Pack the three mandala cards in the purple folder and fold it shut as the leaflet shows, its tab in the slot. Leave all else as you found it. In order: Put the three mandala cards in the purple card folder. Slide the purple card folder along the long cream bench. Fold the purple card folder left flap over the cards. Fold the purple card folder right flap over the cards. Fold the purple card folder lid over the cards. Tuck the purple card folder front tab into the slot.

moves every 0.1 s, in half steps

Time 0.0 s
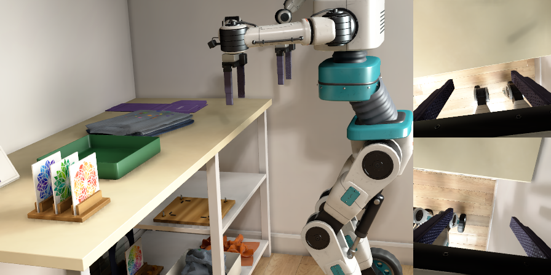C514 R580601888500600500535500594128e633480887 L524600791500600500535500594128e522538716

hold
B500500502
B500500507
B500500514
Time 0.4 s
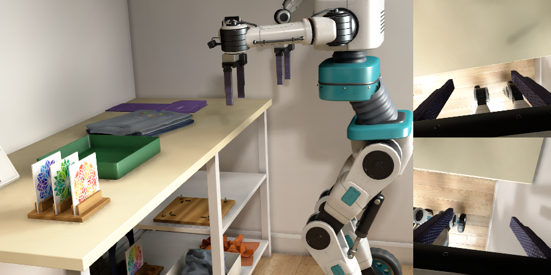C514 R579601887500600500534500594128e632480887 L524600790500600500534500594128e522538715

B500500521
B500500528
R498500500 L500500498 B500500534
B500500541
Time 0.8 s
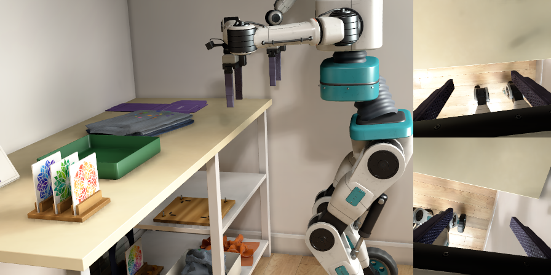C514 R568601882500600500525500597128e623480887 L523600779500600500525500597128e527538706

B500500547
B500500552
R500500498 B500500557
B500500563
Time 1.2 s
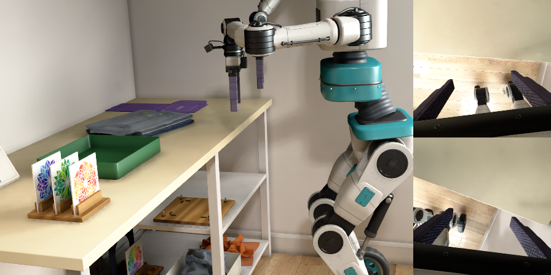C514 R551601870500600500509500600128e605480884 L523600761500600500509500600128e539538691

B500500567
L500500498 B500500571
B500500575
R498500500 B500500578
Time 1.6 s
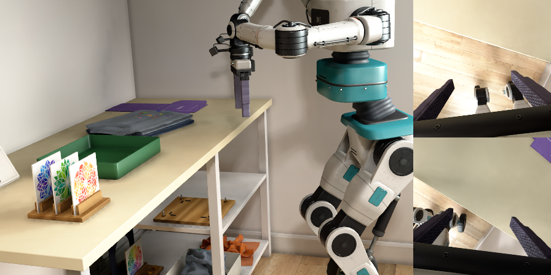C514 R531601849500600500486500599128e581480875 L528600737500600500487500599128e559538672

B500500580
B500500581
B500500582
B500500583
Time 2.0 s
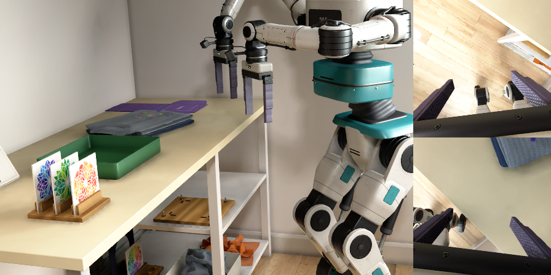C514 R515601822500600500462500593128e557480860 L540600712500600500462500593128e586538657

B500500584
B500500584
B500500582
B500500580
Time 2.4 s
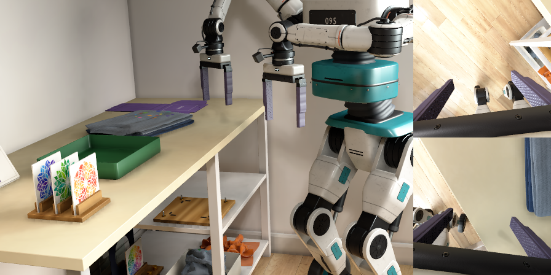C514 R507601794500600500443500582128e537480838 L555600693500600500443500582128e616538649

B500500578
B500500575
B500500571
B500500567
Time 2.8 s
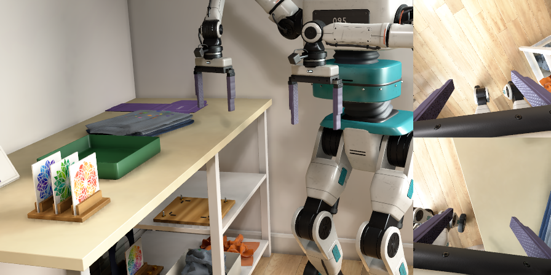C514 R505601765500600500425500567128e525480814 L576600678500600500425500567128e645538649

B500500564
B500500559
B500500553
R500500502 B500500547
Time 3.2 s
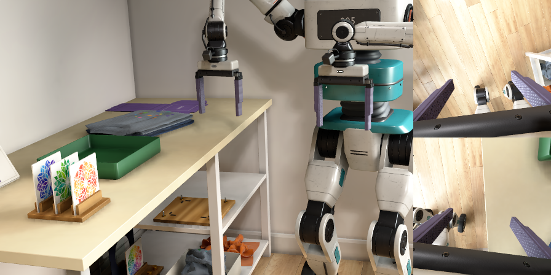C514 R509601740500600500414500550128e519480794 L595600668500600500414500551128e667538653

L498500500 B500500542
B500500536
B500500529
B500500522
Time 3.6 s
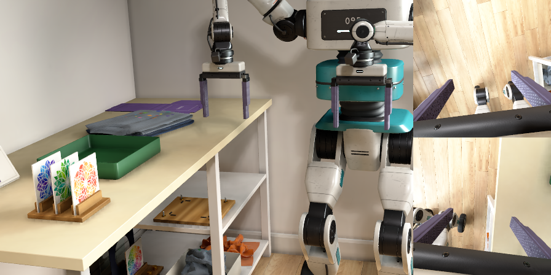C514 R513601728500600500409500541128e517480781 L606600665500600500409500541128e680538658

R500500502 B500500515
L498500502 B500500508
hold
hold
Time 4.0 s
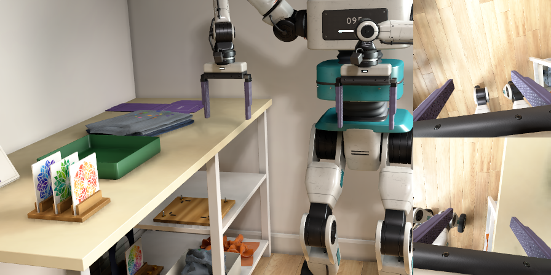C514 R514601725500600500408500539128e517480778 L608600665500600500408500539128e683538659

hold
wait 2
R496498498498500502500
R488496495496498504500
R483494490493496505500
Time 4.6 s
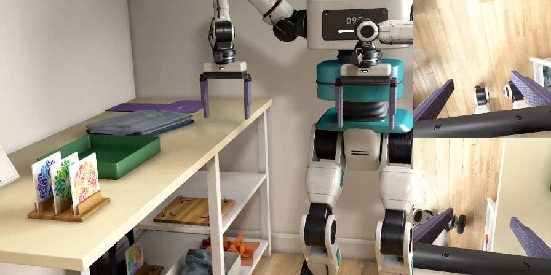C514 R513601725499600499408499539128e517480779 L608600665500600500408500539128e683538659

R475490485491494507500e499500514
R466486480489492511500e498502518
R458482478486492515500e500500522
R455478473484490516500e499500526
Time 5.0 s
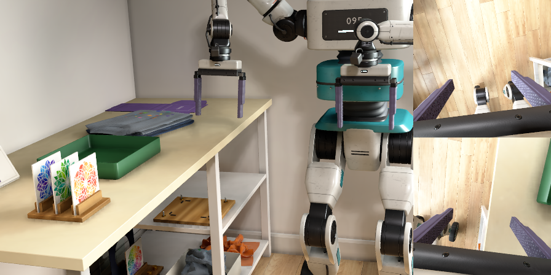C514 R506598721491599490406495534128e517480783 L608600665500600500408500539128e683538659

R451472469480488518500e499500530
R447466466478486520500e500500534
R446460462476484522500e502502536
R444452458475482524500e502504538
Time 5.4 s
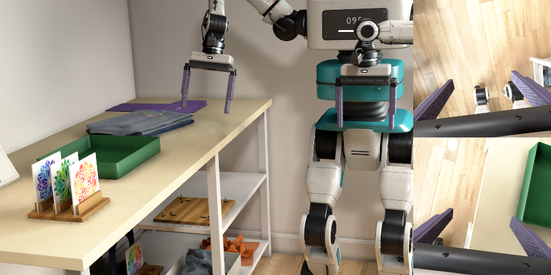C514 R495591714479594473404486525128e517481791 L608600665500600500408500539128e683538659

R446444458473480527500e502506542
R448438456473480527500e499508544
R454432455471478529500e499510544
R460426456471474531500e501514546
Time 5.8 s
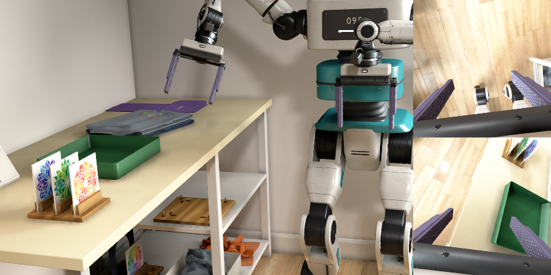C514 R483577704467580450406470514128e517483800 L608600665500600500408500539128e683538659

R470422459471472531500e501518548
R478418459473470531500e497524550
R486414462472468533500e495530552
R494410465470464535500e494538554
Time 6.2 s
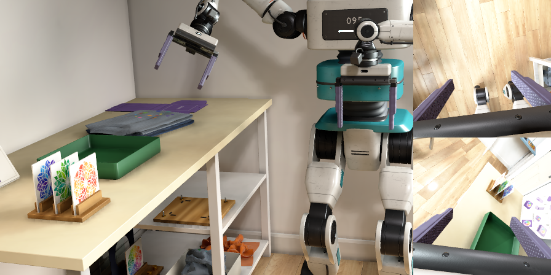C514 R478560695465559427413450502128e517487811 L608600665500600500408500539128e683538659

R505408468468462535500e492548555
R513410473466458535500e486558555
R522418482466456535500
R535434490470454533500e481574542
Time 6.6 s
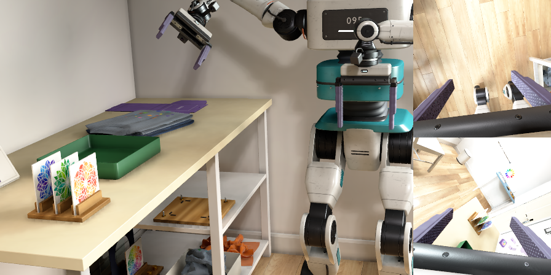C514 R480542690476534409428431492128e515498822 L608600665500600500408500539128e683538659

R549452495474452534500
R560472500480450536500e480574520
R570490503484448539500e477574510
R578512508490448539500e476570497
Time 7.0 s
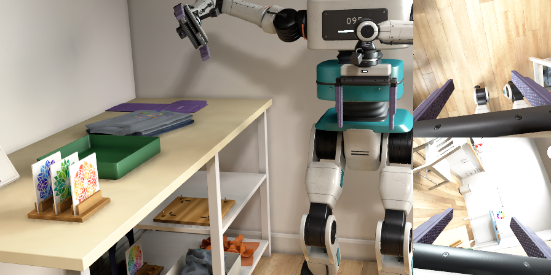C514 R494533690510514402458411483128e510514827 L608600665500600500408500539128e683538659

R581530511494448540500e477564490
R579546512498448540500e476558481
R575560516504448543500e475554473
R566572521509448545500e475544467
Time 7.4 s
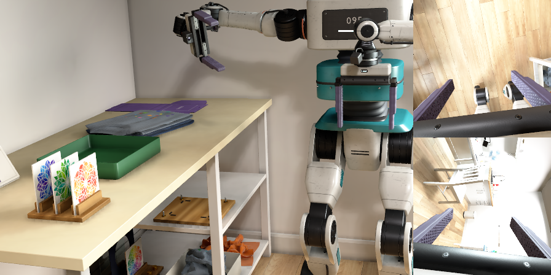C514 R511543692543521412496403475128e505527823 L608600665500600500408500539128e683538659

R554582524513452546500e474536461
R539586526515454546500e478526459
R523584529517456546500e479518456
R505584531521460546500
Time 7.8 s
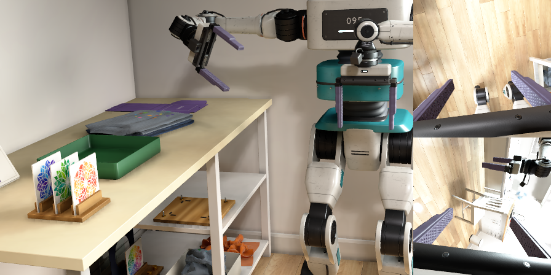C514 R520561698558548435539413470128e500533815 L608600665500600500408500539128e683538659

R489576531523464547500
R475568532525468545500e485506452
R460558532525474545500
R450548533525478545500
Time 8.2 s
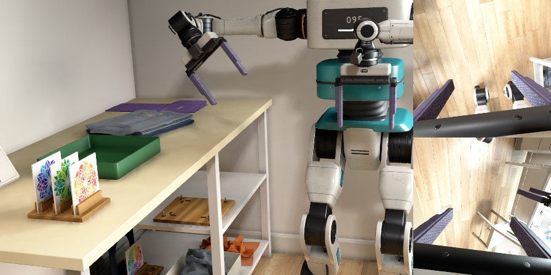C514 R515576705550577460572438470128e497535805 L608600665500600500408500539128e683537659

R444534532526482543500
R439520530526484539500
R439510528524488537500
R441504526521492534500
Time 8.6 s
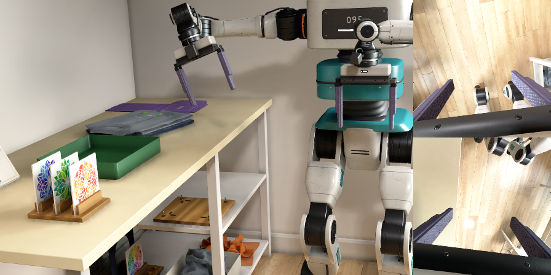C514 R502581712528594481590468471128e495536796 L608600665500600500408500539128e683537659

R443496524519494530500
R447490523517496526500
R456488519516498524500
R464488516512498519500
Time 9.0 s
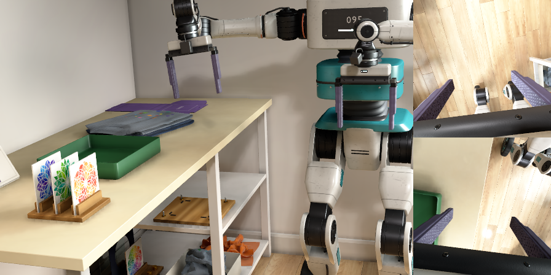C514 R492580716510599493595488471128e495535791 L608600665500600500408500539128e683537659

R472490513509498513500e505426507 Le500500498
R481492510507500509500
R483492512505502507500
R487494511
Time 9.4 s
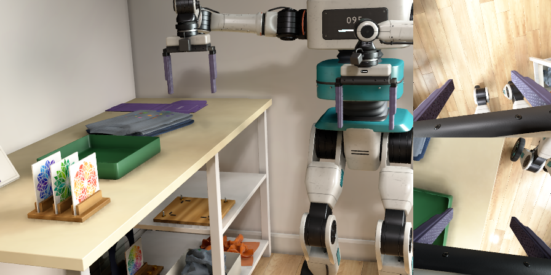C514 R487578718501600500596499472128e495526792 L608600665500600500408500539128e683537659

R496500504500502502500
hold
hold
R500500500500500500460 L512478481500490516460
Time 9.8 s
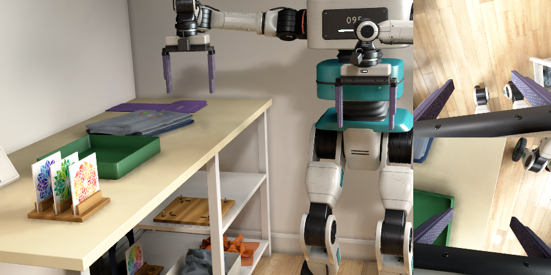C514 R486578719500600500596500471128e495526792 L608600665500600500408500539128e683537659

R500500500500500500460 L522456462501480532460
R502498500500500500460 L529448455500476538460
R502498500500500500460 L529448455500476538500
R500500500500500500460 L527446453500478538460
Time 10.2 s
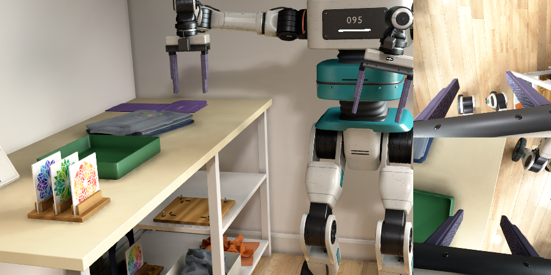C514 R486578719500600500596500471075e495526792 L613590656474597498406475524094e705537662

R500500498500500500470 L527446453498478538460
L529446453500476536470
L527450457500478534500
L515468471500486522500
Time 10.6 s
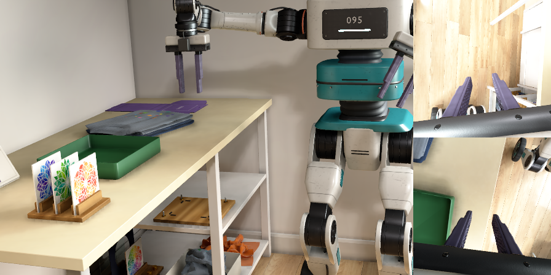C514 R486578719500600500596500471045e495526792 L619579647452587492413452510045e724538671

L505490490
hold
hold
hold
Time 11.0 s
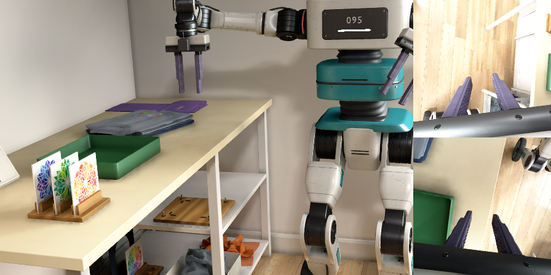C514 R486578719500600500596500471045e495526792 L620577644446584490416447507045e726539672

B504500500
B511500499
B519500499
B527500499
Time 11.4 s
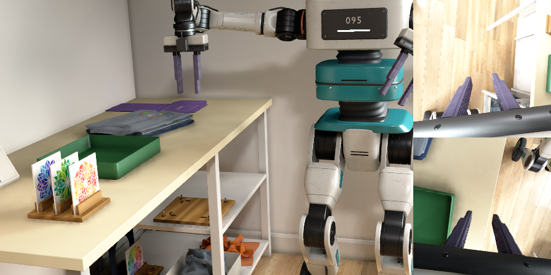C514 R485578715500600500596500471045e493526788 L618577641447584490416447507045e724539668

B534500499
B541500498
B547500497
B553500497
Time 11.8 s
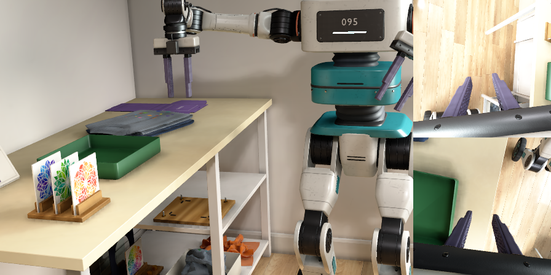C514 R479578703500600500596500471045e487526773 L612577627446584490416447507045e716539652

B557500497
B562500497
B565500497
B568499497
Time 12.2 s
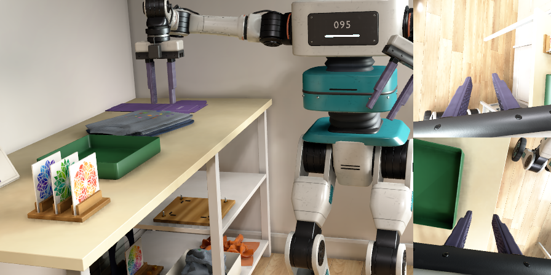C514 R466578677500600500595500470045e476526750 L598577600446584491416447508045e705539626

B570499497
B571500496
B570500496
B569500496
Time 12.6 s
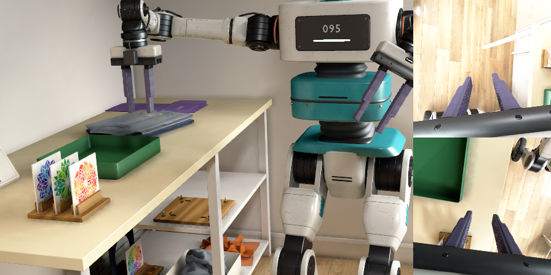C514 R453578650500600500595500469045e463526723 L584577572446584492416447509045e691539597

B568500497
B566500497
B562500497
B558500497
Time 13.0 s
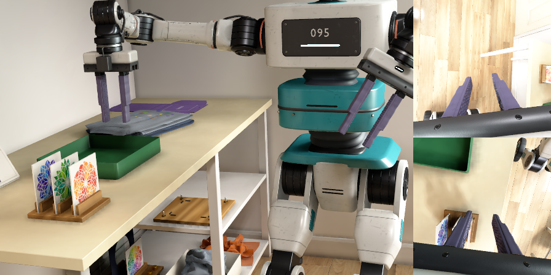C514 R440578625500600500595500468045e451526698 L571577546446584492416447510045e677539570

B553500497
B548499498
B542499498
B535500498
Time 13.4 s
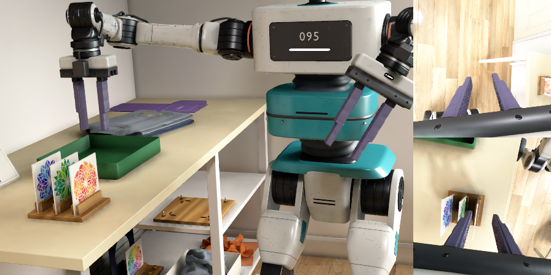C514 R430578607500600500594500467045e442526680 L560577527446584493416447510045e667539550

B527501498
B520500499
B512500500
B505500500
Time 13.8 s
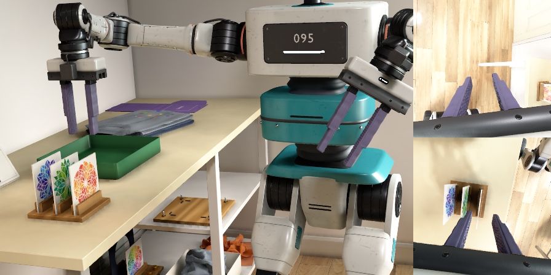C514 R426578599500600500594500467045e438526672 L556577518446584493416447511045e663539541

hold
hold
hold
hold
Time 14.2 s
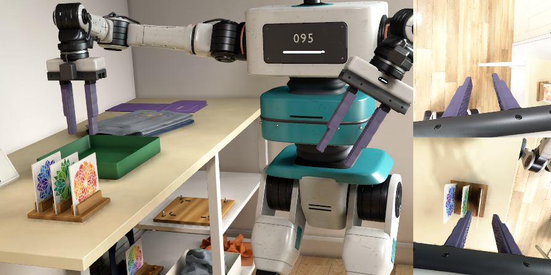C514 R426578599500600500594500467045e438526672 L556577518446584493416447511045e663539541

hold
R494528499
R488556499
R488564501
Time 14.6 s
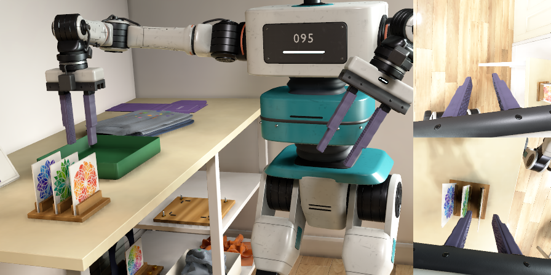C514 R424585599500600500594500467045e438527672 L556577518446584493416447511045e663539541

R492560499500498500500
R496556500
R498548500
R500528500
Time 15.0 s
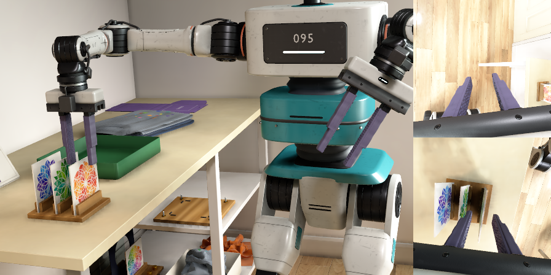C514 R424597599500600500595500467045e438530672 L556577518446584493416447511045e663539541

hold
R500500500
hold
R500500500500500500460
R500500500500500500460
R500500500500500500460
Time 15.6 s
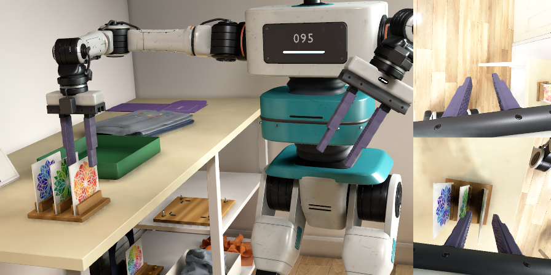C514 R424597599500600500595500467041e438530673 L556577518446584493416447511045e663539541

R500500500500500500460
R500500500500500500480
hold
hold
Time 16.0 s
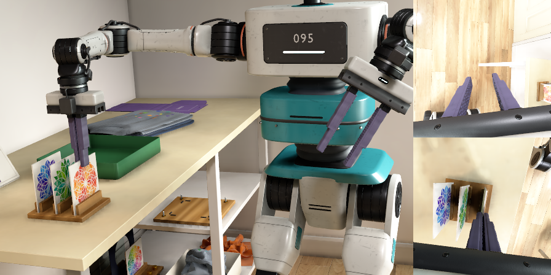C514 R424597599500600500595500467002e438530673 L556577518446584493416447511045e663539541

hold
R500496500
R500476500
R498456500
R487454505
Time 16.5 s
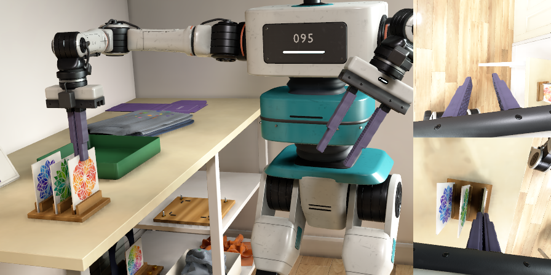C514 R423592599500600500595500467002e438529673 L556577518446584493416447511045e663539541

R475466509
R458484514
R450498515
R463514512
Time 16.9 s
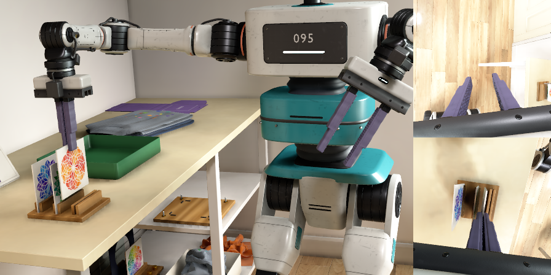C514 R415588602501600500595499467002e438529673 L556577518446584493416447511045e663539541

R479522508
R489516505
hold
hold
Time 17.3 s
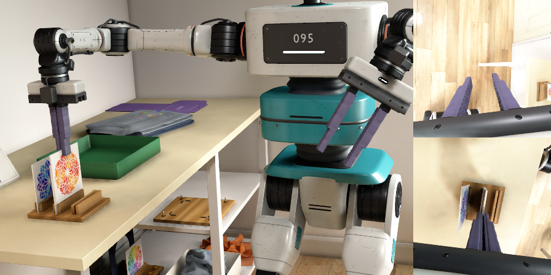C514 R412591603500600500595500467002e438530673 L556577518446584493416447511045e663539541

hold
hold
hold
R500500498500500500519
hold
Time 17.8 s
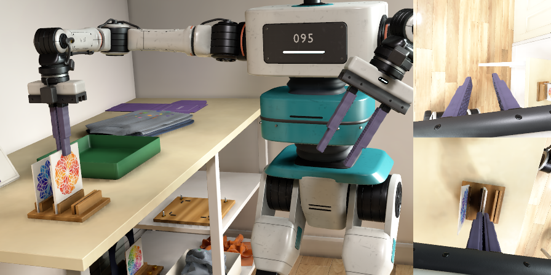C514 R412591603500600500595500467002e438530673 L556577518446584493416447511045e663539541

hold
hold
hold
hold
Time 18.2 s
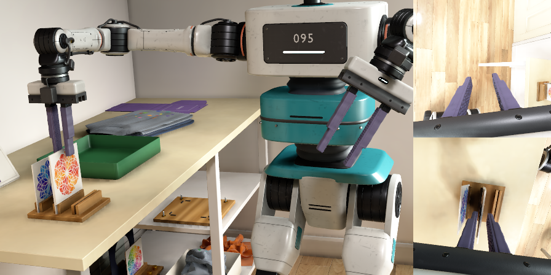C514 R412591603500600500595500467021e438530673 L556577518446584493416447511045e663539541

R500506502
R500518502
R498526502
R498528500
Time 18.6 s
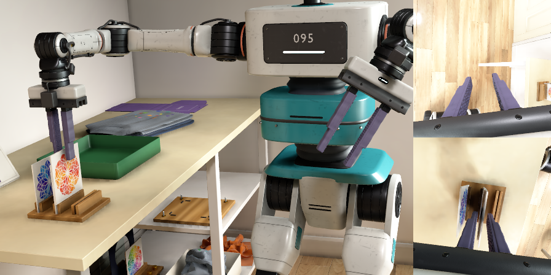C514 R412594603500600500595500467021e438530673 L556577518446584493416447511045e663539541

R498520500
R498510502
hold
R500500500
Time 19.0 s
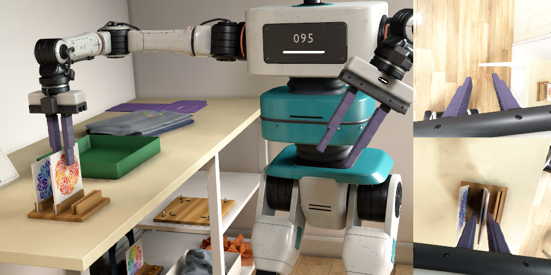C514 R412597603500600500595500467021e438531673 L556577518446584493416447511045e663539541

hold
R500500498500500500479
hold
R500500500
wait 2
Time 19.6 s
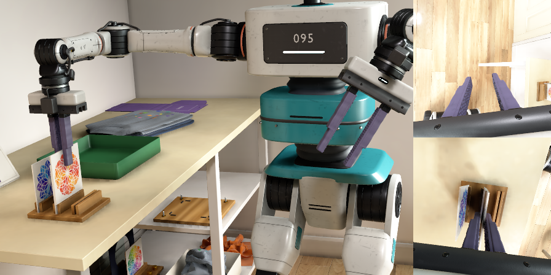C514 R412597603500600500595500467005e438531673 L556577518446584493416447511045e663539541

hold
hold
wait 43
R500488500
R500464500
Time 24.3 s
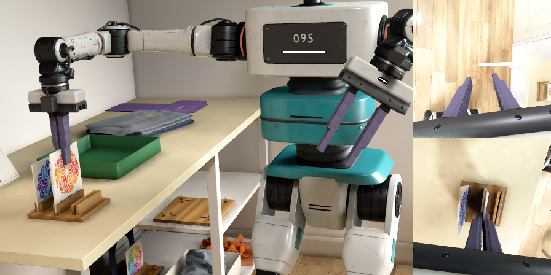C514 R412595603500600500595500467004e438531673 L556577518446584493416447511045e663539541

R494452501e500486496
R481458506e500486496
R465476512e500490496
R454494517
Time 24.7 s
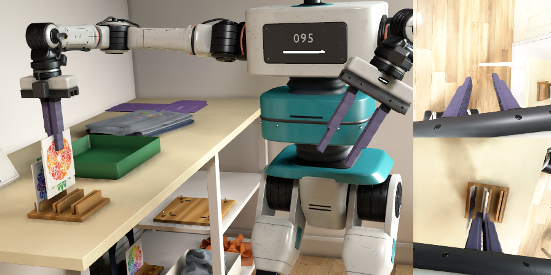C514 R408588604500600500595500467004e438528673 L556577518446584493416447511045e663539541

R456506516
R469518511
R483520504
hold
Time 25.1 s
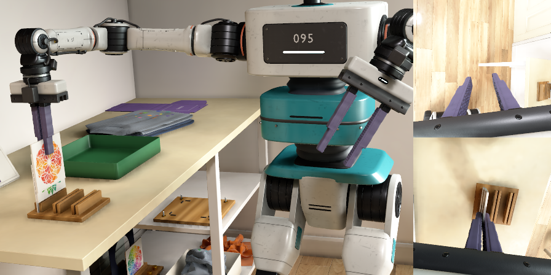C514 R401591607500600500594500467004e438529672 L556577518446584493416447511045e663539541

R500502500
hold
hold
R500500500500500500520
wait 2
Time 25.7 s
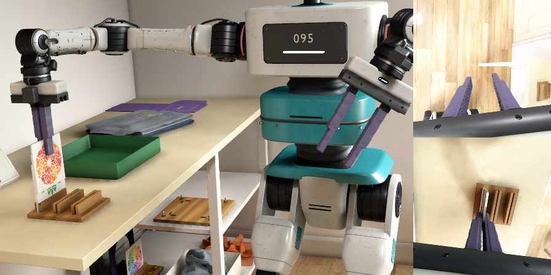C514 R401591607500600500595500467004e438529672 L556577518446584493416447511045e663539541

hold
hold
hold
R500508500
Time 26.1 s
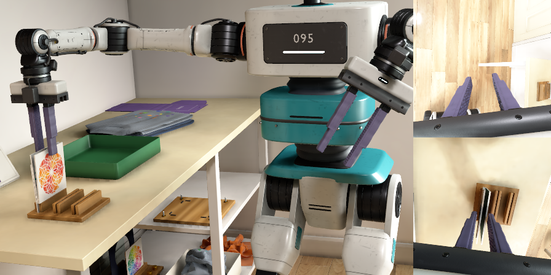C514 R401591607500600500595500467024e438529672 L556577518446584493416447511045e663539541

R500522500
R498532500
R498534500
R500526500
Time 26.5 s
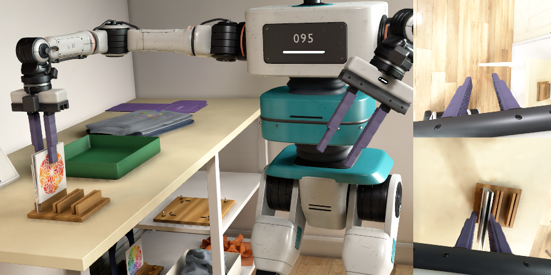C514 R401597607500600500595500467024e438530672 L556577518446584493416447511045e663539541

R500512500
hold
hold
hold
R500500500500500500476
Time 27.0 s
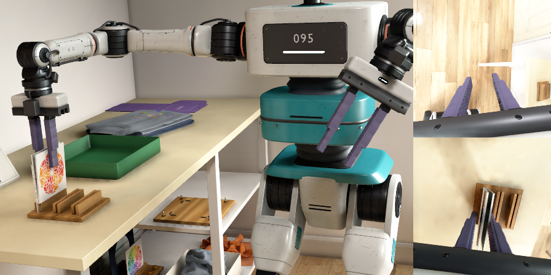C514 R401598607500600500595500467024e438530672 L556577518446584493416447511045e663539541

hold
hold
hold
hold
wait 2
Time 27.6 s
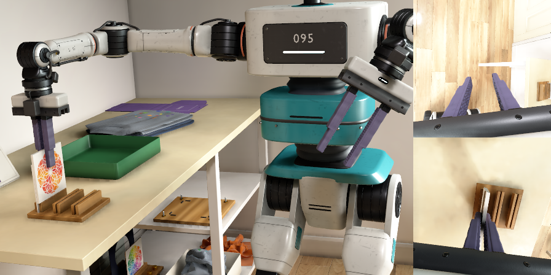C514 R401598607500600500595500467007e438530672 L556577518446584493416447511045e663539541

hold
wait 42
R500486500
R500464500
R508454497
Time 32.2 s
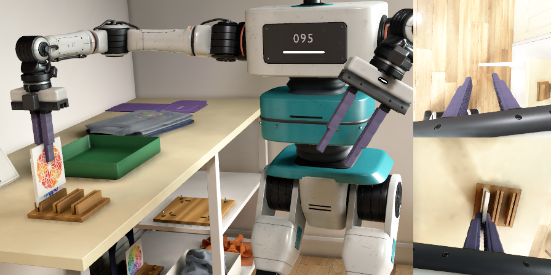C514 R401594607500600500595500467007e438530672 L556577518446584493416447511045e663539541

R523464492
R527486491
R521514494
R512534497
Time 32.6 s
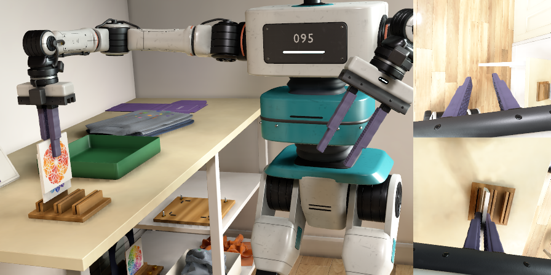C514 R406593605500600500595500467007e438529673 L556577518446584493416447511045e663539541

R504542498
R500532500
R500514500
hold
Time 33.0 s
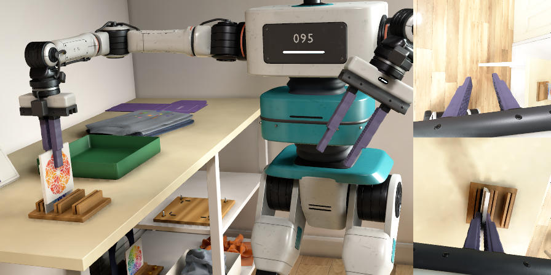C514 R406598605500600500595500467007e438531673 L556577518446584493416447511045e663539541

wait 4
R500500500
hold
R500500500500500500510
R500500500500500500508
hold
hold
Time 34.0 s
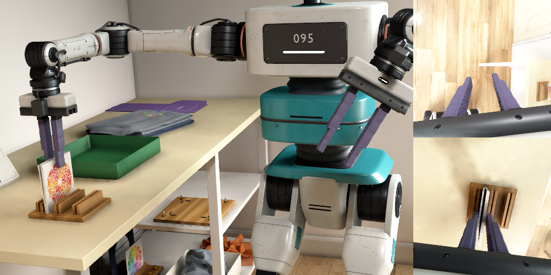C514 R406598605500600500595500467016e438531673 L556577518446584493416447511045e663539541

hold
hold
hold
hold
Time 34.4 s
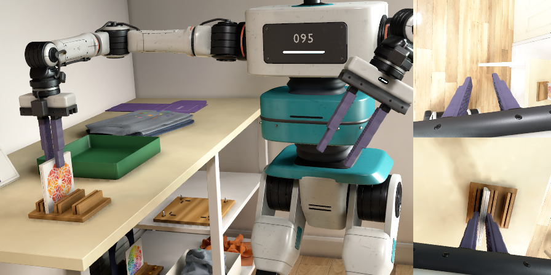C514 R406598605500600500595500467015e438531673 L556577518446584493416447511045e663539541

R500500500500500500484
hold
hold
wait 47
R500492500
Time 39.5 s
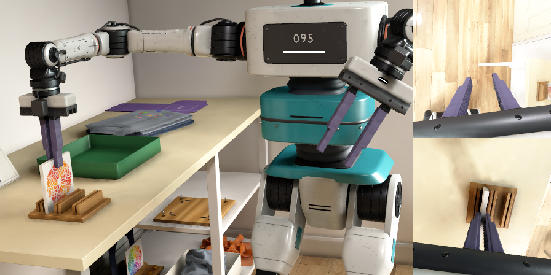C514 R406598605500600500595500467007e438531673 L556577518446584493416447511045e663539541

R500462500
R502430500500498500500
R504416500500492500500
R508420501500482500500e501478494
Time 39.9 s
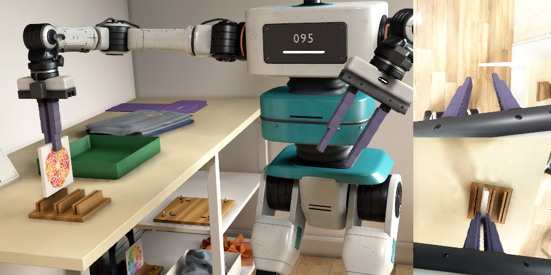C514 R406586605500600500595500470007e438529673 L556577518446584493416447511045e663539541

R514442501500466500500e502480500
R518464502500454500500
R522476504502448500500
R522480504500446500500
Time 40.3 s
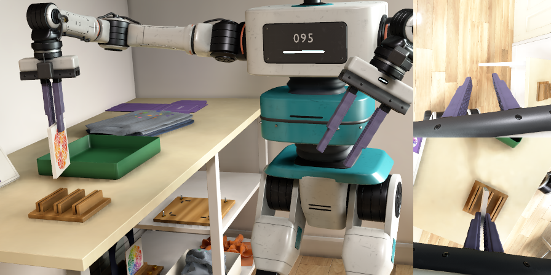C514 R410576606500600500600500501007e438526673 L556577518446584493416447511045e663539541

R522482502500444500500
R522482502500446500500
R522482502500446500500
R522482504500446500500
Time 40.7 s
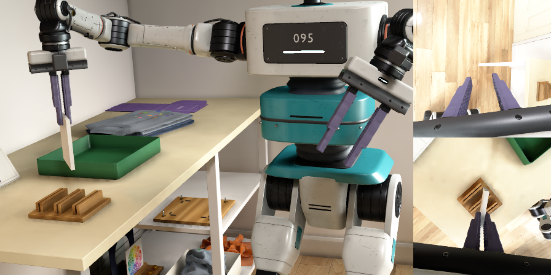C514 R415572606499600500591501542007e439526675 L556577518446584493416447511045e663539541

R522482504502446500500
R520482502502450498500
R512490501500470498500
R504496500
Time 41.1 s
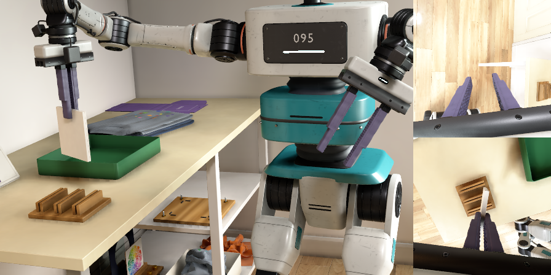C514 R418569607500600500572500570007e439526675 L556577518446584493416447511045e663539541

hold
hold
hold
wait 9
B498500500
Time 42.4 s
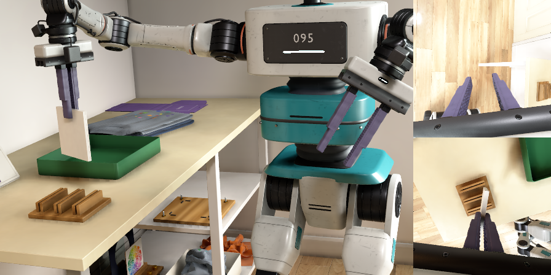C514 R418569607500600500572500570007e439526675 L556577518446584493416447511045e663539541

B494500499
B487500499
B478500498
B470500497
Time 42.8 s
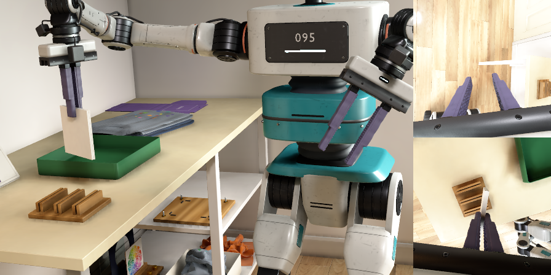C514 R421569612500600500572500569007e441526680 L558577523446584493416447511045e665539546

R502498502 B462500497
B456500496
B450500495
B445500495
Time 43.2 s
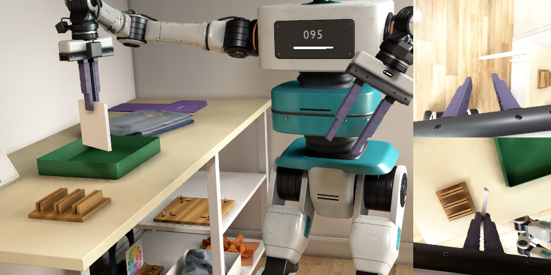C514 R429569631500600500573500568007e450526699 L564577540446584494416447512045e672539561

B440501495
B436501494
B433500494
B431500494
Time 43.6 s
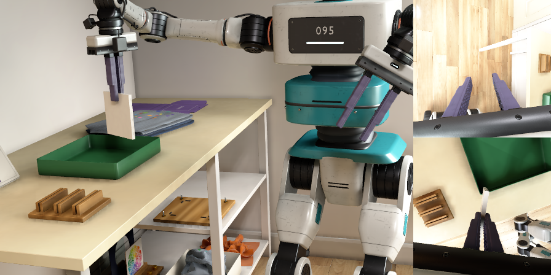C514 R441569658500600500574500567007e463526726 L575577565446584495416447514045e683539584

B430500493
B430501493
B431501494
B433500494
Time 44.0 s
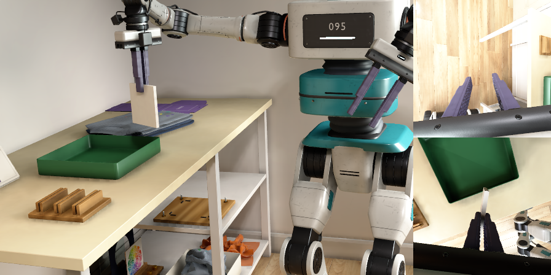C514 R455569688500600500575500566007e479526755 L587577593446584496417447515045e695539610

B435500494
B438500494
B442501495
B448501495
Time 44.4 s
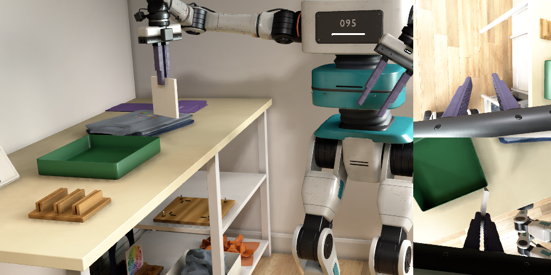C514 R468569715500600500577500564007e493526782 L599577617446584496417447517045e707539632

B454500496
B460500496
B467500497
B475500497
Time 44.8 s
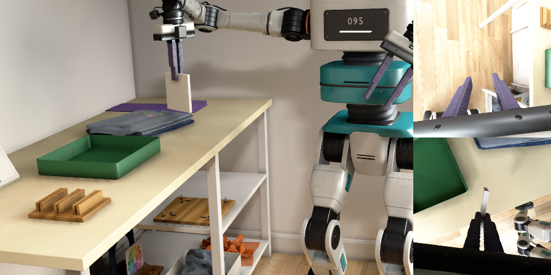C514 R477569733500600500577500563007e503526799 L606577633446584497417447518045e715539647

B483500498
B490500499
B497500498
B502500493
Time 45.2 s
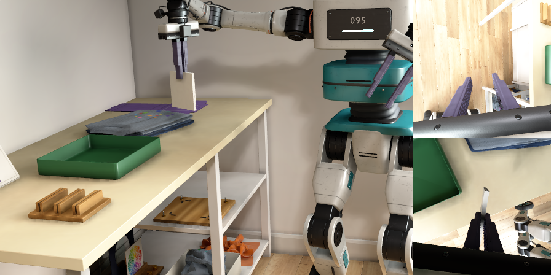C514 R479569738500600500578500563007e505526804 L608577638446584497417447518045e717539651

B505500484
B506500474
R500500502 L498500502 B508500464
R500500504 B510499456
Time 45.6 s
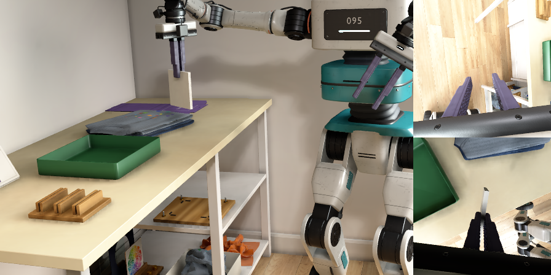C514 R476569747500600500582500557007e507526811 L598577638446584502419447524045e707539643

B512499449
L498500500 B513499442
B515499435
B516499430
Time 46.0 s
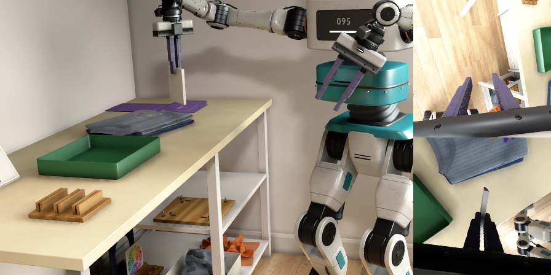C514 R473569768500600500590500544007e515526829 L576577641447584510423447536045e681539628

R500500502 B517499426
B518499423
B519499421
B519499420
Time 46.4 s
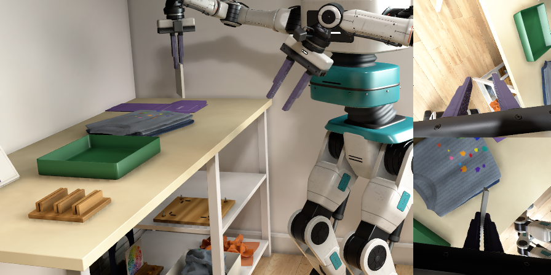C514 R475569803500600500598500520007e529526849 L542577654451584523435447554045e644539615

L500500502 B519498420
B519498421
B518499423
B517499426
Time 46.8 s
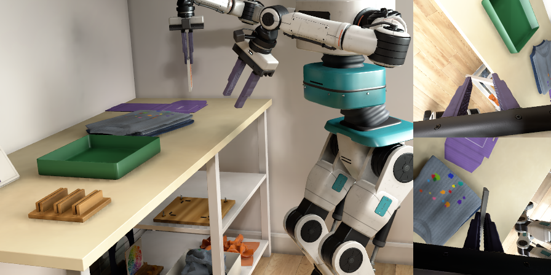C514 R483569831500600500600500498007e548526867 L516577671457584533448447567045e603539612

B516499431
R500500500 B515499436
B513499442
L500500498 B512499450
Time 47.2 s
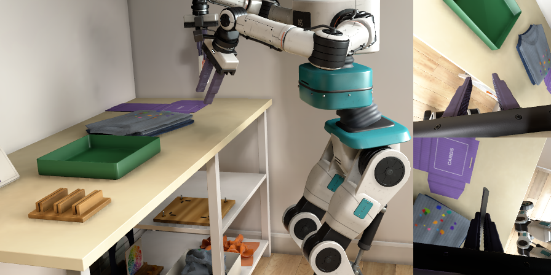C514 R498569858500600500597500476007e566526877 L495577695466584542465447577045e570539616

B510500458
R498500498 L500500498 B508500466
B506500475
L502498498 B504500484
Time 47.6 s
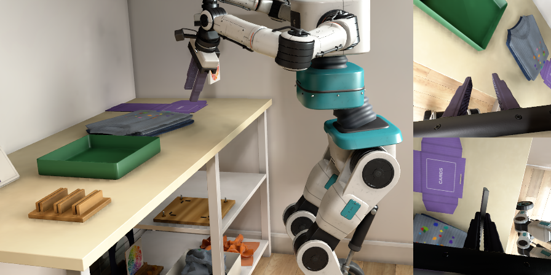C514 R506569869500600500594500466007e577526881 L486577708470584545473447581045e553539621

R498498498
hold
L500500498
hold
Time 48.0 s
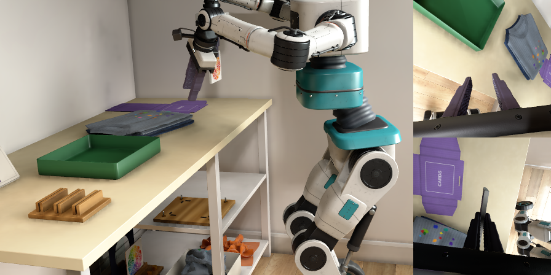C514 R507569870500600500593500464007e578526881 L485577709471584546474447581045e551539621

hold
hold
hold
hold
R500500500
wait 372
R498500498 B500500499
L500500502 B501500498
R498500498 L500500504 B501500496
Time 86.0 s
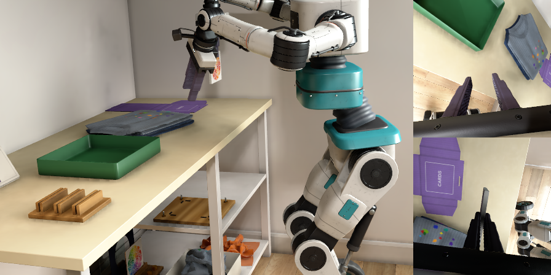C514 R507569870500600500593500464007e578526881 L485577709471584546474447581045e551539622

R498500496500498500500 L497500506500502500500 B501500494
R499498494 L497500506 B502500493
R497498492500498500500 L499500506 B502500492
R493500489500498500500 L499500506500502500500 B503500490
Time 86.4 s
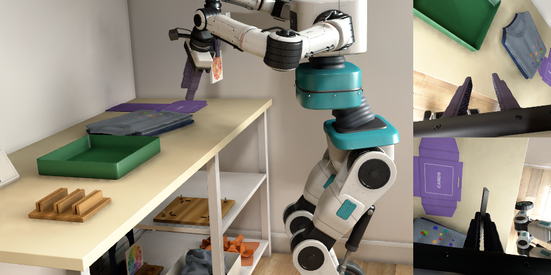C514 R508569871500600500593500463007e579526882 L483577713472584547477447581045e546539624

R491500489500496500500 L499500506 B503500489
R489500489500496500500 L497500506 B503500488
R490500485500496500500 L498500504 B503500487
R488498483500496500500 L500500504500502500500 B504500485
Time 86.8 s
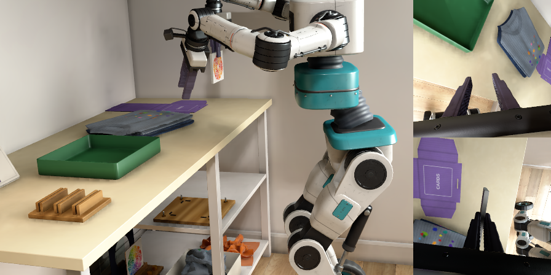C514 R510569872500600500593500463007e580525882 L481577719474584548480447582045e540539627

R486498482500494500500 L499500506 B505500484
R484500480500494500500 L497500506 B505500483
R482500478500494500500 L498500504 B505500482
R482498476500494500500 L500500504 B505500481
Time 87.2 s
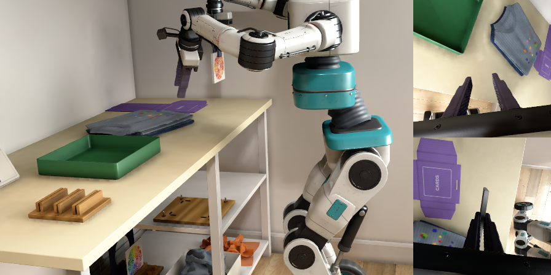C514 R510569873500600500593500462007e582524882 L477577725477584549485447583045e531539631

R481500474500492500500 L500500504500502500500 B505500480
R479500474500492500500 L500500504 B505500479
R477500473500492500500 L500500504 B506500478
R477500471500492500500 B506500478
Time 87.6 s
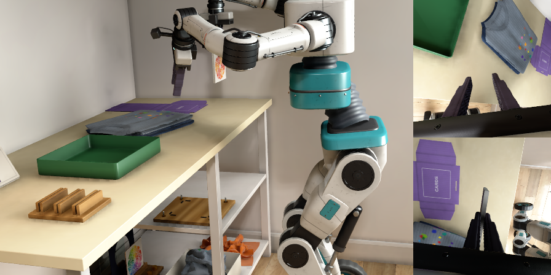C514 R512569873500600500592500461007e583523883 L474577736481584551492447584045e520539637

R475500469500492500500 L500500502 B506499477
R473498469500492500500 B506499477
R473498469498492502500 L500498504 B506500476
R471500467498490502500 L500500502500502500500 B507500476
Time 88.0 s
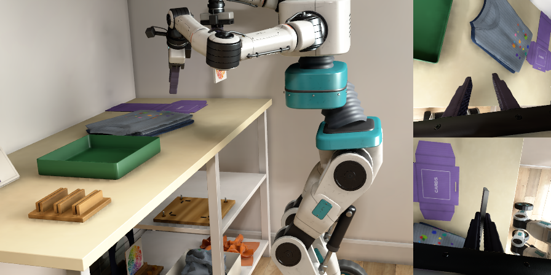C514 R512569874500600500592500461007e584521883 L471577746485584552497447585045e510539644

R472500465500490500500 L500500500 B507500476
R471500467500490500500 B506500476
R471498467500490500500e471486489 B506500475
R473498467500490500500 B507500475
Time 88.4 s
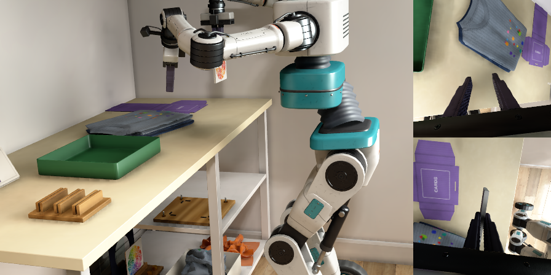C514 R512569874500600500592500461007e585520883 L468577757489584553505447585045e500539652

R469498467500492500500 L500500502 B507500476
R469502467500490500500 B506500476
R472500465500490500500 L500500500 B506500476
R471498467500490502500 B506500476
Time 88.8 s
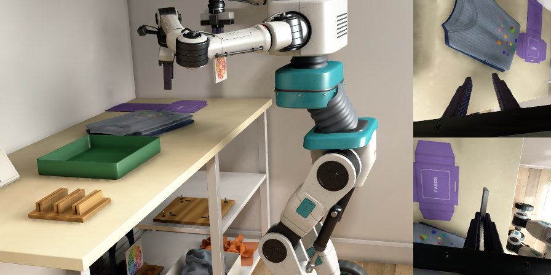C514 R512569874500600500592500461007e585518882 L466577767493584554511447584045e490539661

R469498469500492500500 L500500498 B506500477
R471500469500492500500 B506500478
R471500467500490500500 L500500496 B506500478
R473500469500490500500 L500500498500498500500 B506499479
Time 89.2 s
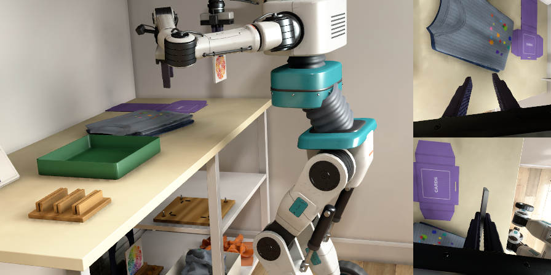C514 R512569873500600500592500461007e585517881 L466577777497584554517447583045e482539669

R473498471500492500500 L500500498 B506499480
R473498471500492502500 L500500498 B505500481
R473500471500492502500 L498500496 B505500481
R477500471500492500500 L499500494 B504500482
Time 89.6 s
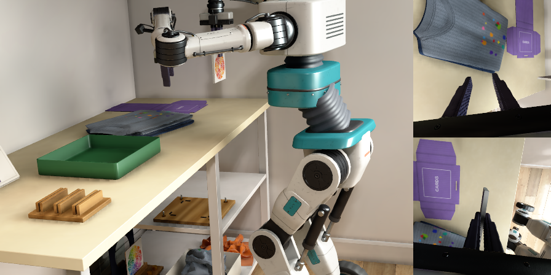C514 R511569873500600500592500461007e585517881 L465577785500584554521447582045e476539677

R478500476500492500500 L498500496 B504500484
R478500476500492500500 L498500496500498500500 B504500485
R478498478500494500500 L499500494 B504500486
R480500480500494500500 L498500496 B504500487
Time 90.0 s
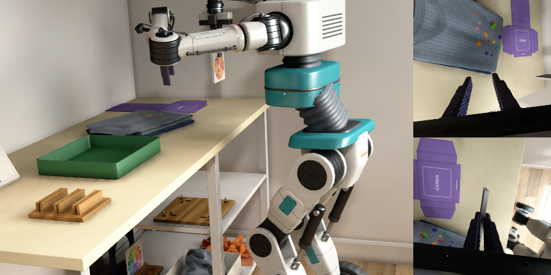C514 R510569872500600500592500462007e584516880 L465577791502584554524447581045e471539682

R482500482500494500500e483490490 L498500496 B503500488
R484500482500496500500 L498500496500498500500 B502500490
R486498484500496500500 L499500494 B502500491
R486498484500496500500 L499498494 B502500493
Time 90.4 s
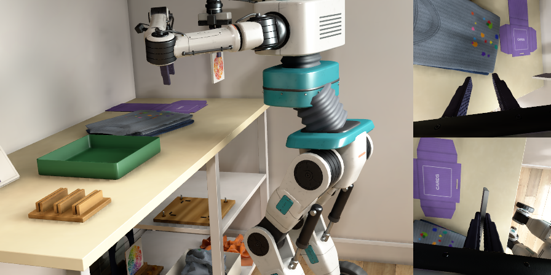C514 R510569872500600500593500462007e583515879 L465577794503584554526447581045e468539685

R487500489500496500500 L498500496 B502500494
R489498491 L499500494500498500500 B501500496
R491498493500498502500 L499500494 B501500497
R493498493500498500500 L499500494
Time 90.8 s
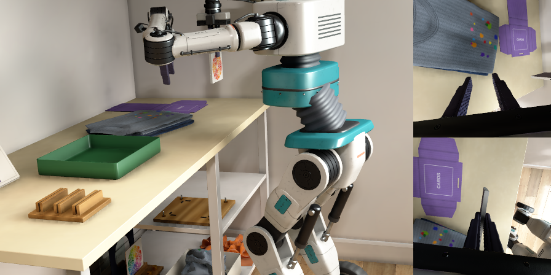C514 R508569871500600500593500463007e582515878 L465577795503584554526447581045e467539686

R494500495500498500500 L498500496
R496500498500498500500 L498500496500498500500
R498500498
hold
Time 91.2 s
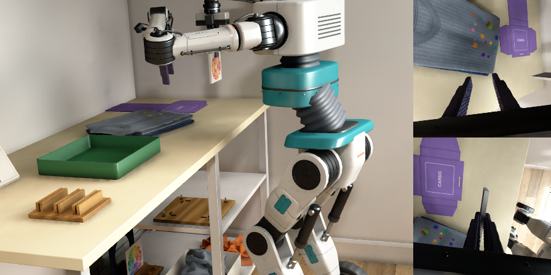C514 R507569871500600500593500464007e581515878 L465577794503584554526447581045e467539685

R498500500
hold
hold
hold
R500500500
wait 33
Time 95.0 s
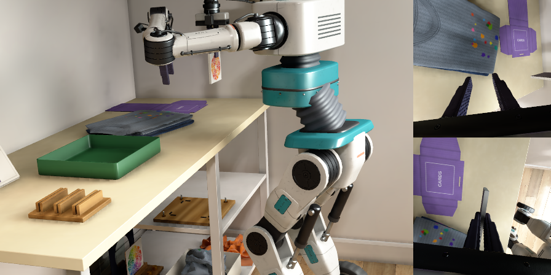C514 R507569871500600500593500464007e581515878 L465577794503584554526447581045e467539685

R478520520508500519500 L505508533
R455540542514500540500 L509516565500502500500
R448548551515498548500 L514520582
R446544551517498548500 L512518580
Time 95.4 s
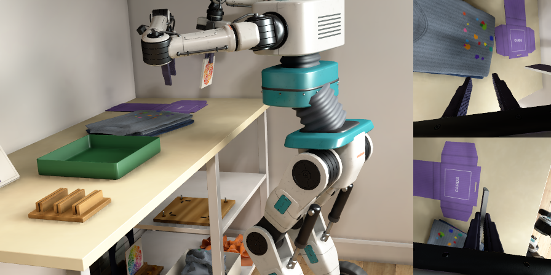C514 R500576878477597508591524466007e589520882 L466580806503584554526447581045e464540696

R447542547517500548500 L512518576
R447540547517500548500 L510518577502502500500
R449540549517498548500 L512518578
R449540547517498546500 L512518578
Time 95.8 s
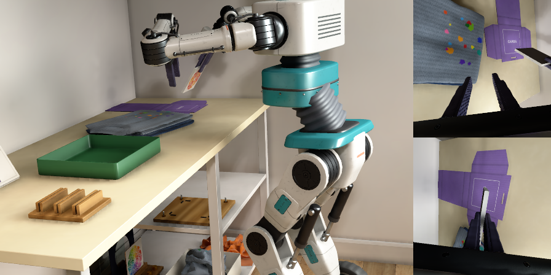C514 R488585888445581520576559472007e600530886 L469584823504584554527447580045e463542713

R449544545517500546500 L512516578
R451546541516500542500 L510518577500502500500
R458552534511498533500 L510518577
R465558525508498523500 L510518575502502502500
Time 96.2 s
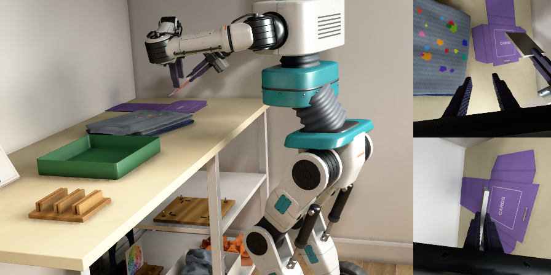C514 R478596897424559527555581480007e603542886 L472588840505584553528448580045e465544730

R472560515505500511500e477540492 L512518576
R479558510 L511516571
R487550505 L505508545
R496540502 L503502514
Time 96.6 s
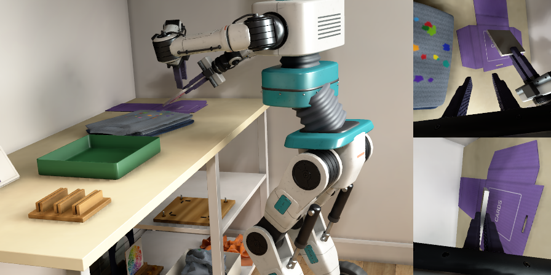C514 R473608900421555528552584481007e599550884 L474591854505584554529448580045e470544743

R498520500
hold
hold
hold
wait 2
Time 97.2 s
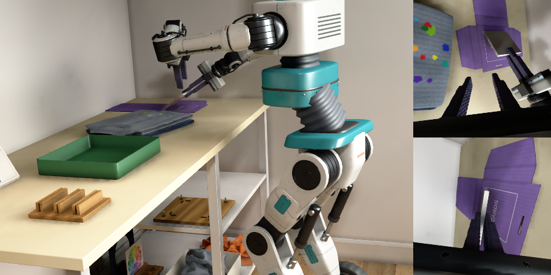C514 R473611900421555528552584481007e598552884 L474591854504584554529447580045e470544743

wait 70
R500500500500500502538
hold
hold
hold
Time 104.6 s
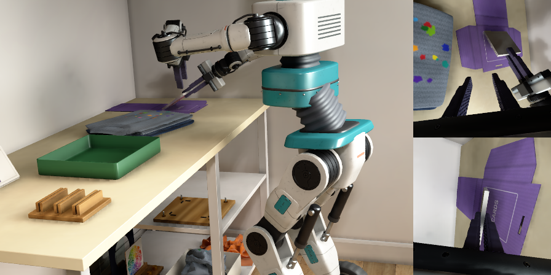C514 R473611900421554528551584481009e598552884 L474591854504584554529447580045e470544743

hold
hold
R502502500500500498500
R512516497499500492500
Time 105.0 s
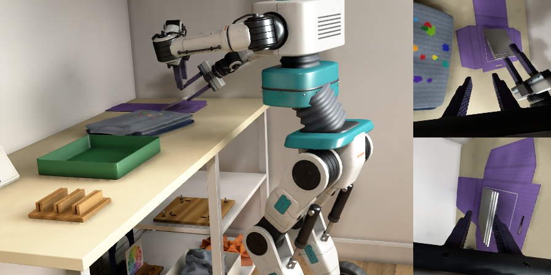C514 R473611900421555528551584481045e598552884 L474591854504584554529447580045e470544743

R521530492495500485500
R523534492492500479500
R523528492492498477500
R529516489495498485500
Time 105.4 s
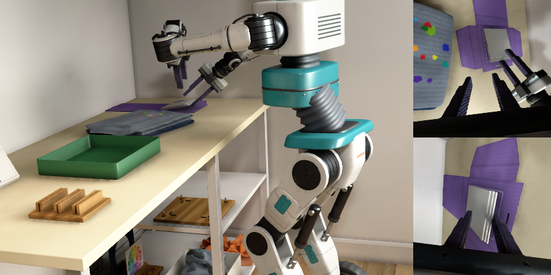C514 R478617898429566525562575478045e596548884 L474591854504584554529447580045e470544743

R535504488
R539488494
R538474502
R538468506
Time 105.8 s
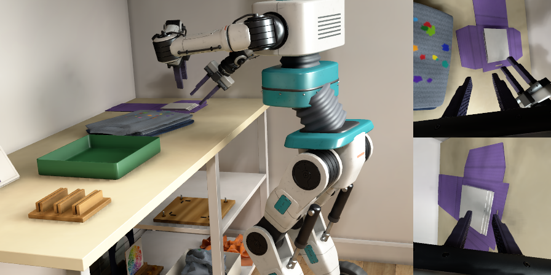C514 R486615897431568525564574478045e604546886 L474591854505584554529447580045e470544743

R534472506502498498500
R516484502513482491500e514472503
R500498498526464485500e486464503
R492504497534456481500
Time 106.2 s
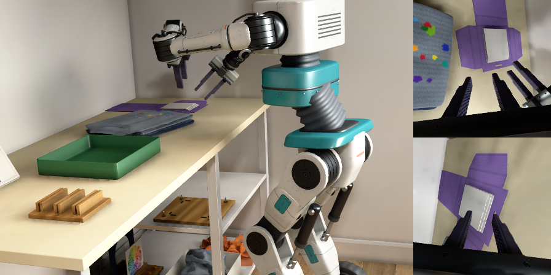C514 R490611897431569523569572489045e607540886 L474591854504584554529447580045e470544743

R492506497536456482500
R492504495534456481500
R492506495534456479500
R492506497534456479500
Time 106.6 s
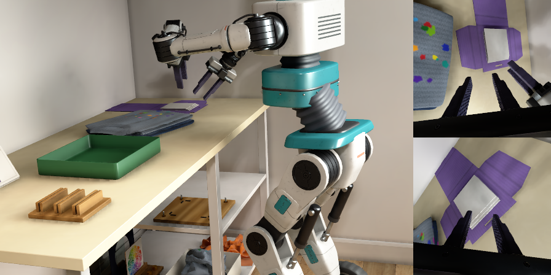C514 R488613896435574519574556536045e602534886 L474591854504584554529447580045e470544743

R494506497534456481500
R494504497536454482500
R494504499536454482500
R492506497534456481500
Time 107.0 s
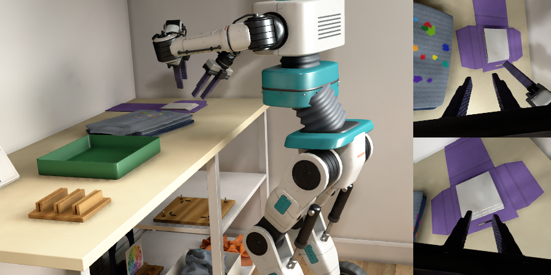C514 R487614896440578517562532572045e596530885 L474591854504584554529447580045e470544743

R492504497534456481500
R494504497536456480500
R494504499534458481500
R496504500519474488500
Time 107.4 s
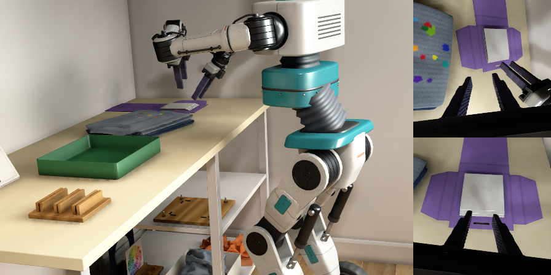C514 R486615895446582519537503593045e590527883 L474591854504584554529447580045e470544743

hold
hold
hold
R500516500500500500460
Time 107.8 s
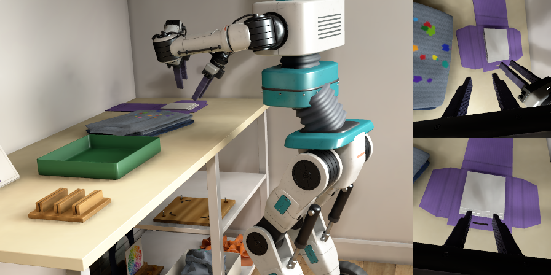C514 R485615895446582519534500594045e589526883 L474591854504584554529447580045e470544743

R500532502500500500460
R498538502500502500460
R498536502
R500530500
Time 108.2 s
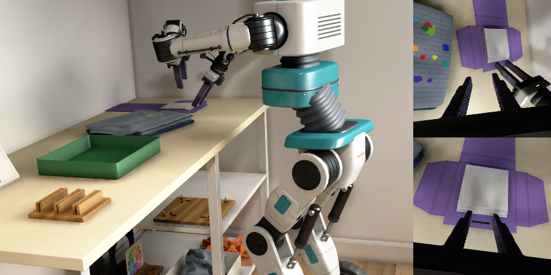C514 R485623896447582520534500594045e587530883 L474591854504584554529447580045e470544743

R502524498
R509514495
R517514488e519516508
R533514475498502498462e527512509
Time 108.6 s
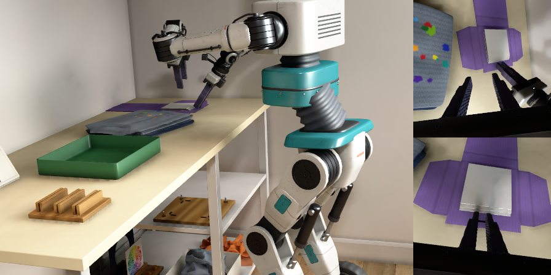C514 R486624894445581520534500594005e588533883 L474591854504584554529447580045e470544743

R545514471
R550514467498504496500
R550514465
R550514461498502496500
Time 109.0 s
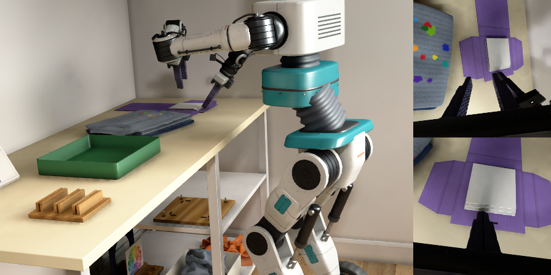C514 R495624887445581522537500593001e596533885 L474591854504584554529447580045e470544743

R550514461498502496500
R548514461498504496500
R548514461
R548514461496502496500
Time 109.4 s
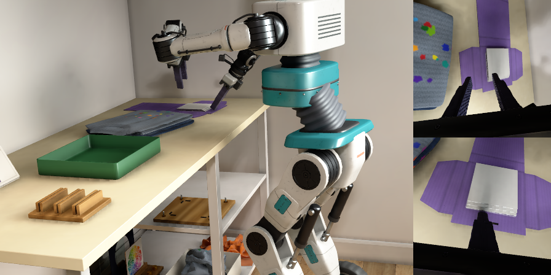C514 R503624880445580523538500592000e603535886 L474591854505584554529447580045e470544743

R550514461497504494500
R550514461
R550514461 L506504499496502500500
R550514461496504496500e518500502 L544518484482508502500
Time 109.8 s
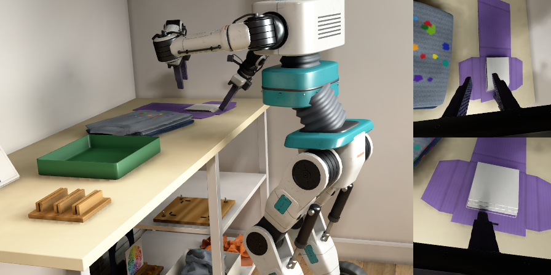C514 R513624872446580524540500592000e609536887 L475592853505585552530449581045e470544743

R551514459e514504499 L588534471467514505500
R551514459497504494500 L606544463461516506500
R550514461 L605544461459516506500
R550514461498502496500 L599548454457516506500
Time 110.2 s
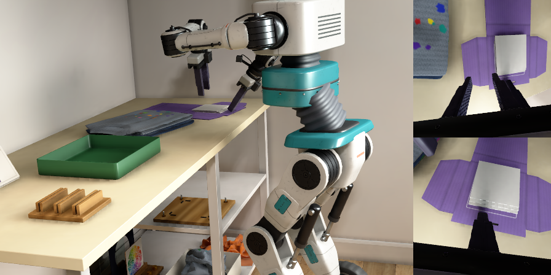C514 R521624864446581525543500590000e613537887 L498601845506597524542475587045e475541754

R548508463498502496500 L584548450461514506500
R535480474 L528548447474510503500
R517450490492500495500 L475542449488504501500
R508446503476496496500 L467526466496502500500
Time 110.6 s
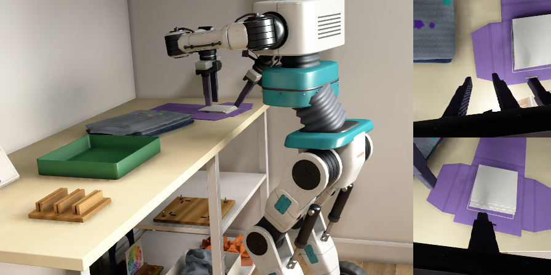C514 R527617860448583522543503590000e618536887 L501611834504600508547491588045e478543758

R511464507456494497500
R513472511448492501500
R511472511450492501500
R509474511452494501500e546510487
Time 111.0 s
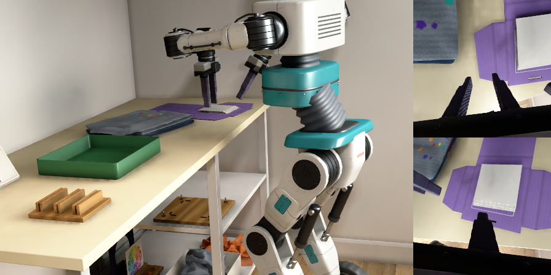C514 R530611863448585488538535585000e635532883 L501611834504600508548491587045e477543756

R511476511452494501500e531520493
R513478509454492499500e517522494 Le500498500
R508482505468494501500
R504492500482496502500
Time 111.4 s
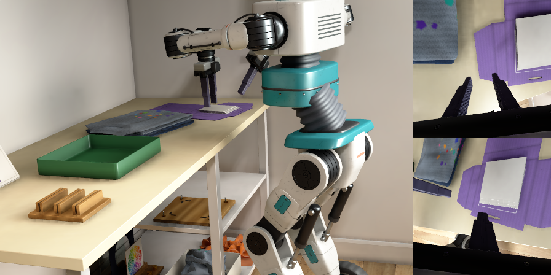C514 R532607865448577463535558573000e639535882 L501611834504600508548491587045e477543756

R502496500488496501500
R502496502488498499500e496518502 Le500500498
R500496502488498499500e500530498
R502498500490498501500e500538496
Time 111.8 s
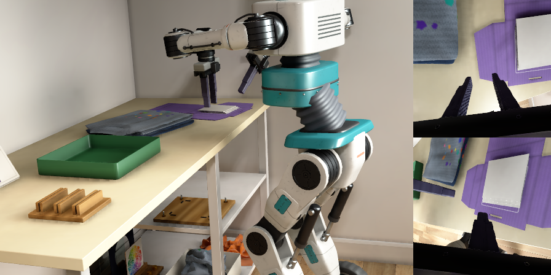C514 R532606866449574455534565568000e639539882 L501611834504600508548491587045e477543756

R500496500490498501500e498542496
R502496504490498499500e499548494
R502496504490498501500e499550492
R504498504488498501500e497552490
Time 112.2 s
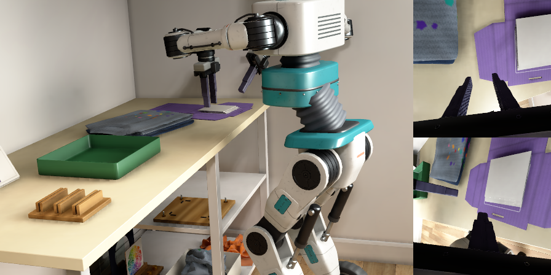C514 R533605866450570449532570564000e639549881 L501611834504600508548491587045e477543756

R496522498488500501500e491562487
R485550488490500501500e478582482
R485544488492498499500e480570482
R494518495e489532491
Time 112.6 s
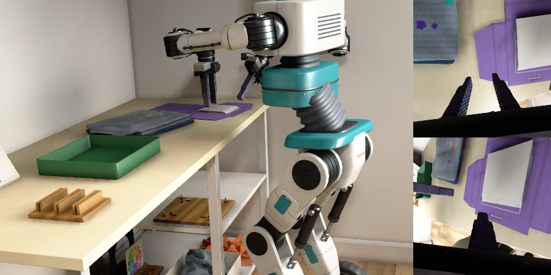C514 R531612864450566444532574559000e635564877 L501611834504600508548491587045e477543756

hold
R500500500
R500500500500502500540
R500500502500502500540
R500500500500500500540
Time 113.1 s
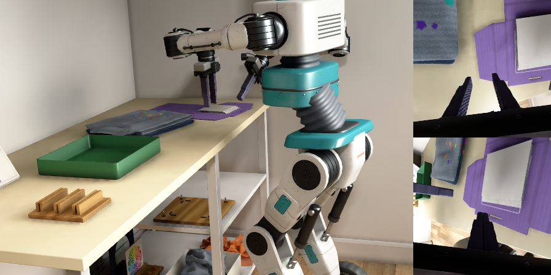C514 R531613865450566444532574558010e635564877 L501611834504600508548491587045e477543756

R500500500500500500535
hold
hold
hold
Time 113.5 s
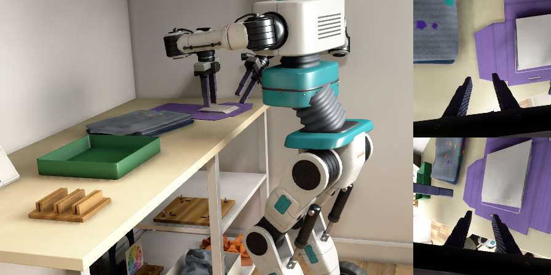C514 R531613865450566444532574558045e635564877 L501611834504600508548491587045e477543756

Re497514494
Re495530487
Re492540483
R498500500e490544479
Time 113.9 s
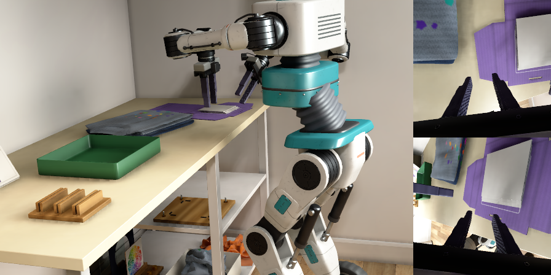C514 R531613865450566444532574558045e634570874 L501611834504600508548491587045e477543756

Re486546476
Re482546476
Re481546474
R502504500e481542474 L500506502
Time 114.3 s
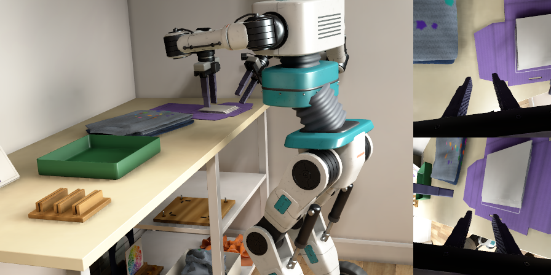C514 R530612865450566444532575558045e631580869 L501611834504600508548491587045e477543756

R507520507e492528481 L501526508500502500500
R511534511e501514488 L503546512500504500500
R507540509e496522481 L503556514500504500500
R504536502e478544463 L503552514500504500500
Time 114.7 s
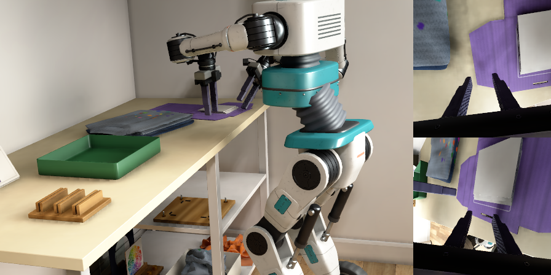C514 R532619866449565444532575558044e629585865 L502621836504600507550492586045e479548758

R502520500e479538470 L501542508
Re491516487 L501530506
L503516508
L507506513
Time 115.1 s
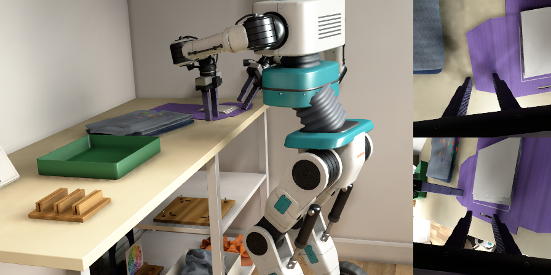C514 R532619866449565444532575558044e626590861 L502626837504600507551492586046e481550760

R500516498500500496500 L510506517
L512502519
L510492519
L512478519
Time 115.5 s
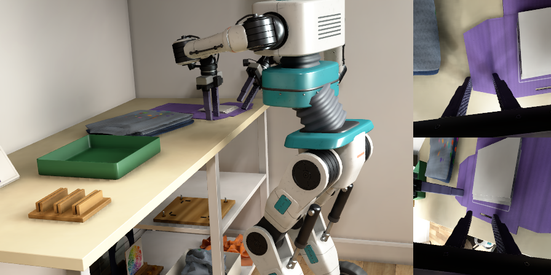C514 R532619867450566444533574559044e626590862 L502625839503600505551494586047e483550763

L516464522
L519456526
L523456531
R499514494 L525460533
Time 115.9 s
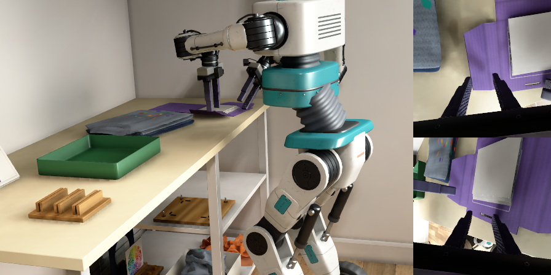C514 R533619867450567445533574559044e626589862 L504616842503600505551494586047e485546765

L528466537
L523472531507500495500
L504478500517500490500
L479488468524500486500
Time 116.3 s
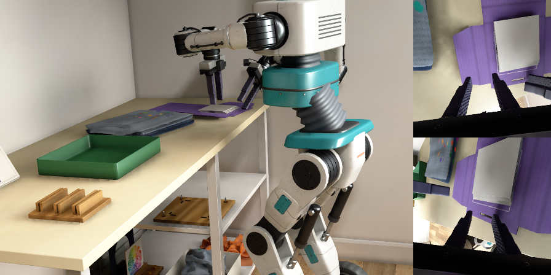C514 R533619867449566445533574559044e626590862 L506610845507599513551485585045e484544765

L472508459522500486500
L478530463515500490500
L483546472
L486550478
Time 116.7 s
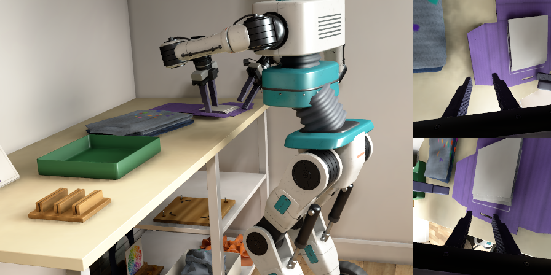C514 R533619867450566445533574559044e626590862 L502617837513596523549474583045e474550750

L493532489
hold
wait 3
L498500502
hold
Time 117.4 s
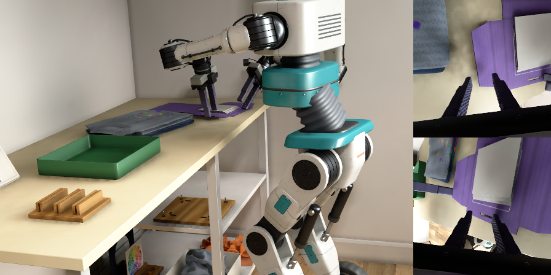C514 R533619867450566445533574559044e626589862 L501620836513597522549474583045e474552748

hold
L500504504
L501518510500502500500
L506528519
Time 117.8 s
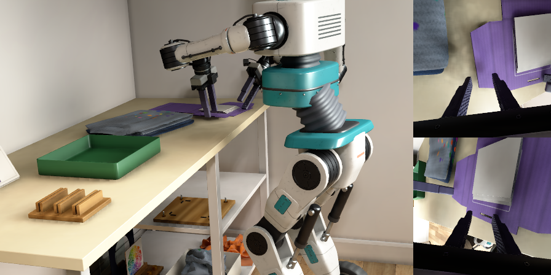C514 R533619867450566445533574559044e626589862 L501621837513597522550474583045e474552749

L509514525500502500500
L513490528
L512468523
L515454526502500498500
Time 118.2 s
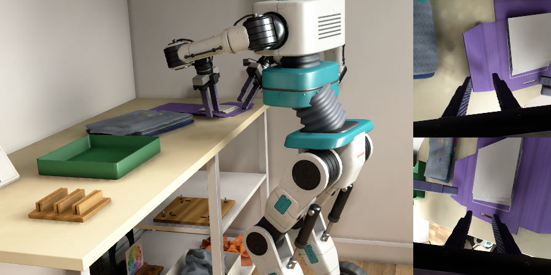C514 R533619867450567445533574559044e626589862 L503620841513597521551475583046e477551754

L522448539509500495500
L529448549515500492500
L534456558524500486500
L536466560530500483500
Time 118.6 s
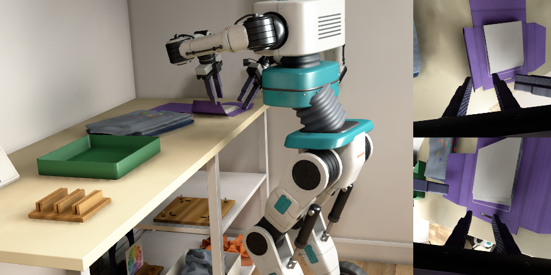C514 R533619867450566445533574559044e626589862 L509609851518593531549464580046e479549757

L536482558532500479500
L533498554532500479500
L529512549534500479500
L525520545534500479500
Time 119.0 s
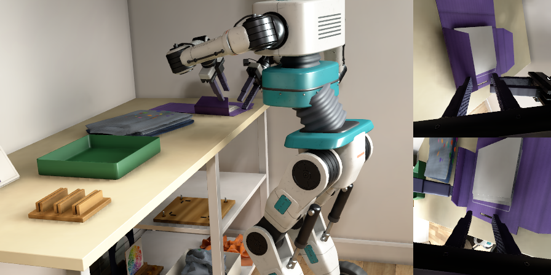C514 R533619867450566445533574559044e626589862 L515607861530582549543443570045e479557754

L522526541530500481500
L522528539524500484500
L522526539515500492500
L520526536506500497500
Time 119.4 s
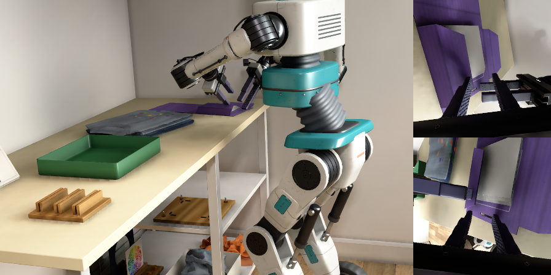C514 R533619867450567445533574559044e626589862 L521612869539566564535425556045e483568753

L517522528502500498500
L512516519
L505510509
L496508500
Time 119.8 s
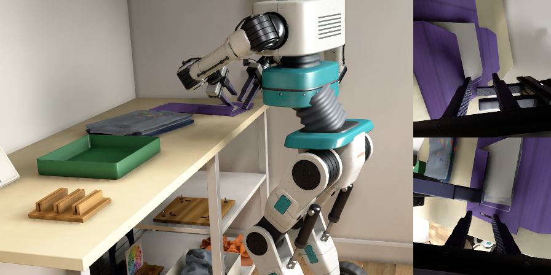C514 R533619867450566445533574559044e626589862 L524615875540564565534423555045e487569757

L491506489
L486506480
L481506472494498503500
L475508465489500505500
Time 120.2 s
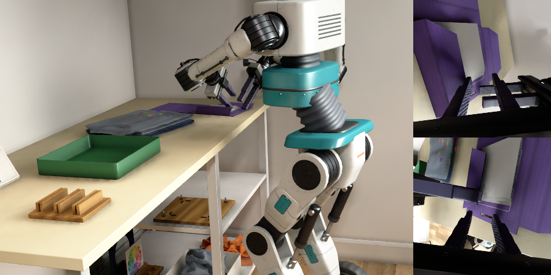C514 R532619867450566444532574559044e626590862 L523616873540564566534423554045e485570754

L474508463489500507500
L477504467489500507500
L489486487
R500512496 L501468506
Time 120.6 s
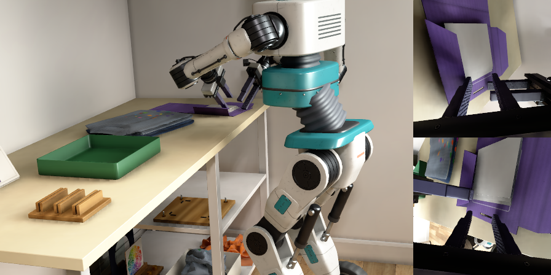C514 R532619867450566444532574559044e626590862 L519615866537570561536428560045e481567751

R500494498500498500500 L505452515
R502474502502498498500 L507448509500498504500
R506464523515498488500 L527462489505486513500
R511468545531498473500 L550482467512474523500e484496478
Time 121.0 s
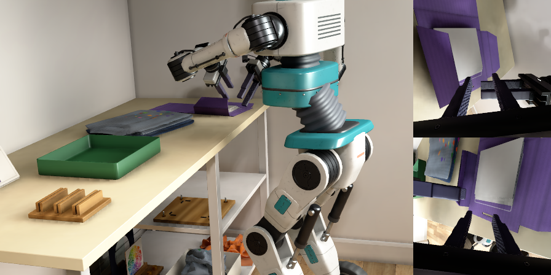C514 R533615869453571447535570563045e626587865 L522605867531571563537430561045e479561752

R514472558540498464500e472434557 L552500463516472524500
R519472570547498459500e469412565 L530530481514478518500
R524472581551498457500e463406561 L510552497509484511500
R523480589547498459500e457418546 L502538502
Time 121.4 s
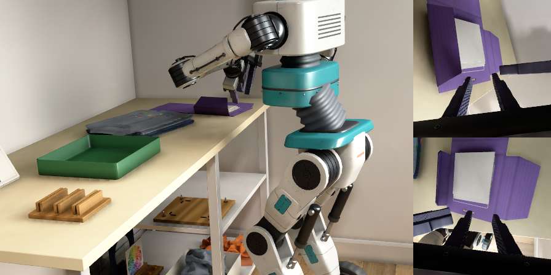C514 R537609883479595475549532581045e619570878 L529611862510568573537429560045e481568750

R521492591538498468500e463436530 L500512502502498502500
R515510586520498482500e482454518
R511520570509500493500e495468512
R506516539e501484506
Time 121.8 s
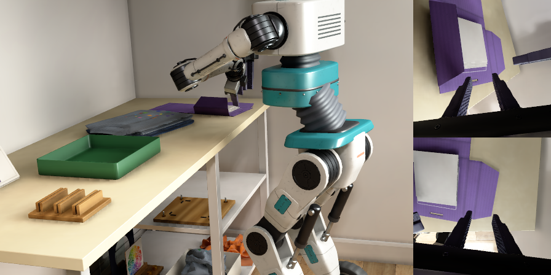C514 R541610902496600492552509585045e613559883 L529612862509567574537429560045e482569750

hold
R498500500
hold
L500506500
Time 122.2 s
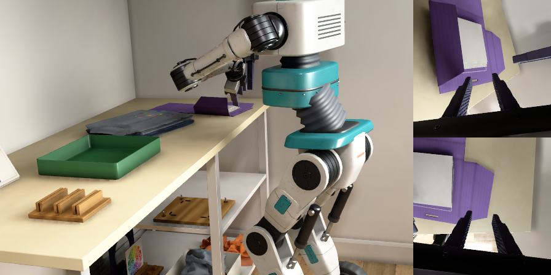C514 R541611903496600493552508585045e613558883 L529612862509567574537429560045e482569750

L498522498
L498536498
L498542498
R498500496 L498538496
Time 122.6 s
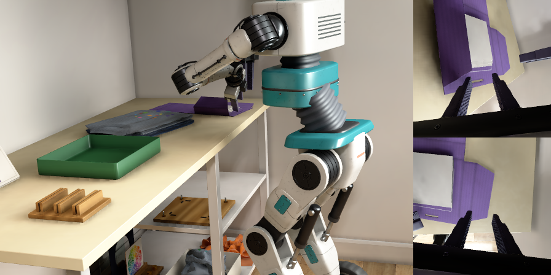C514 R541611903496600493552508585045e613558883 L529619862509567574537429560045e483572749

R494500485500506500500 L491522493
R491502475498510500500 L481518486498502500500
R489502473498510500500 L472518477496506502500
R489500471500512500500 L465518472496510502500
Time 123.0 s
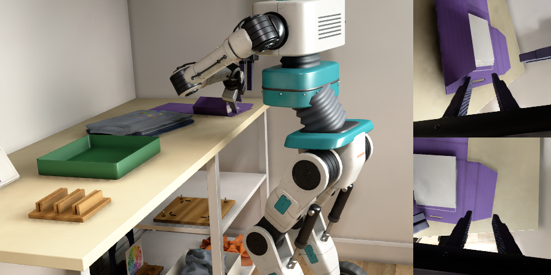C514 R540611899495600493557509582045e613559883 L527619860511565575538428557044e481572745

R489500471500512500500 L463518470496510502500
R489502473500512500500 L463518470494510501500
R489502473500512500500 L463520470494512503500
R491502475500510500500 L465520472494512503500
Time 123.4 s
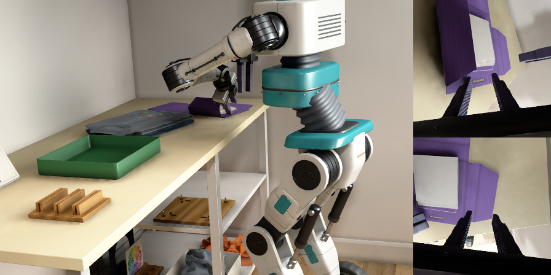C514 R537611892494600494564508576045e613560883 L521619855519565573543427553044e475567739

R494500485 L474520479496508504500
L481518486496504504500
hold
L489518493494500501500
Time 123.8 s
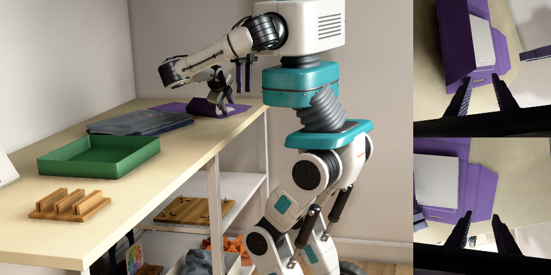C514 R537611890494600494566508575045e612560882 L519619853522565572546428551044e473564737

hold
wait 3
R498502502
hold
hold
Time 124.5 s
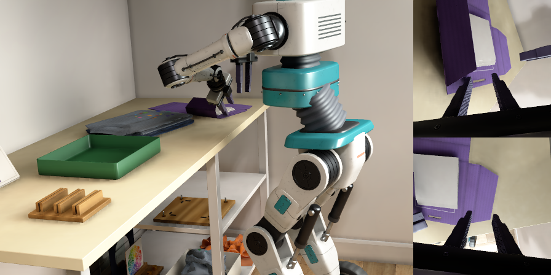C514 R536611890494600494566508575045e612560882 L519619853523566572546428551044e473564737

R502526502
R506550505
R508560505
R506556505500502500500
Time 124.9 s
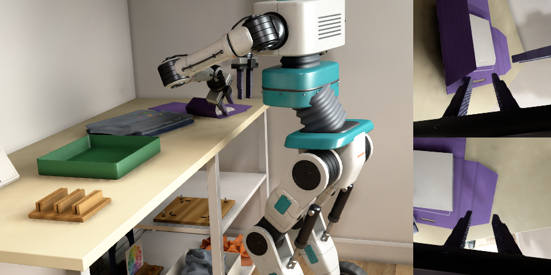C514 R537619891494600494566508575045e614563881 L519619853523566572546428551044e473564737

R504544502
R500530502
R494516497
R491506491
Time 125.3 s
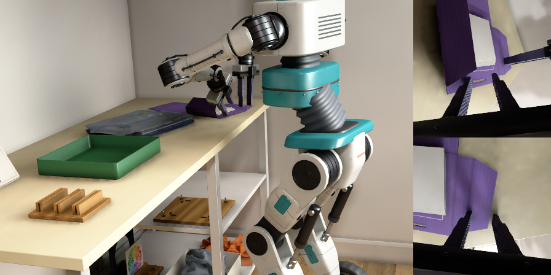C514 R538625891494600494567508574045e615565881 L519619853522566572546428551044e473564737

R487506487 L492518495
R486504482
R486494482
R487480487
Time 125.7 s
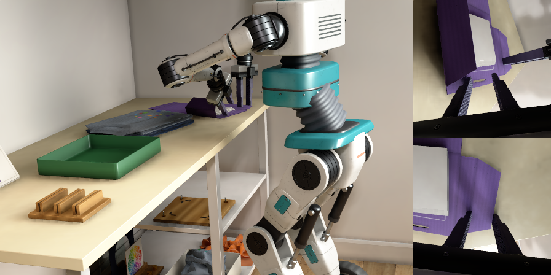C514 R536625890495600495567507574046e613565881 L518619853522566572546428552044e472564737

R484466482
R482460478
R479460474
R477462471
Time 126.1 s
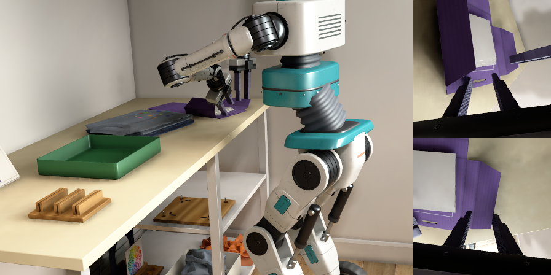C514 R534617888495600496567506574046e611563881 L518619852521567571547429553044e472563737

R473466467
R480470478496500504500
R502476504487500511500
R523486529480500516500
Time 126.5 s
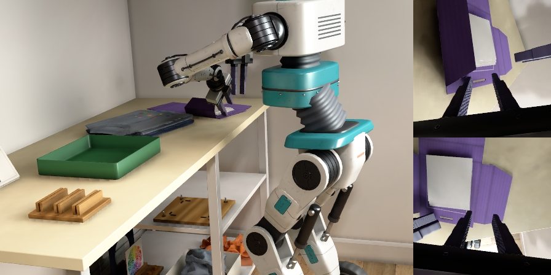C514 R531611884491599491566513574045e609562882 L518619852522567571547429552044e472564737

R532508540480500516500
R528530535487500511500
R523546527493500505500
R516552520
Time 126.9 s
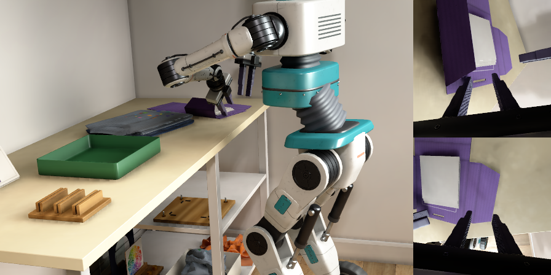C514 R537615891483597480564526572045e620562881 L518619852522567571547429553044e472563737

R509534513
R503512506
hold
hold
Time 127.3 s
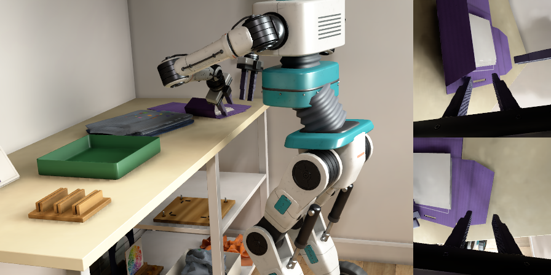C514 R539620892483597481564526572045e621562881 L518619852522567571547429553044e472563737

R494514495511500489500
R489526491520500480500e462516496
R489530491520500484500e464518494
R492528495513500491500
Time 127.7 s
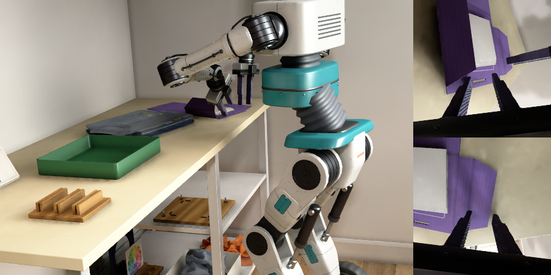C514 R537625890493599492566510574045e615565880 L518619852522567571547429553044e472563737

R494518497
R493508493500500498500
R489506491
R487506489
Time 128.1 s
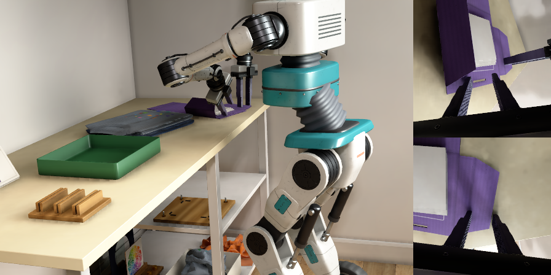C514 R536626890495600495566507574046e613566880 L518619852521567571547429553044e472563737

R489506489
R489504487
R488494485
R486480482
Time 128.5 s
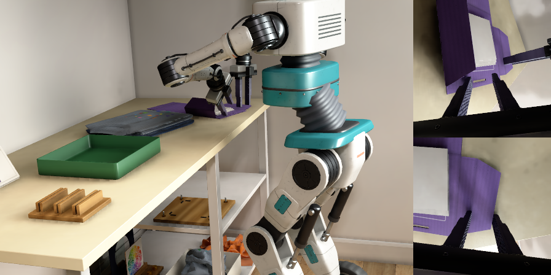C514 R536625889496600496567506574046e612566880 L518619852521567571547429553044e472563737

R482468478
R479462474 L500516502500500500500
R477462469
R473464467
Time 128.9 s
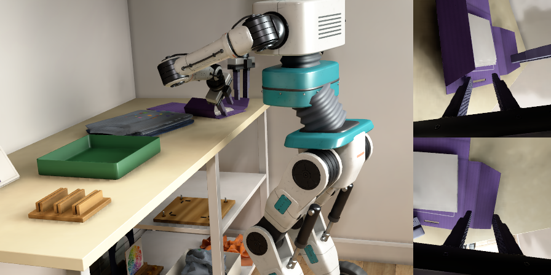C514 R533616887496600496567506574047e610564881 L518619852521567571547429553045e472563737

R470470463
R473476467491498505500
R498482496485500512500
R525484531478500518500
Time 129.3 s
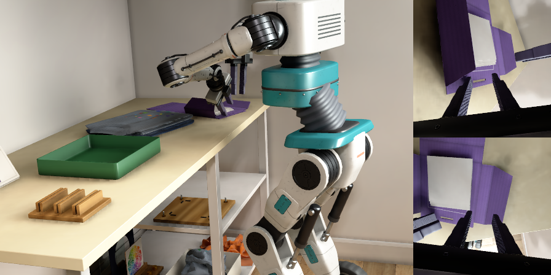C514 R531610884490599489566515574045e608563881 L518619852521567571547429553045e472563737

R532506540480500516500
R526528535487500513500
R521546526
R518550522
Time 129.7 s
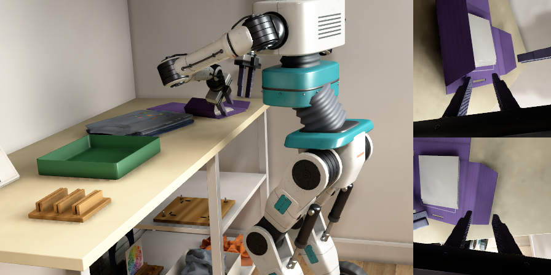C514 R537617890483597481564526572045e619563881 L518619852521567571547429553045e472563737

R511534513
R503514506
hold
hold
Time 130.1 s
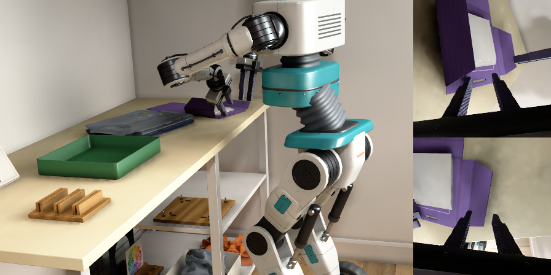C514 R538620892483597481564526572045e620563881 L518619852521567571547429553045e472563737

R493514493
R485524486
R482514482
R480492482
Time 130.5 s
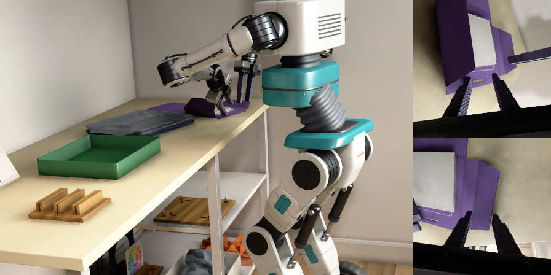C514 R535622889483597481564526572045e618565880 L518619852521567571547429553045e472563737

R482470482
R480456480498500502500
R471452469491498507500
R462450458485500512500e482506498
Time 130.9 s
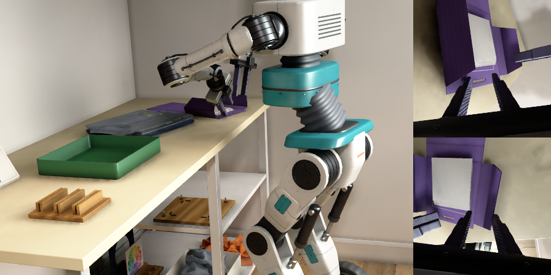C514 R531614884481596479563528572045e615564881 L518619852521567571547429553045e472563737

R457458453480500516500
R455470449476500522500
R457486451471500525500
R460500456469498525500
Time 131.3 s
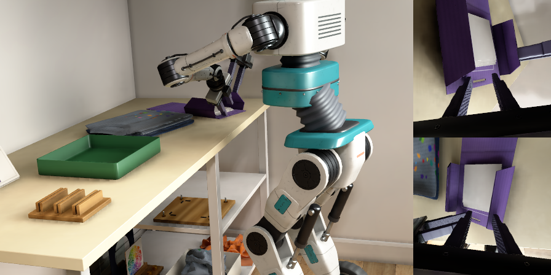C514 R521606873466585461556552564045e614567880 L518619852521567571547429553045e472563737

R464514460471500525500
R466522464471500525500
R469526469474500521500
R471528469478500518500
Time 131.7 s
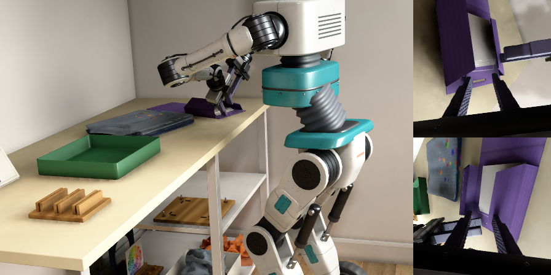C514 R514610865452569446545572552045e615574876 L518619852521567571547429553045e472563737

R471528469487500513500
R473528469493500505500
R478522476
R484516484
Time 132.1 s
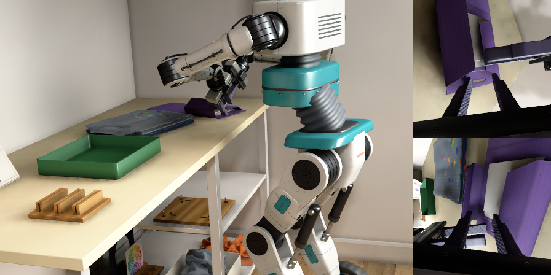C514 R508615858450564442542577548045e613579872 L518619852521567571547429553045e472563737

R492512495
R502508504
R509506513
R516504520
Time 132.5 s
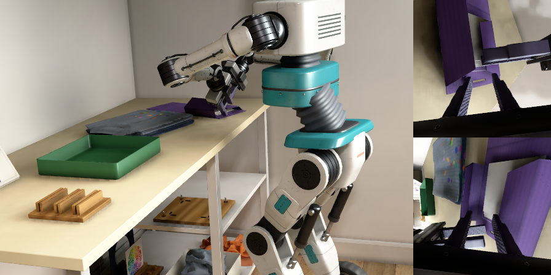C514 R509616859449564442542577548045e613580872 L518619852521567571547429552044e472563737

R523506527504500496500
R529508533509500493500
R530506537511500491500
R527502533509500491500
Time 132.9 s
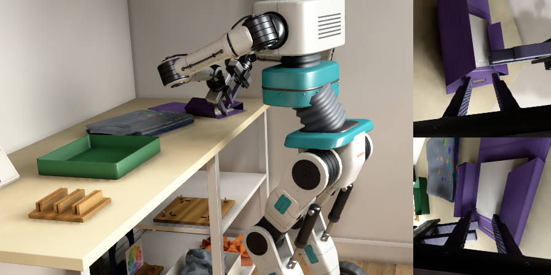C514 R514616865452568445545573552045e616577874 L518619853522566572547429552044e473563737

R510486515507500493500
R494468497 L498514498
R489452491 L498494496
R492442495500502500500 L502472498
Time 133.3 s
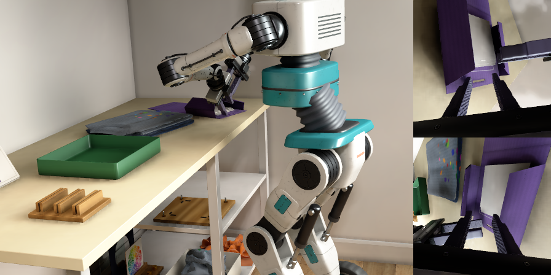C514 R513610865453571447547571553045e615574876 L518619852521567571547429553045e472563737

R493432513496510496500 L514458503502494504500
R488430533491520491500 L525456507507488509500
R483456546484540482500 L529462509511486511500
R476484552478558476500 L529460513511486511500
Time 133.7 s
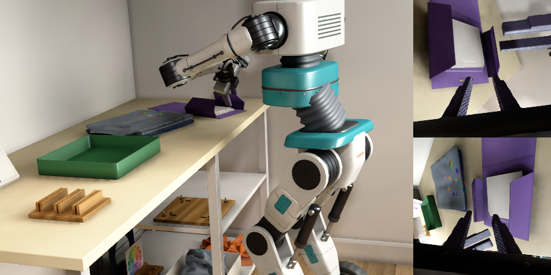C514 R510597872449571452564569534045e612569879 L523609854511564576547429553045e474564739

R472498553477566471500 L527462515511484511500
R472500553475568471500 L524464519511484511500
R472500553475568471500 L511482527507490509500
R472502553475568471500 L494500540504494504500
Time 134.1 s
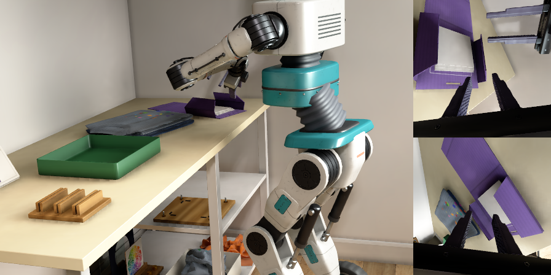C514 R504596884444576466583554484045e610567880 L526603859499560580547429553045e479568746

R468506553472568475500e472498499 L483512544
R464510553470568481500 L482516540
R458514554465568486500 L488510523
R452520553462566494500
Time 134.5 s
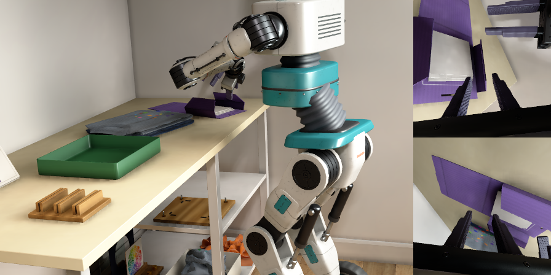C514 R496599896440576476567532433045e603566879 L524606866499559580547429553045e481568750

R449526549460566500500 L500500500
R446528551460566502500
R446530551460566502500 L500502500
R449526547461562504500
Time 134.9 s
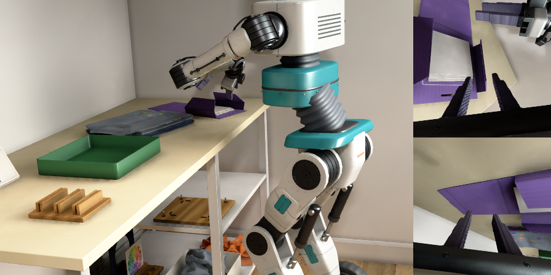C514 R485605906430570485526506404045e596569877 L524606866499559580547429553045e481568750

R469516529477540504500
hold
R500500502500502500500
hold
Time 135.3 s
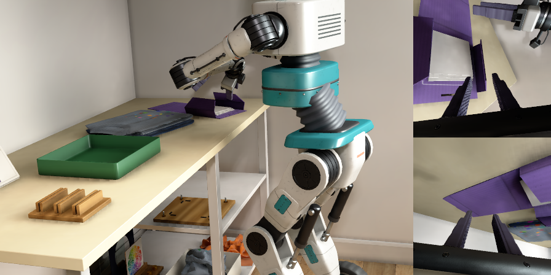C514 R482607909428568489514500401045e593570876 L524606866499559580547429553045e481568750

hold
hold
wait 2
R502498498 L502500498
hold
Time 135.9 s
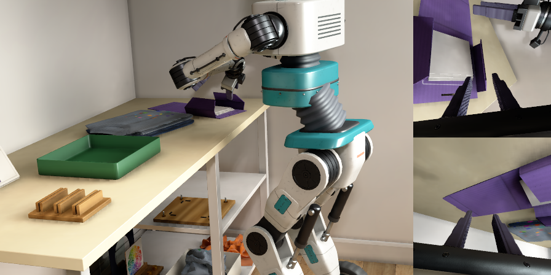C514 R482606909428568489515500401045e594570876 L524606866499559580547429553045e481568750

R500500500
hold
hold
R500514500500500500460 L504508517500502500500
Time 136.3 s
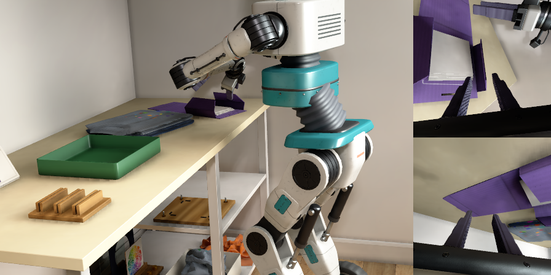C514 R482607909428568489515500401045e594570876 L524606866499559580547429553045e481568750

R500526500500500500460 L509516533
R500522500500500500460 L508520537500502500500
R500508500500500500461 L507520533
L503520528
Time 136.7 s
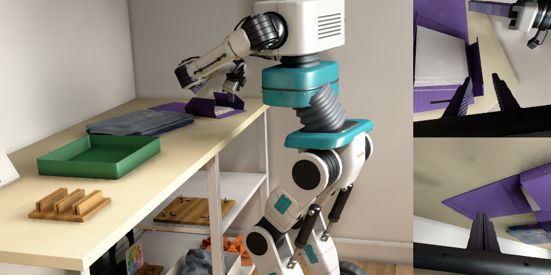C514 R482610909428568489515500401001e593571875 L526610874500559580547429552045e485569755

L499520526
L500512518
hold
hold
hold
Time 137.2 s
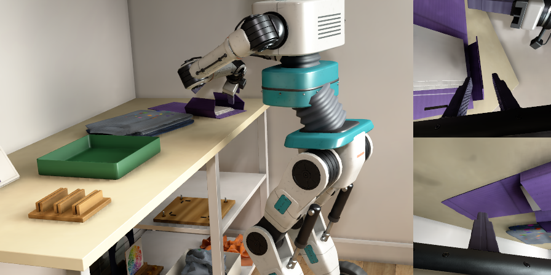C514 R482610909428568489515500401000e593571875 L526612877500559581547429552045e488569757

hold
hold
L500500500500500500460
L500500500500500500460
L500500500500500500460
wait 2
L500500500500500500474
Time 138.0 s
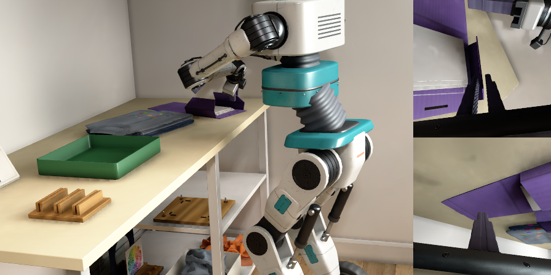C514 R482610909428568489515500401000e593571875 L525612877500559581547429552005e488569757

hold
hold
L497500492500502500500
L491500475500504500500
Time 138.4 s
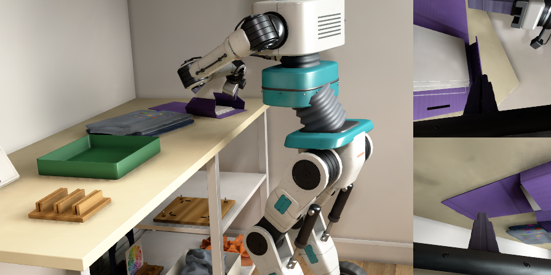C514 R482610909428568489515500401000e593571875 L526613876500559580547429552002e487569757

L484500464500506500500
L482500460500506500500
L484500462500506500500
L484500462500506500500
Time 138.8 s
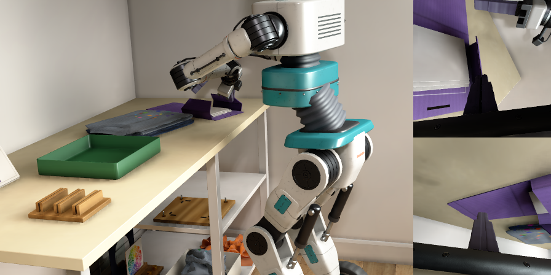C514 R482610909428568489515500401000e593571875 L522613868504559580550429550002e481568749

R500518500 L484500462500506500500
R500550500 L484500462500506500500
R500556498 L489490467506506501500
R500530498 L497470476516504502500
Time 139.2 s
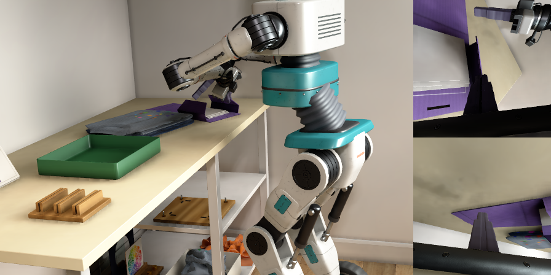C514 R482617909428568489515500401000e593574873 L519612860507559580552429547002e476567740

L502456482524502501500
L504454484526500501500
R492500495500498504500 L507464487520500500500
R482500482499496514500 L512482485e515534475
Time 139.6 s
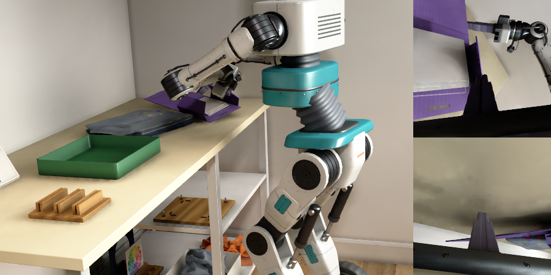C514 R482619908427567489515500401000e593574873 L520603856508544589553422534002e475573731

R473500473496492520500 L509496487e516532484
R469500471496490522500
R467500472496492522500
R469502471496492522500
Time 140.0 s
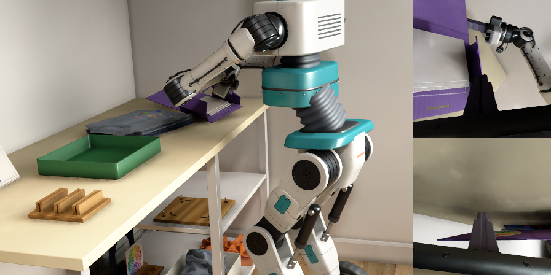C514 R475619902418555482521500402000e590578869 L521603854508544590553422533002e477577729

R478488476497488512500 L502508502500500504500
R492466485503482494500 L501522506493498505500
R512452485506480485500 L501534510487500507500
R531452475503480486500 L501538510485500506500
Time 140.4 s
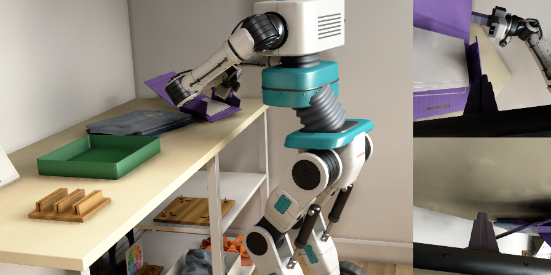C514 R473613898421555473533501406000e586574871 L521606856505547588555425537002e479577732

R540456464503478490500 L501536510482500500500
R541454458503476492500e521492512 L495530510477500492500
R541454458503476492500 L493518507481502488500
R540456460505478492500 L498508504491502493500
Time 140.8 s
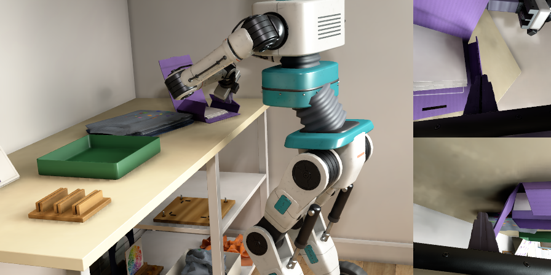C514 R482603890430561462548500412000e591572874 L520612858507558581553429547002e478573738

R540456462505476492500 L500502504
R544460464505476490500 L499500506500504500500
R544468468507476489500 L497500510498506500500
R545478473509476489500 L495500514498508498500
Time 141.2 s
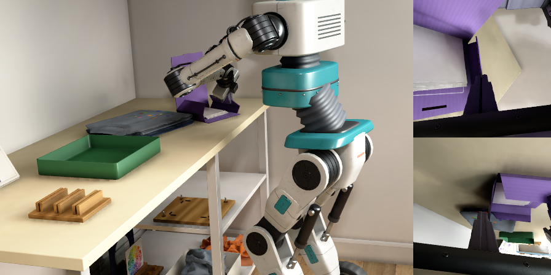C514 R491595882442568454563501422000e594568877 L520613859509559580554429546002e477571739

R542488478509478487500 L494500517500510498500
R538496484511480487500 L494502519500512500500
R532504487513480487500 L494500521500512500500
R527514491513480487500 L492500521500510500500
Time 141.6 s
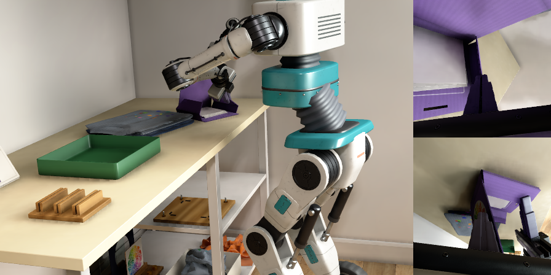C514 R499594878456576453574501433000e594564879 L519613863516559579557429541002e476566742

R523522492513480487500 L490500519500510500500
R519526490514478485500 L490500519498510500500
R516522486509482487500 L490496517
R509512487 L491494513
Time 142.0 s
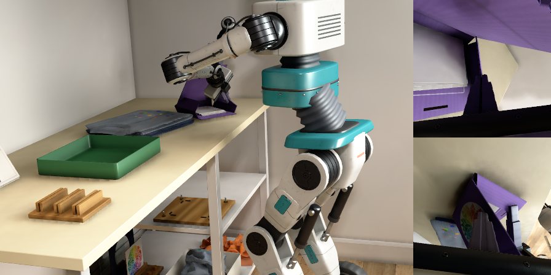C514 R503598878469585457582502443000e591561879 L518613866521559578560429537002e475562744

hold
hold
hold
L495496508498500500528
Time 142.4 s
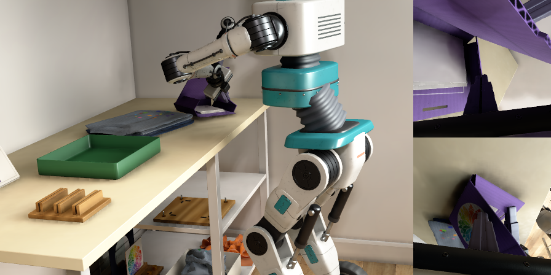C514 R503598878469585457583502444000e591561879 L518613866522559578560429537002e475562744

hold
hold
R501504492
hold
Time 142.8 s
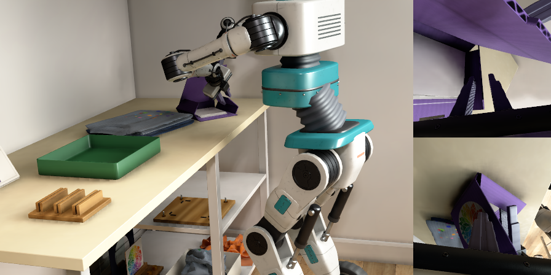C514 R504598877470585456583500444000e591562879 L517612867522559578560429537030e475561745

hold
L500492484
L499478456
R503510494500492500500 L504472428
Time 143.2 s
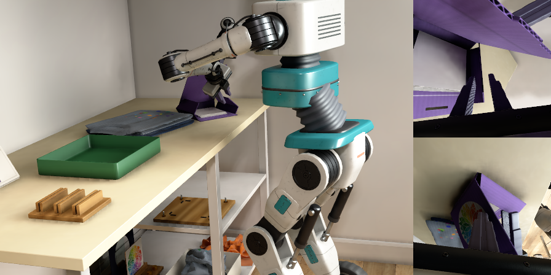C514 R504598877471585455584500445000e591562879 L517609860521559578560429538030e473560742

R507520487500480500500 L516478407
R510530481500478500500 L523486394
R512538481500484498500 L526486388
R512542481 L519488412492488495500
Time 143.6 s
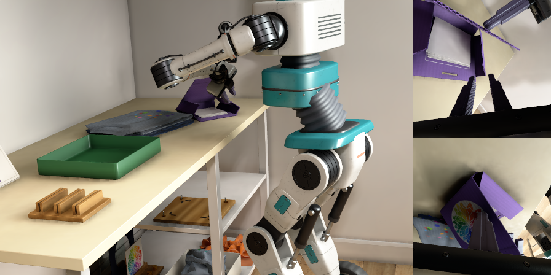C514 R506603873477585452590500456000e589563878 L521606838520560578559429539030e468562723

R512542483 L503490452479464488500
R512542485500500500500 L490488481468448483500e509502547
R512542483 L485488488464442480500e511490571
R512538481 L485488488466442480500
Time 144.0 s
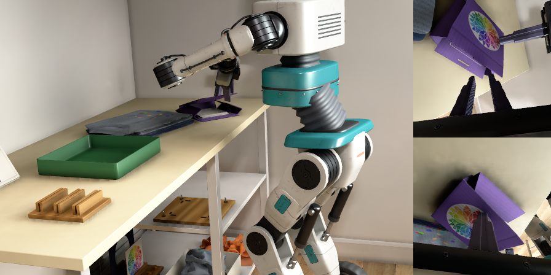C514 R508611869477585452590500457000e593567877 L519603833501575566529437572030e470563729

R514534477 L485490486466442480500
R512524481 L482494496466442482500
R507512491 L476506516466444482500
L471516531468448483500
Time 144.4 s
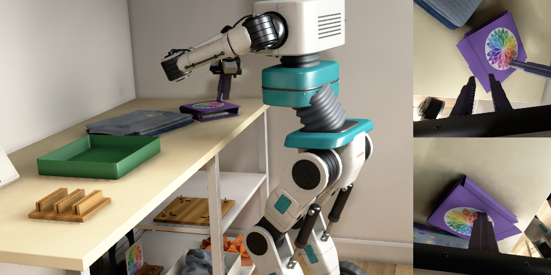C514 R510614866477585452590500457000e597570877 L515603834490590542486457589030e475560746

L470522539471452485500
L469524543473454485500
L467524547473454485500
L472518537479464490500
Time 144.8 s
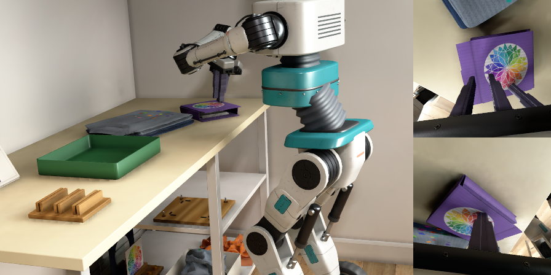C514 R510615866477585452590500457000e597570877 L508608843490598518451480585030e485557762

L486508517
L496502504500496500500
hold
hold
hold
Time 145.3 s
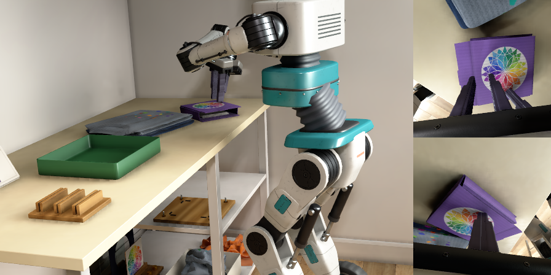C514 R510615866477585452590500457000e597570877 L507608844490598516448482583030e487556765

L502518496502506500540
L503534492500512500540
L501536492500508500540
L502530498500502500540
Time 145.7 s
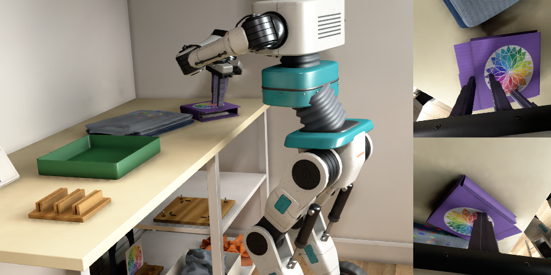C514 R510615866477585452590500457000e597570877 L508614843491598517452481586033e487558763

L500526502502500502540
R496498504500502500500 L500522502506500503530
R480484518500510502500 L500524498
R458472534502518504500
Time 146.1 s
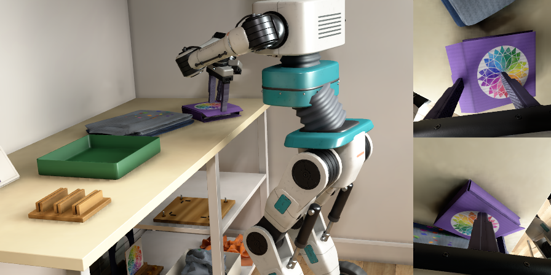C514 R509613868475585453589500454000e596569877 L508615844490598519453478585084e486560762

R443478540501530506500e478496498
R434490539501542508500e486508495
R430498539503546508500
R430500539503548508500
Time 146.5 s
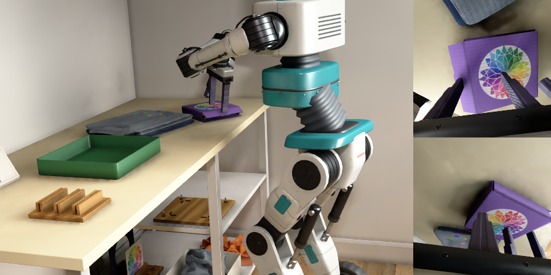C514 R495610876459584463572505431000e592569876 L508616844490598518453479586085e487560762

R432500537503548508500 L498514498502500502500
R436506534503544508500 L498516500
R460532518503526506500 L496518502510500505500
R490558503 L494520503517500510500
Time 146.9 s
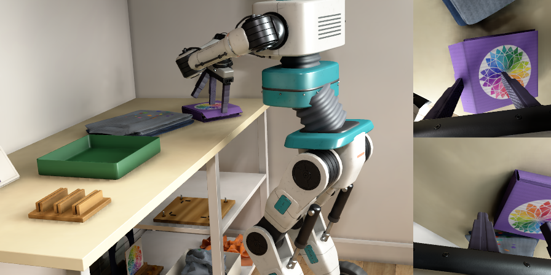C514 R483613883446582479549510413000e589571874 L508617844489597521453477585085e486561761

R510546485 L493520507519500512500
R515520475 L491516511519498512500
R510504483 L491508513517498508500
R505502490 L491498513512500505500
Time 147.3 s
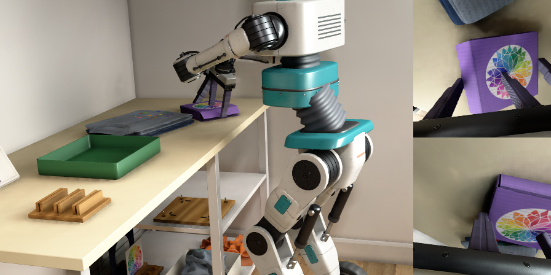C514 R485619880445581480548511413000e593574873 L507619845483594531455465582085e484564757

L488496517
L486494521
L486492523
L486492521502500500500
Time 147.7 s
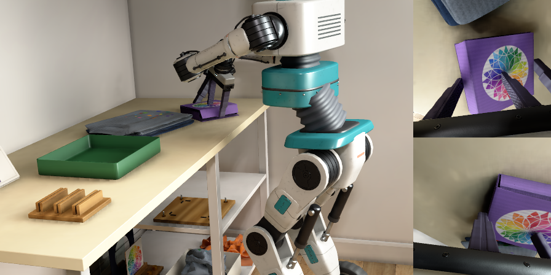C514 R485619880445581481548512413000e593574873 L505619848482593533455463581086e485563758

hold
hold
hold
R503502494
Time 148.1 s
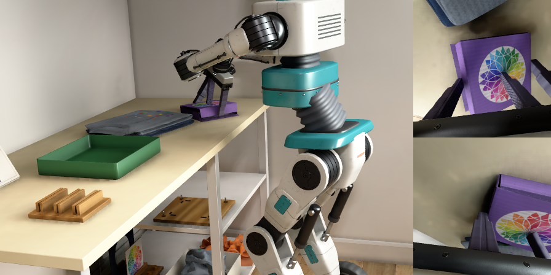C514 R485619880445581481548511413000e593574873 L505618849483593532455463581085e485562759

hold
hold
L493498511
L490500515
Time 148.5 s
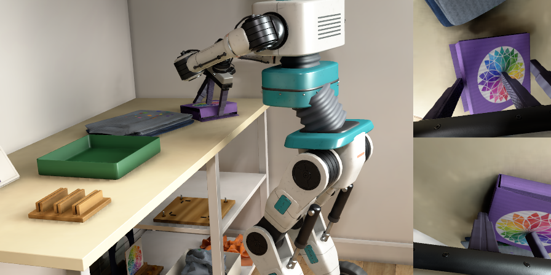C514 R485619880445581480548511413000e593574873 L504619850482593533455463581085e485562759

L493506513500500502500
L495510510498500500500
L495514506496500498500
L495516506492500495500
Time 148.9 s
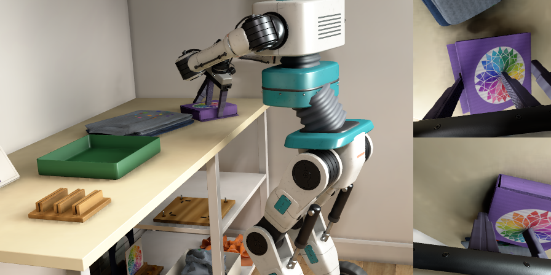C514 R485619880445581481548512413000e593574873 L504620851483594531455465582085e486562761

hold
hold
hold
L496514504487498493537
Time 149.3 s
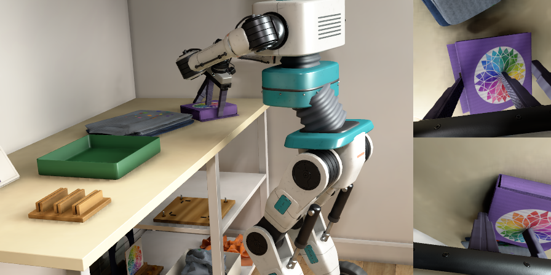C514 R485619880445581481548512413000e593574873 L504620851484594529455467583085e487562761

L496514502479498488500
L496516502483500490500
hold
hold
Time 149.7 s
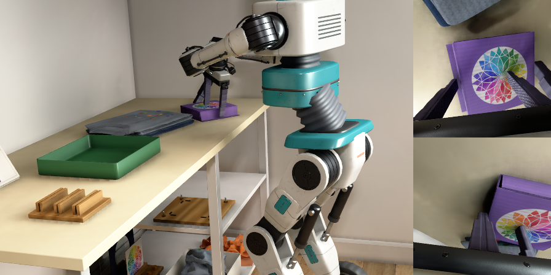C514 R485619880445581481548512413000e593574873 L504620851488597522453475585120e489560765

hold
L500504498
R500502498 L500496496
R493498507 L503484490e500498500
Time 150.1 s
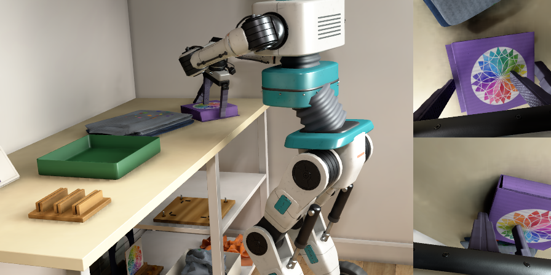C514 R485619880446582480548511413000e593575873 L504620851489597521453476585122e489560765

R488496519 L505476488
R490494517 L505484492
hold
hold
hold
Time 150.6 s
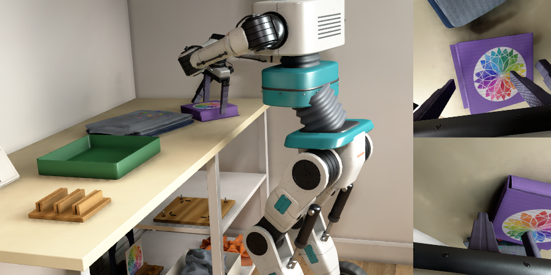C514 R483618882446582479549511413000e590573873 L504617849489597520453477585122e488559765

R497466508500500500540 L502470498
R496432516500500500540 L502440496
R510418517500502500540 L499428490
R531422515500500500540e518478518 L492430485
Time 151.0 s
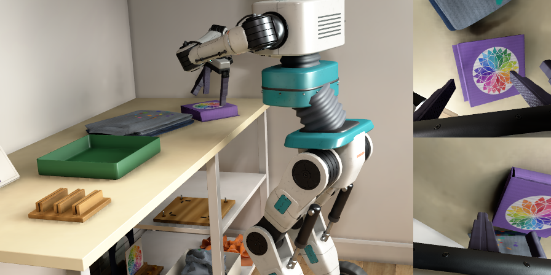C514 R484606885446582480548511413001e590568876 L504606848489597520453477585122e487554765

R553428514500500500540 L484428478
R569436509500500500522 L479428472
R578438506 L475428469
R572444506 L475434471e474454479
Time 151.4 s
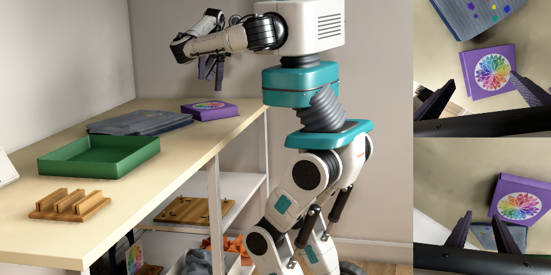C514 R497591887445581480548511413045e601564880 L500590843489597520453477585122e482547762

R544466505 L484460480e482466484
R516490502 Le494486495
hold
R498500500
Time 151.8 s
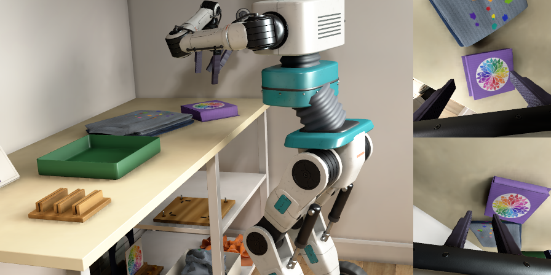C514 R503587888446581480548511413045e606562881 L498585840489597520453477585122e479542760

L500500500
hold
hold
R498500500
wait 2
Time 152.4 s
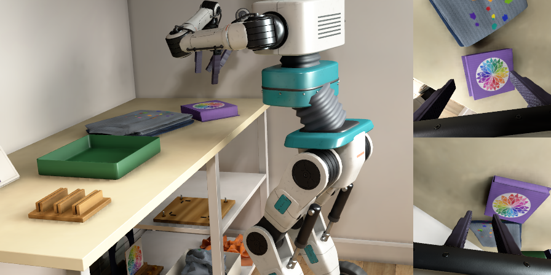C514 R503587887446581480548511413045e605562881 L498585840489597520453477585122e479542760

hold
hold
hold
hold
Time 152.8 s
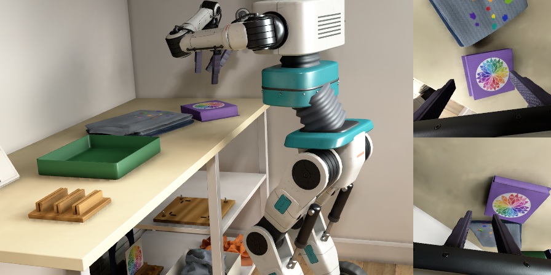C514 R503587887446581480548511413045e605562881 L498585840489597520453477585122e479542760

hold
hold
hold
hold
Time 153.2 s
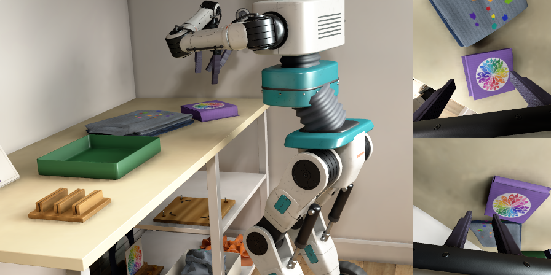C514 R503587887446581480548511413045e605562881 L498585840489597520453477585122e479542760

done
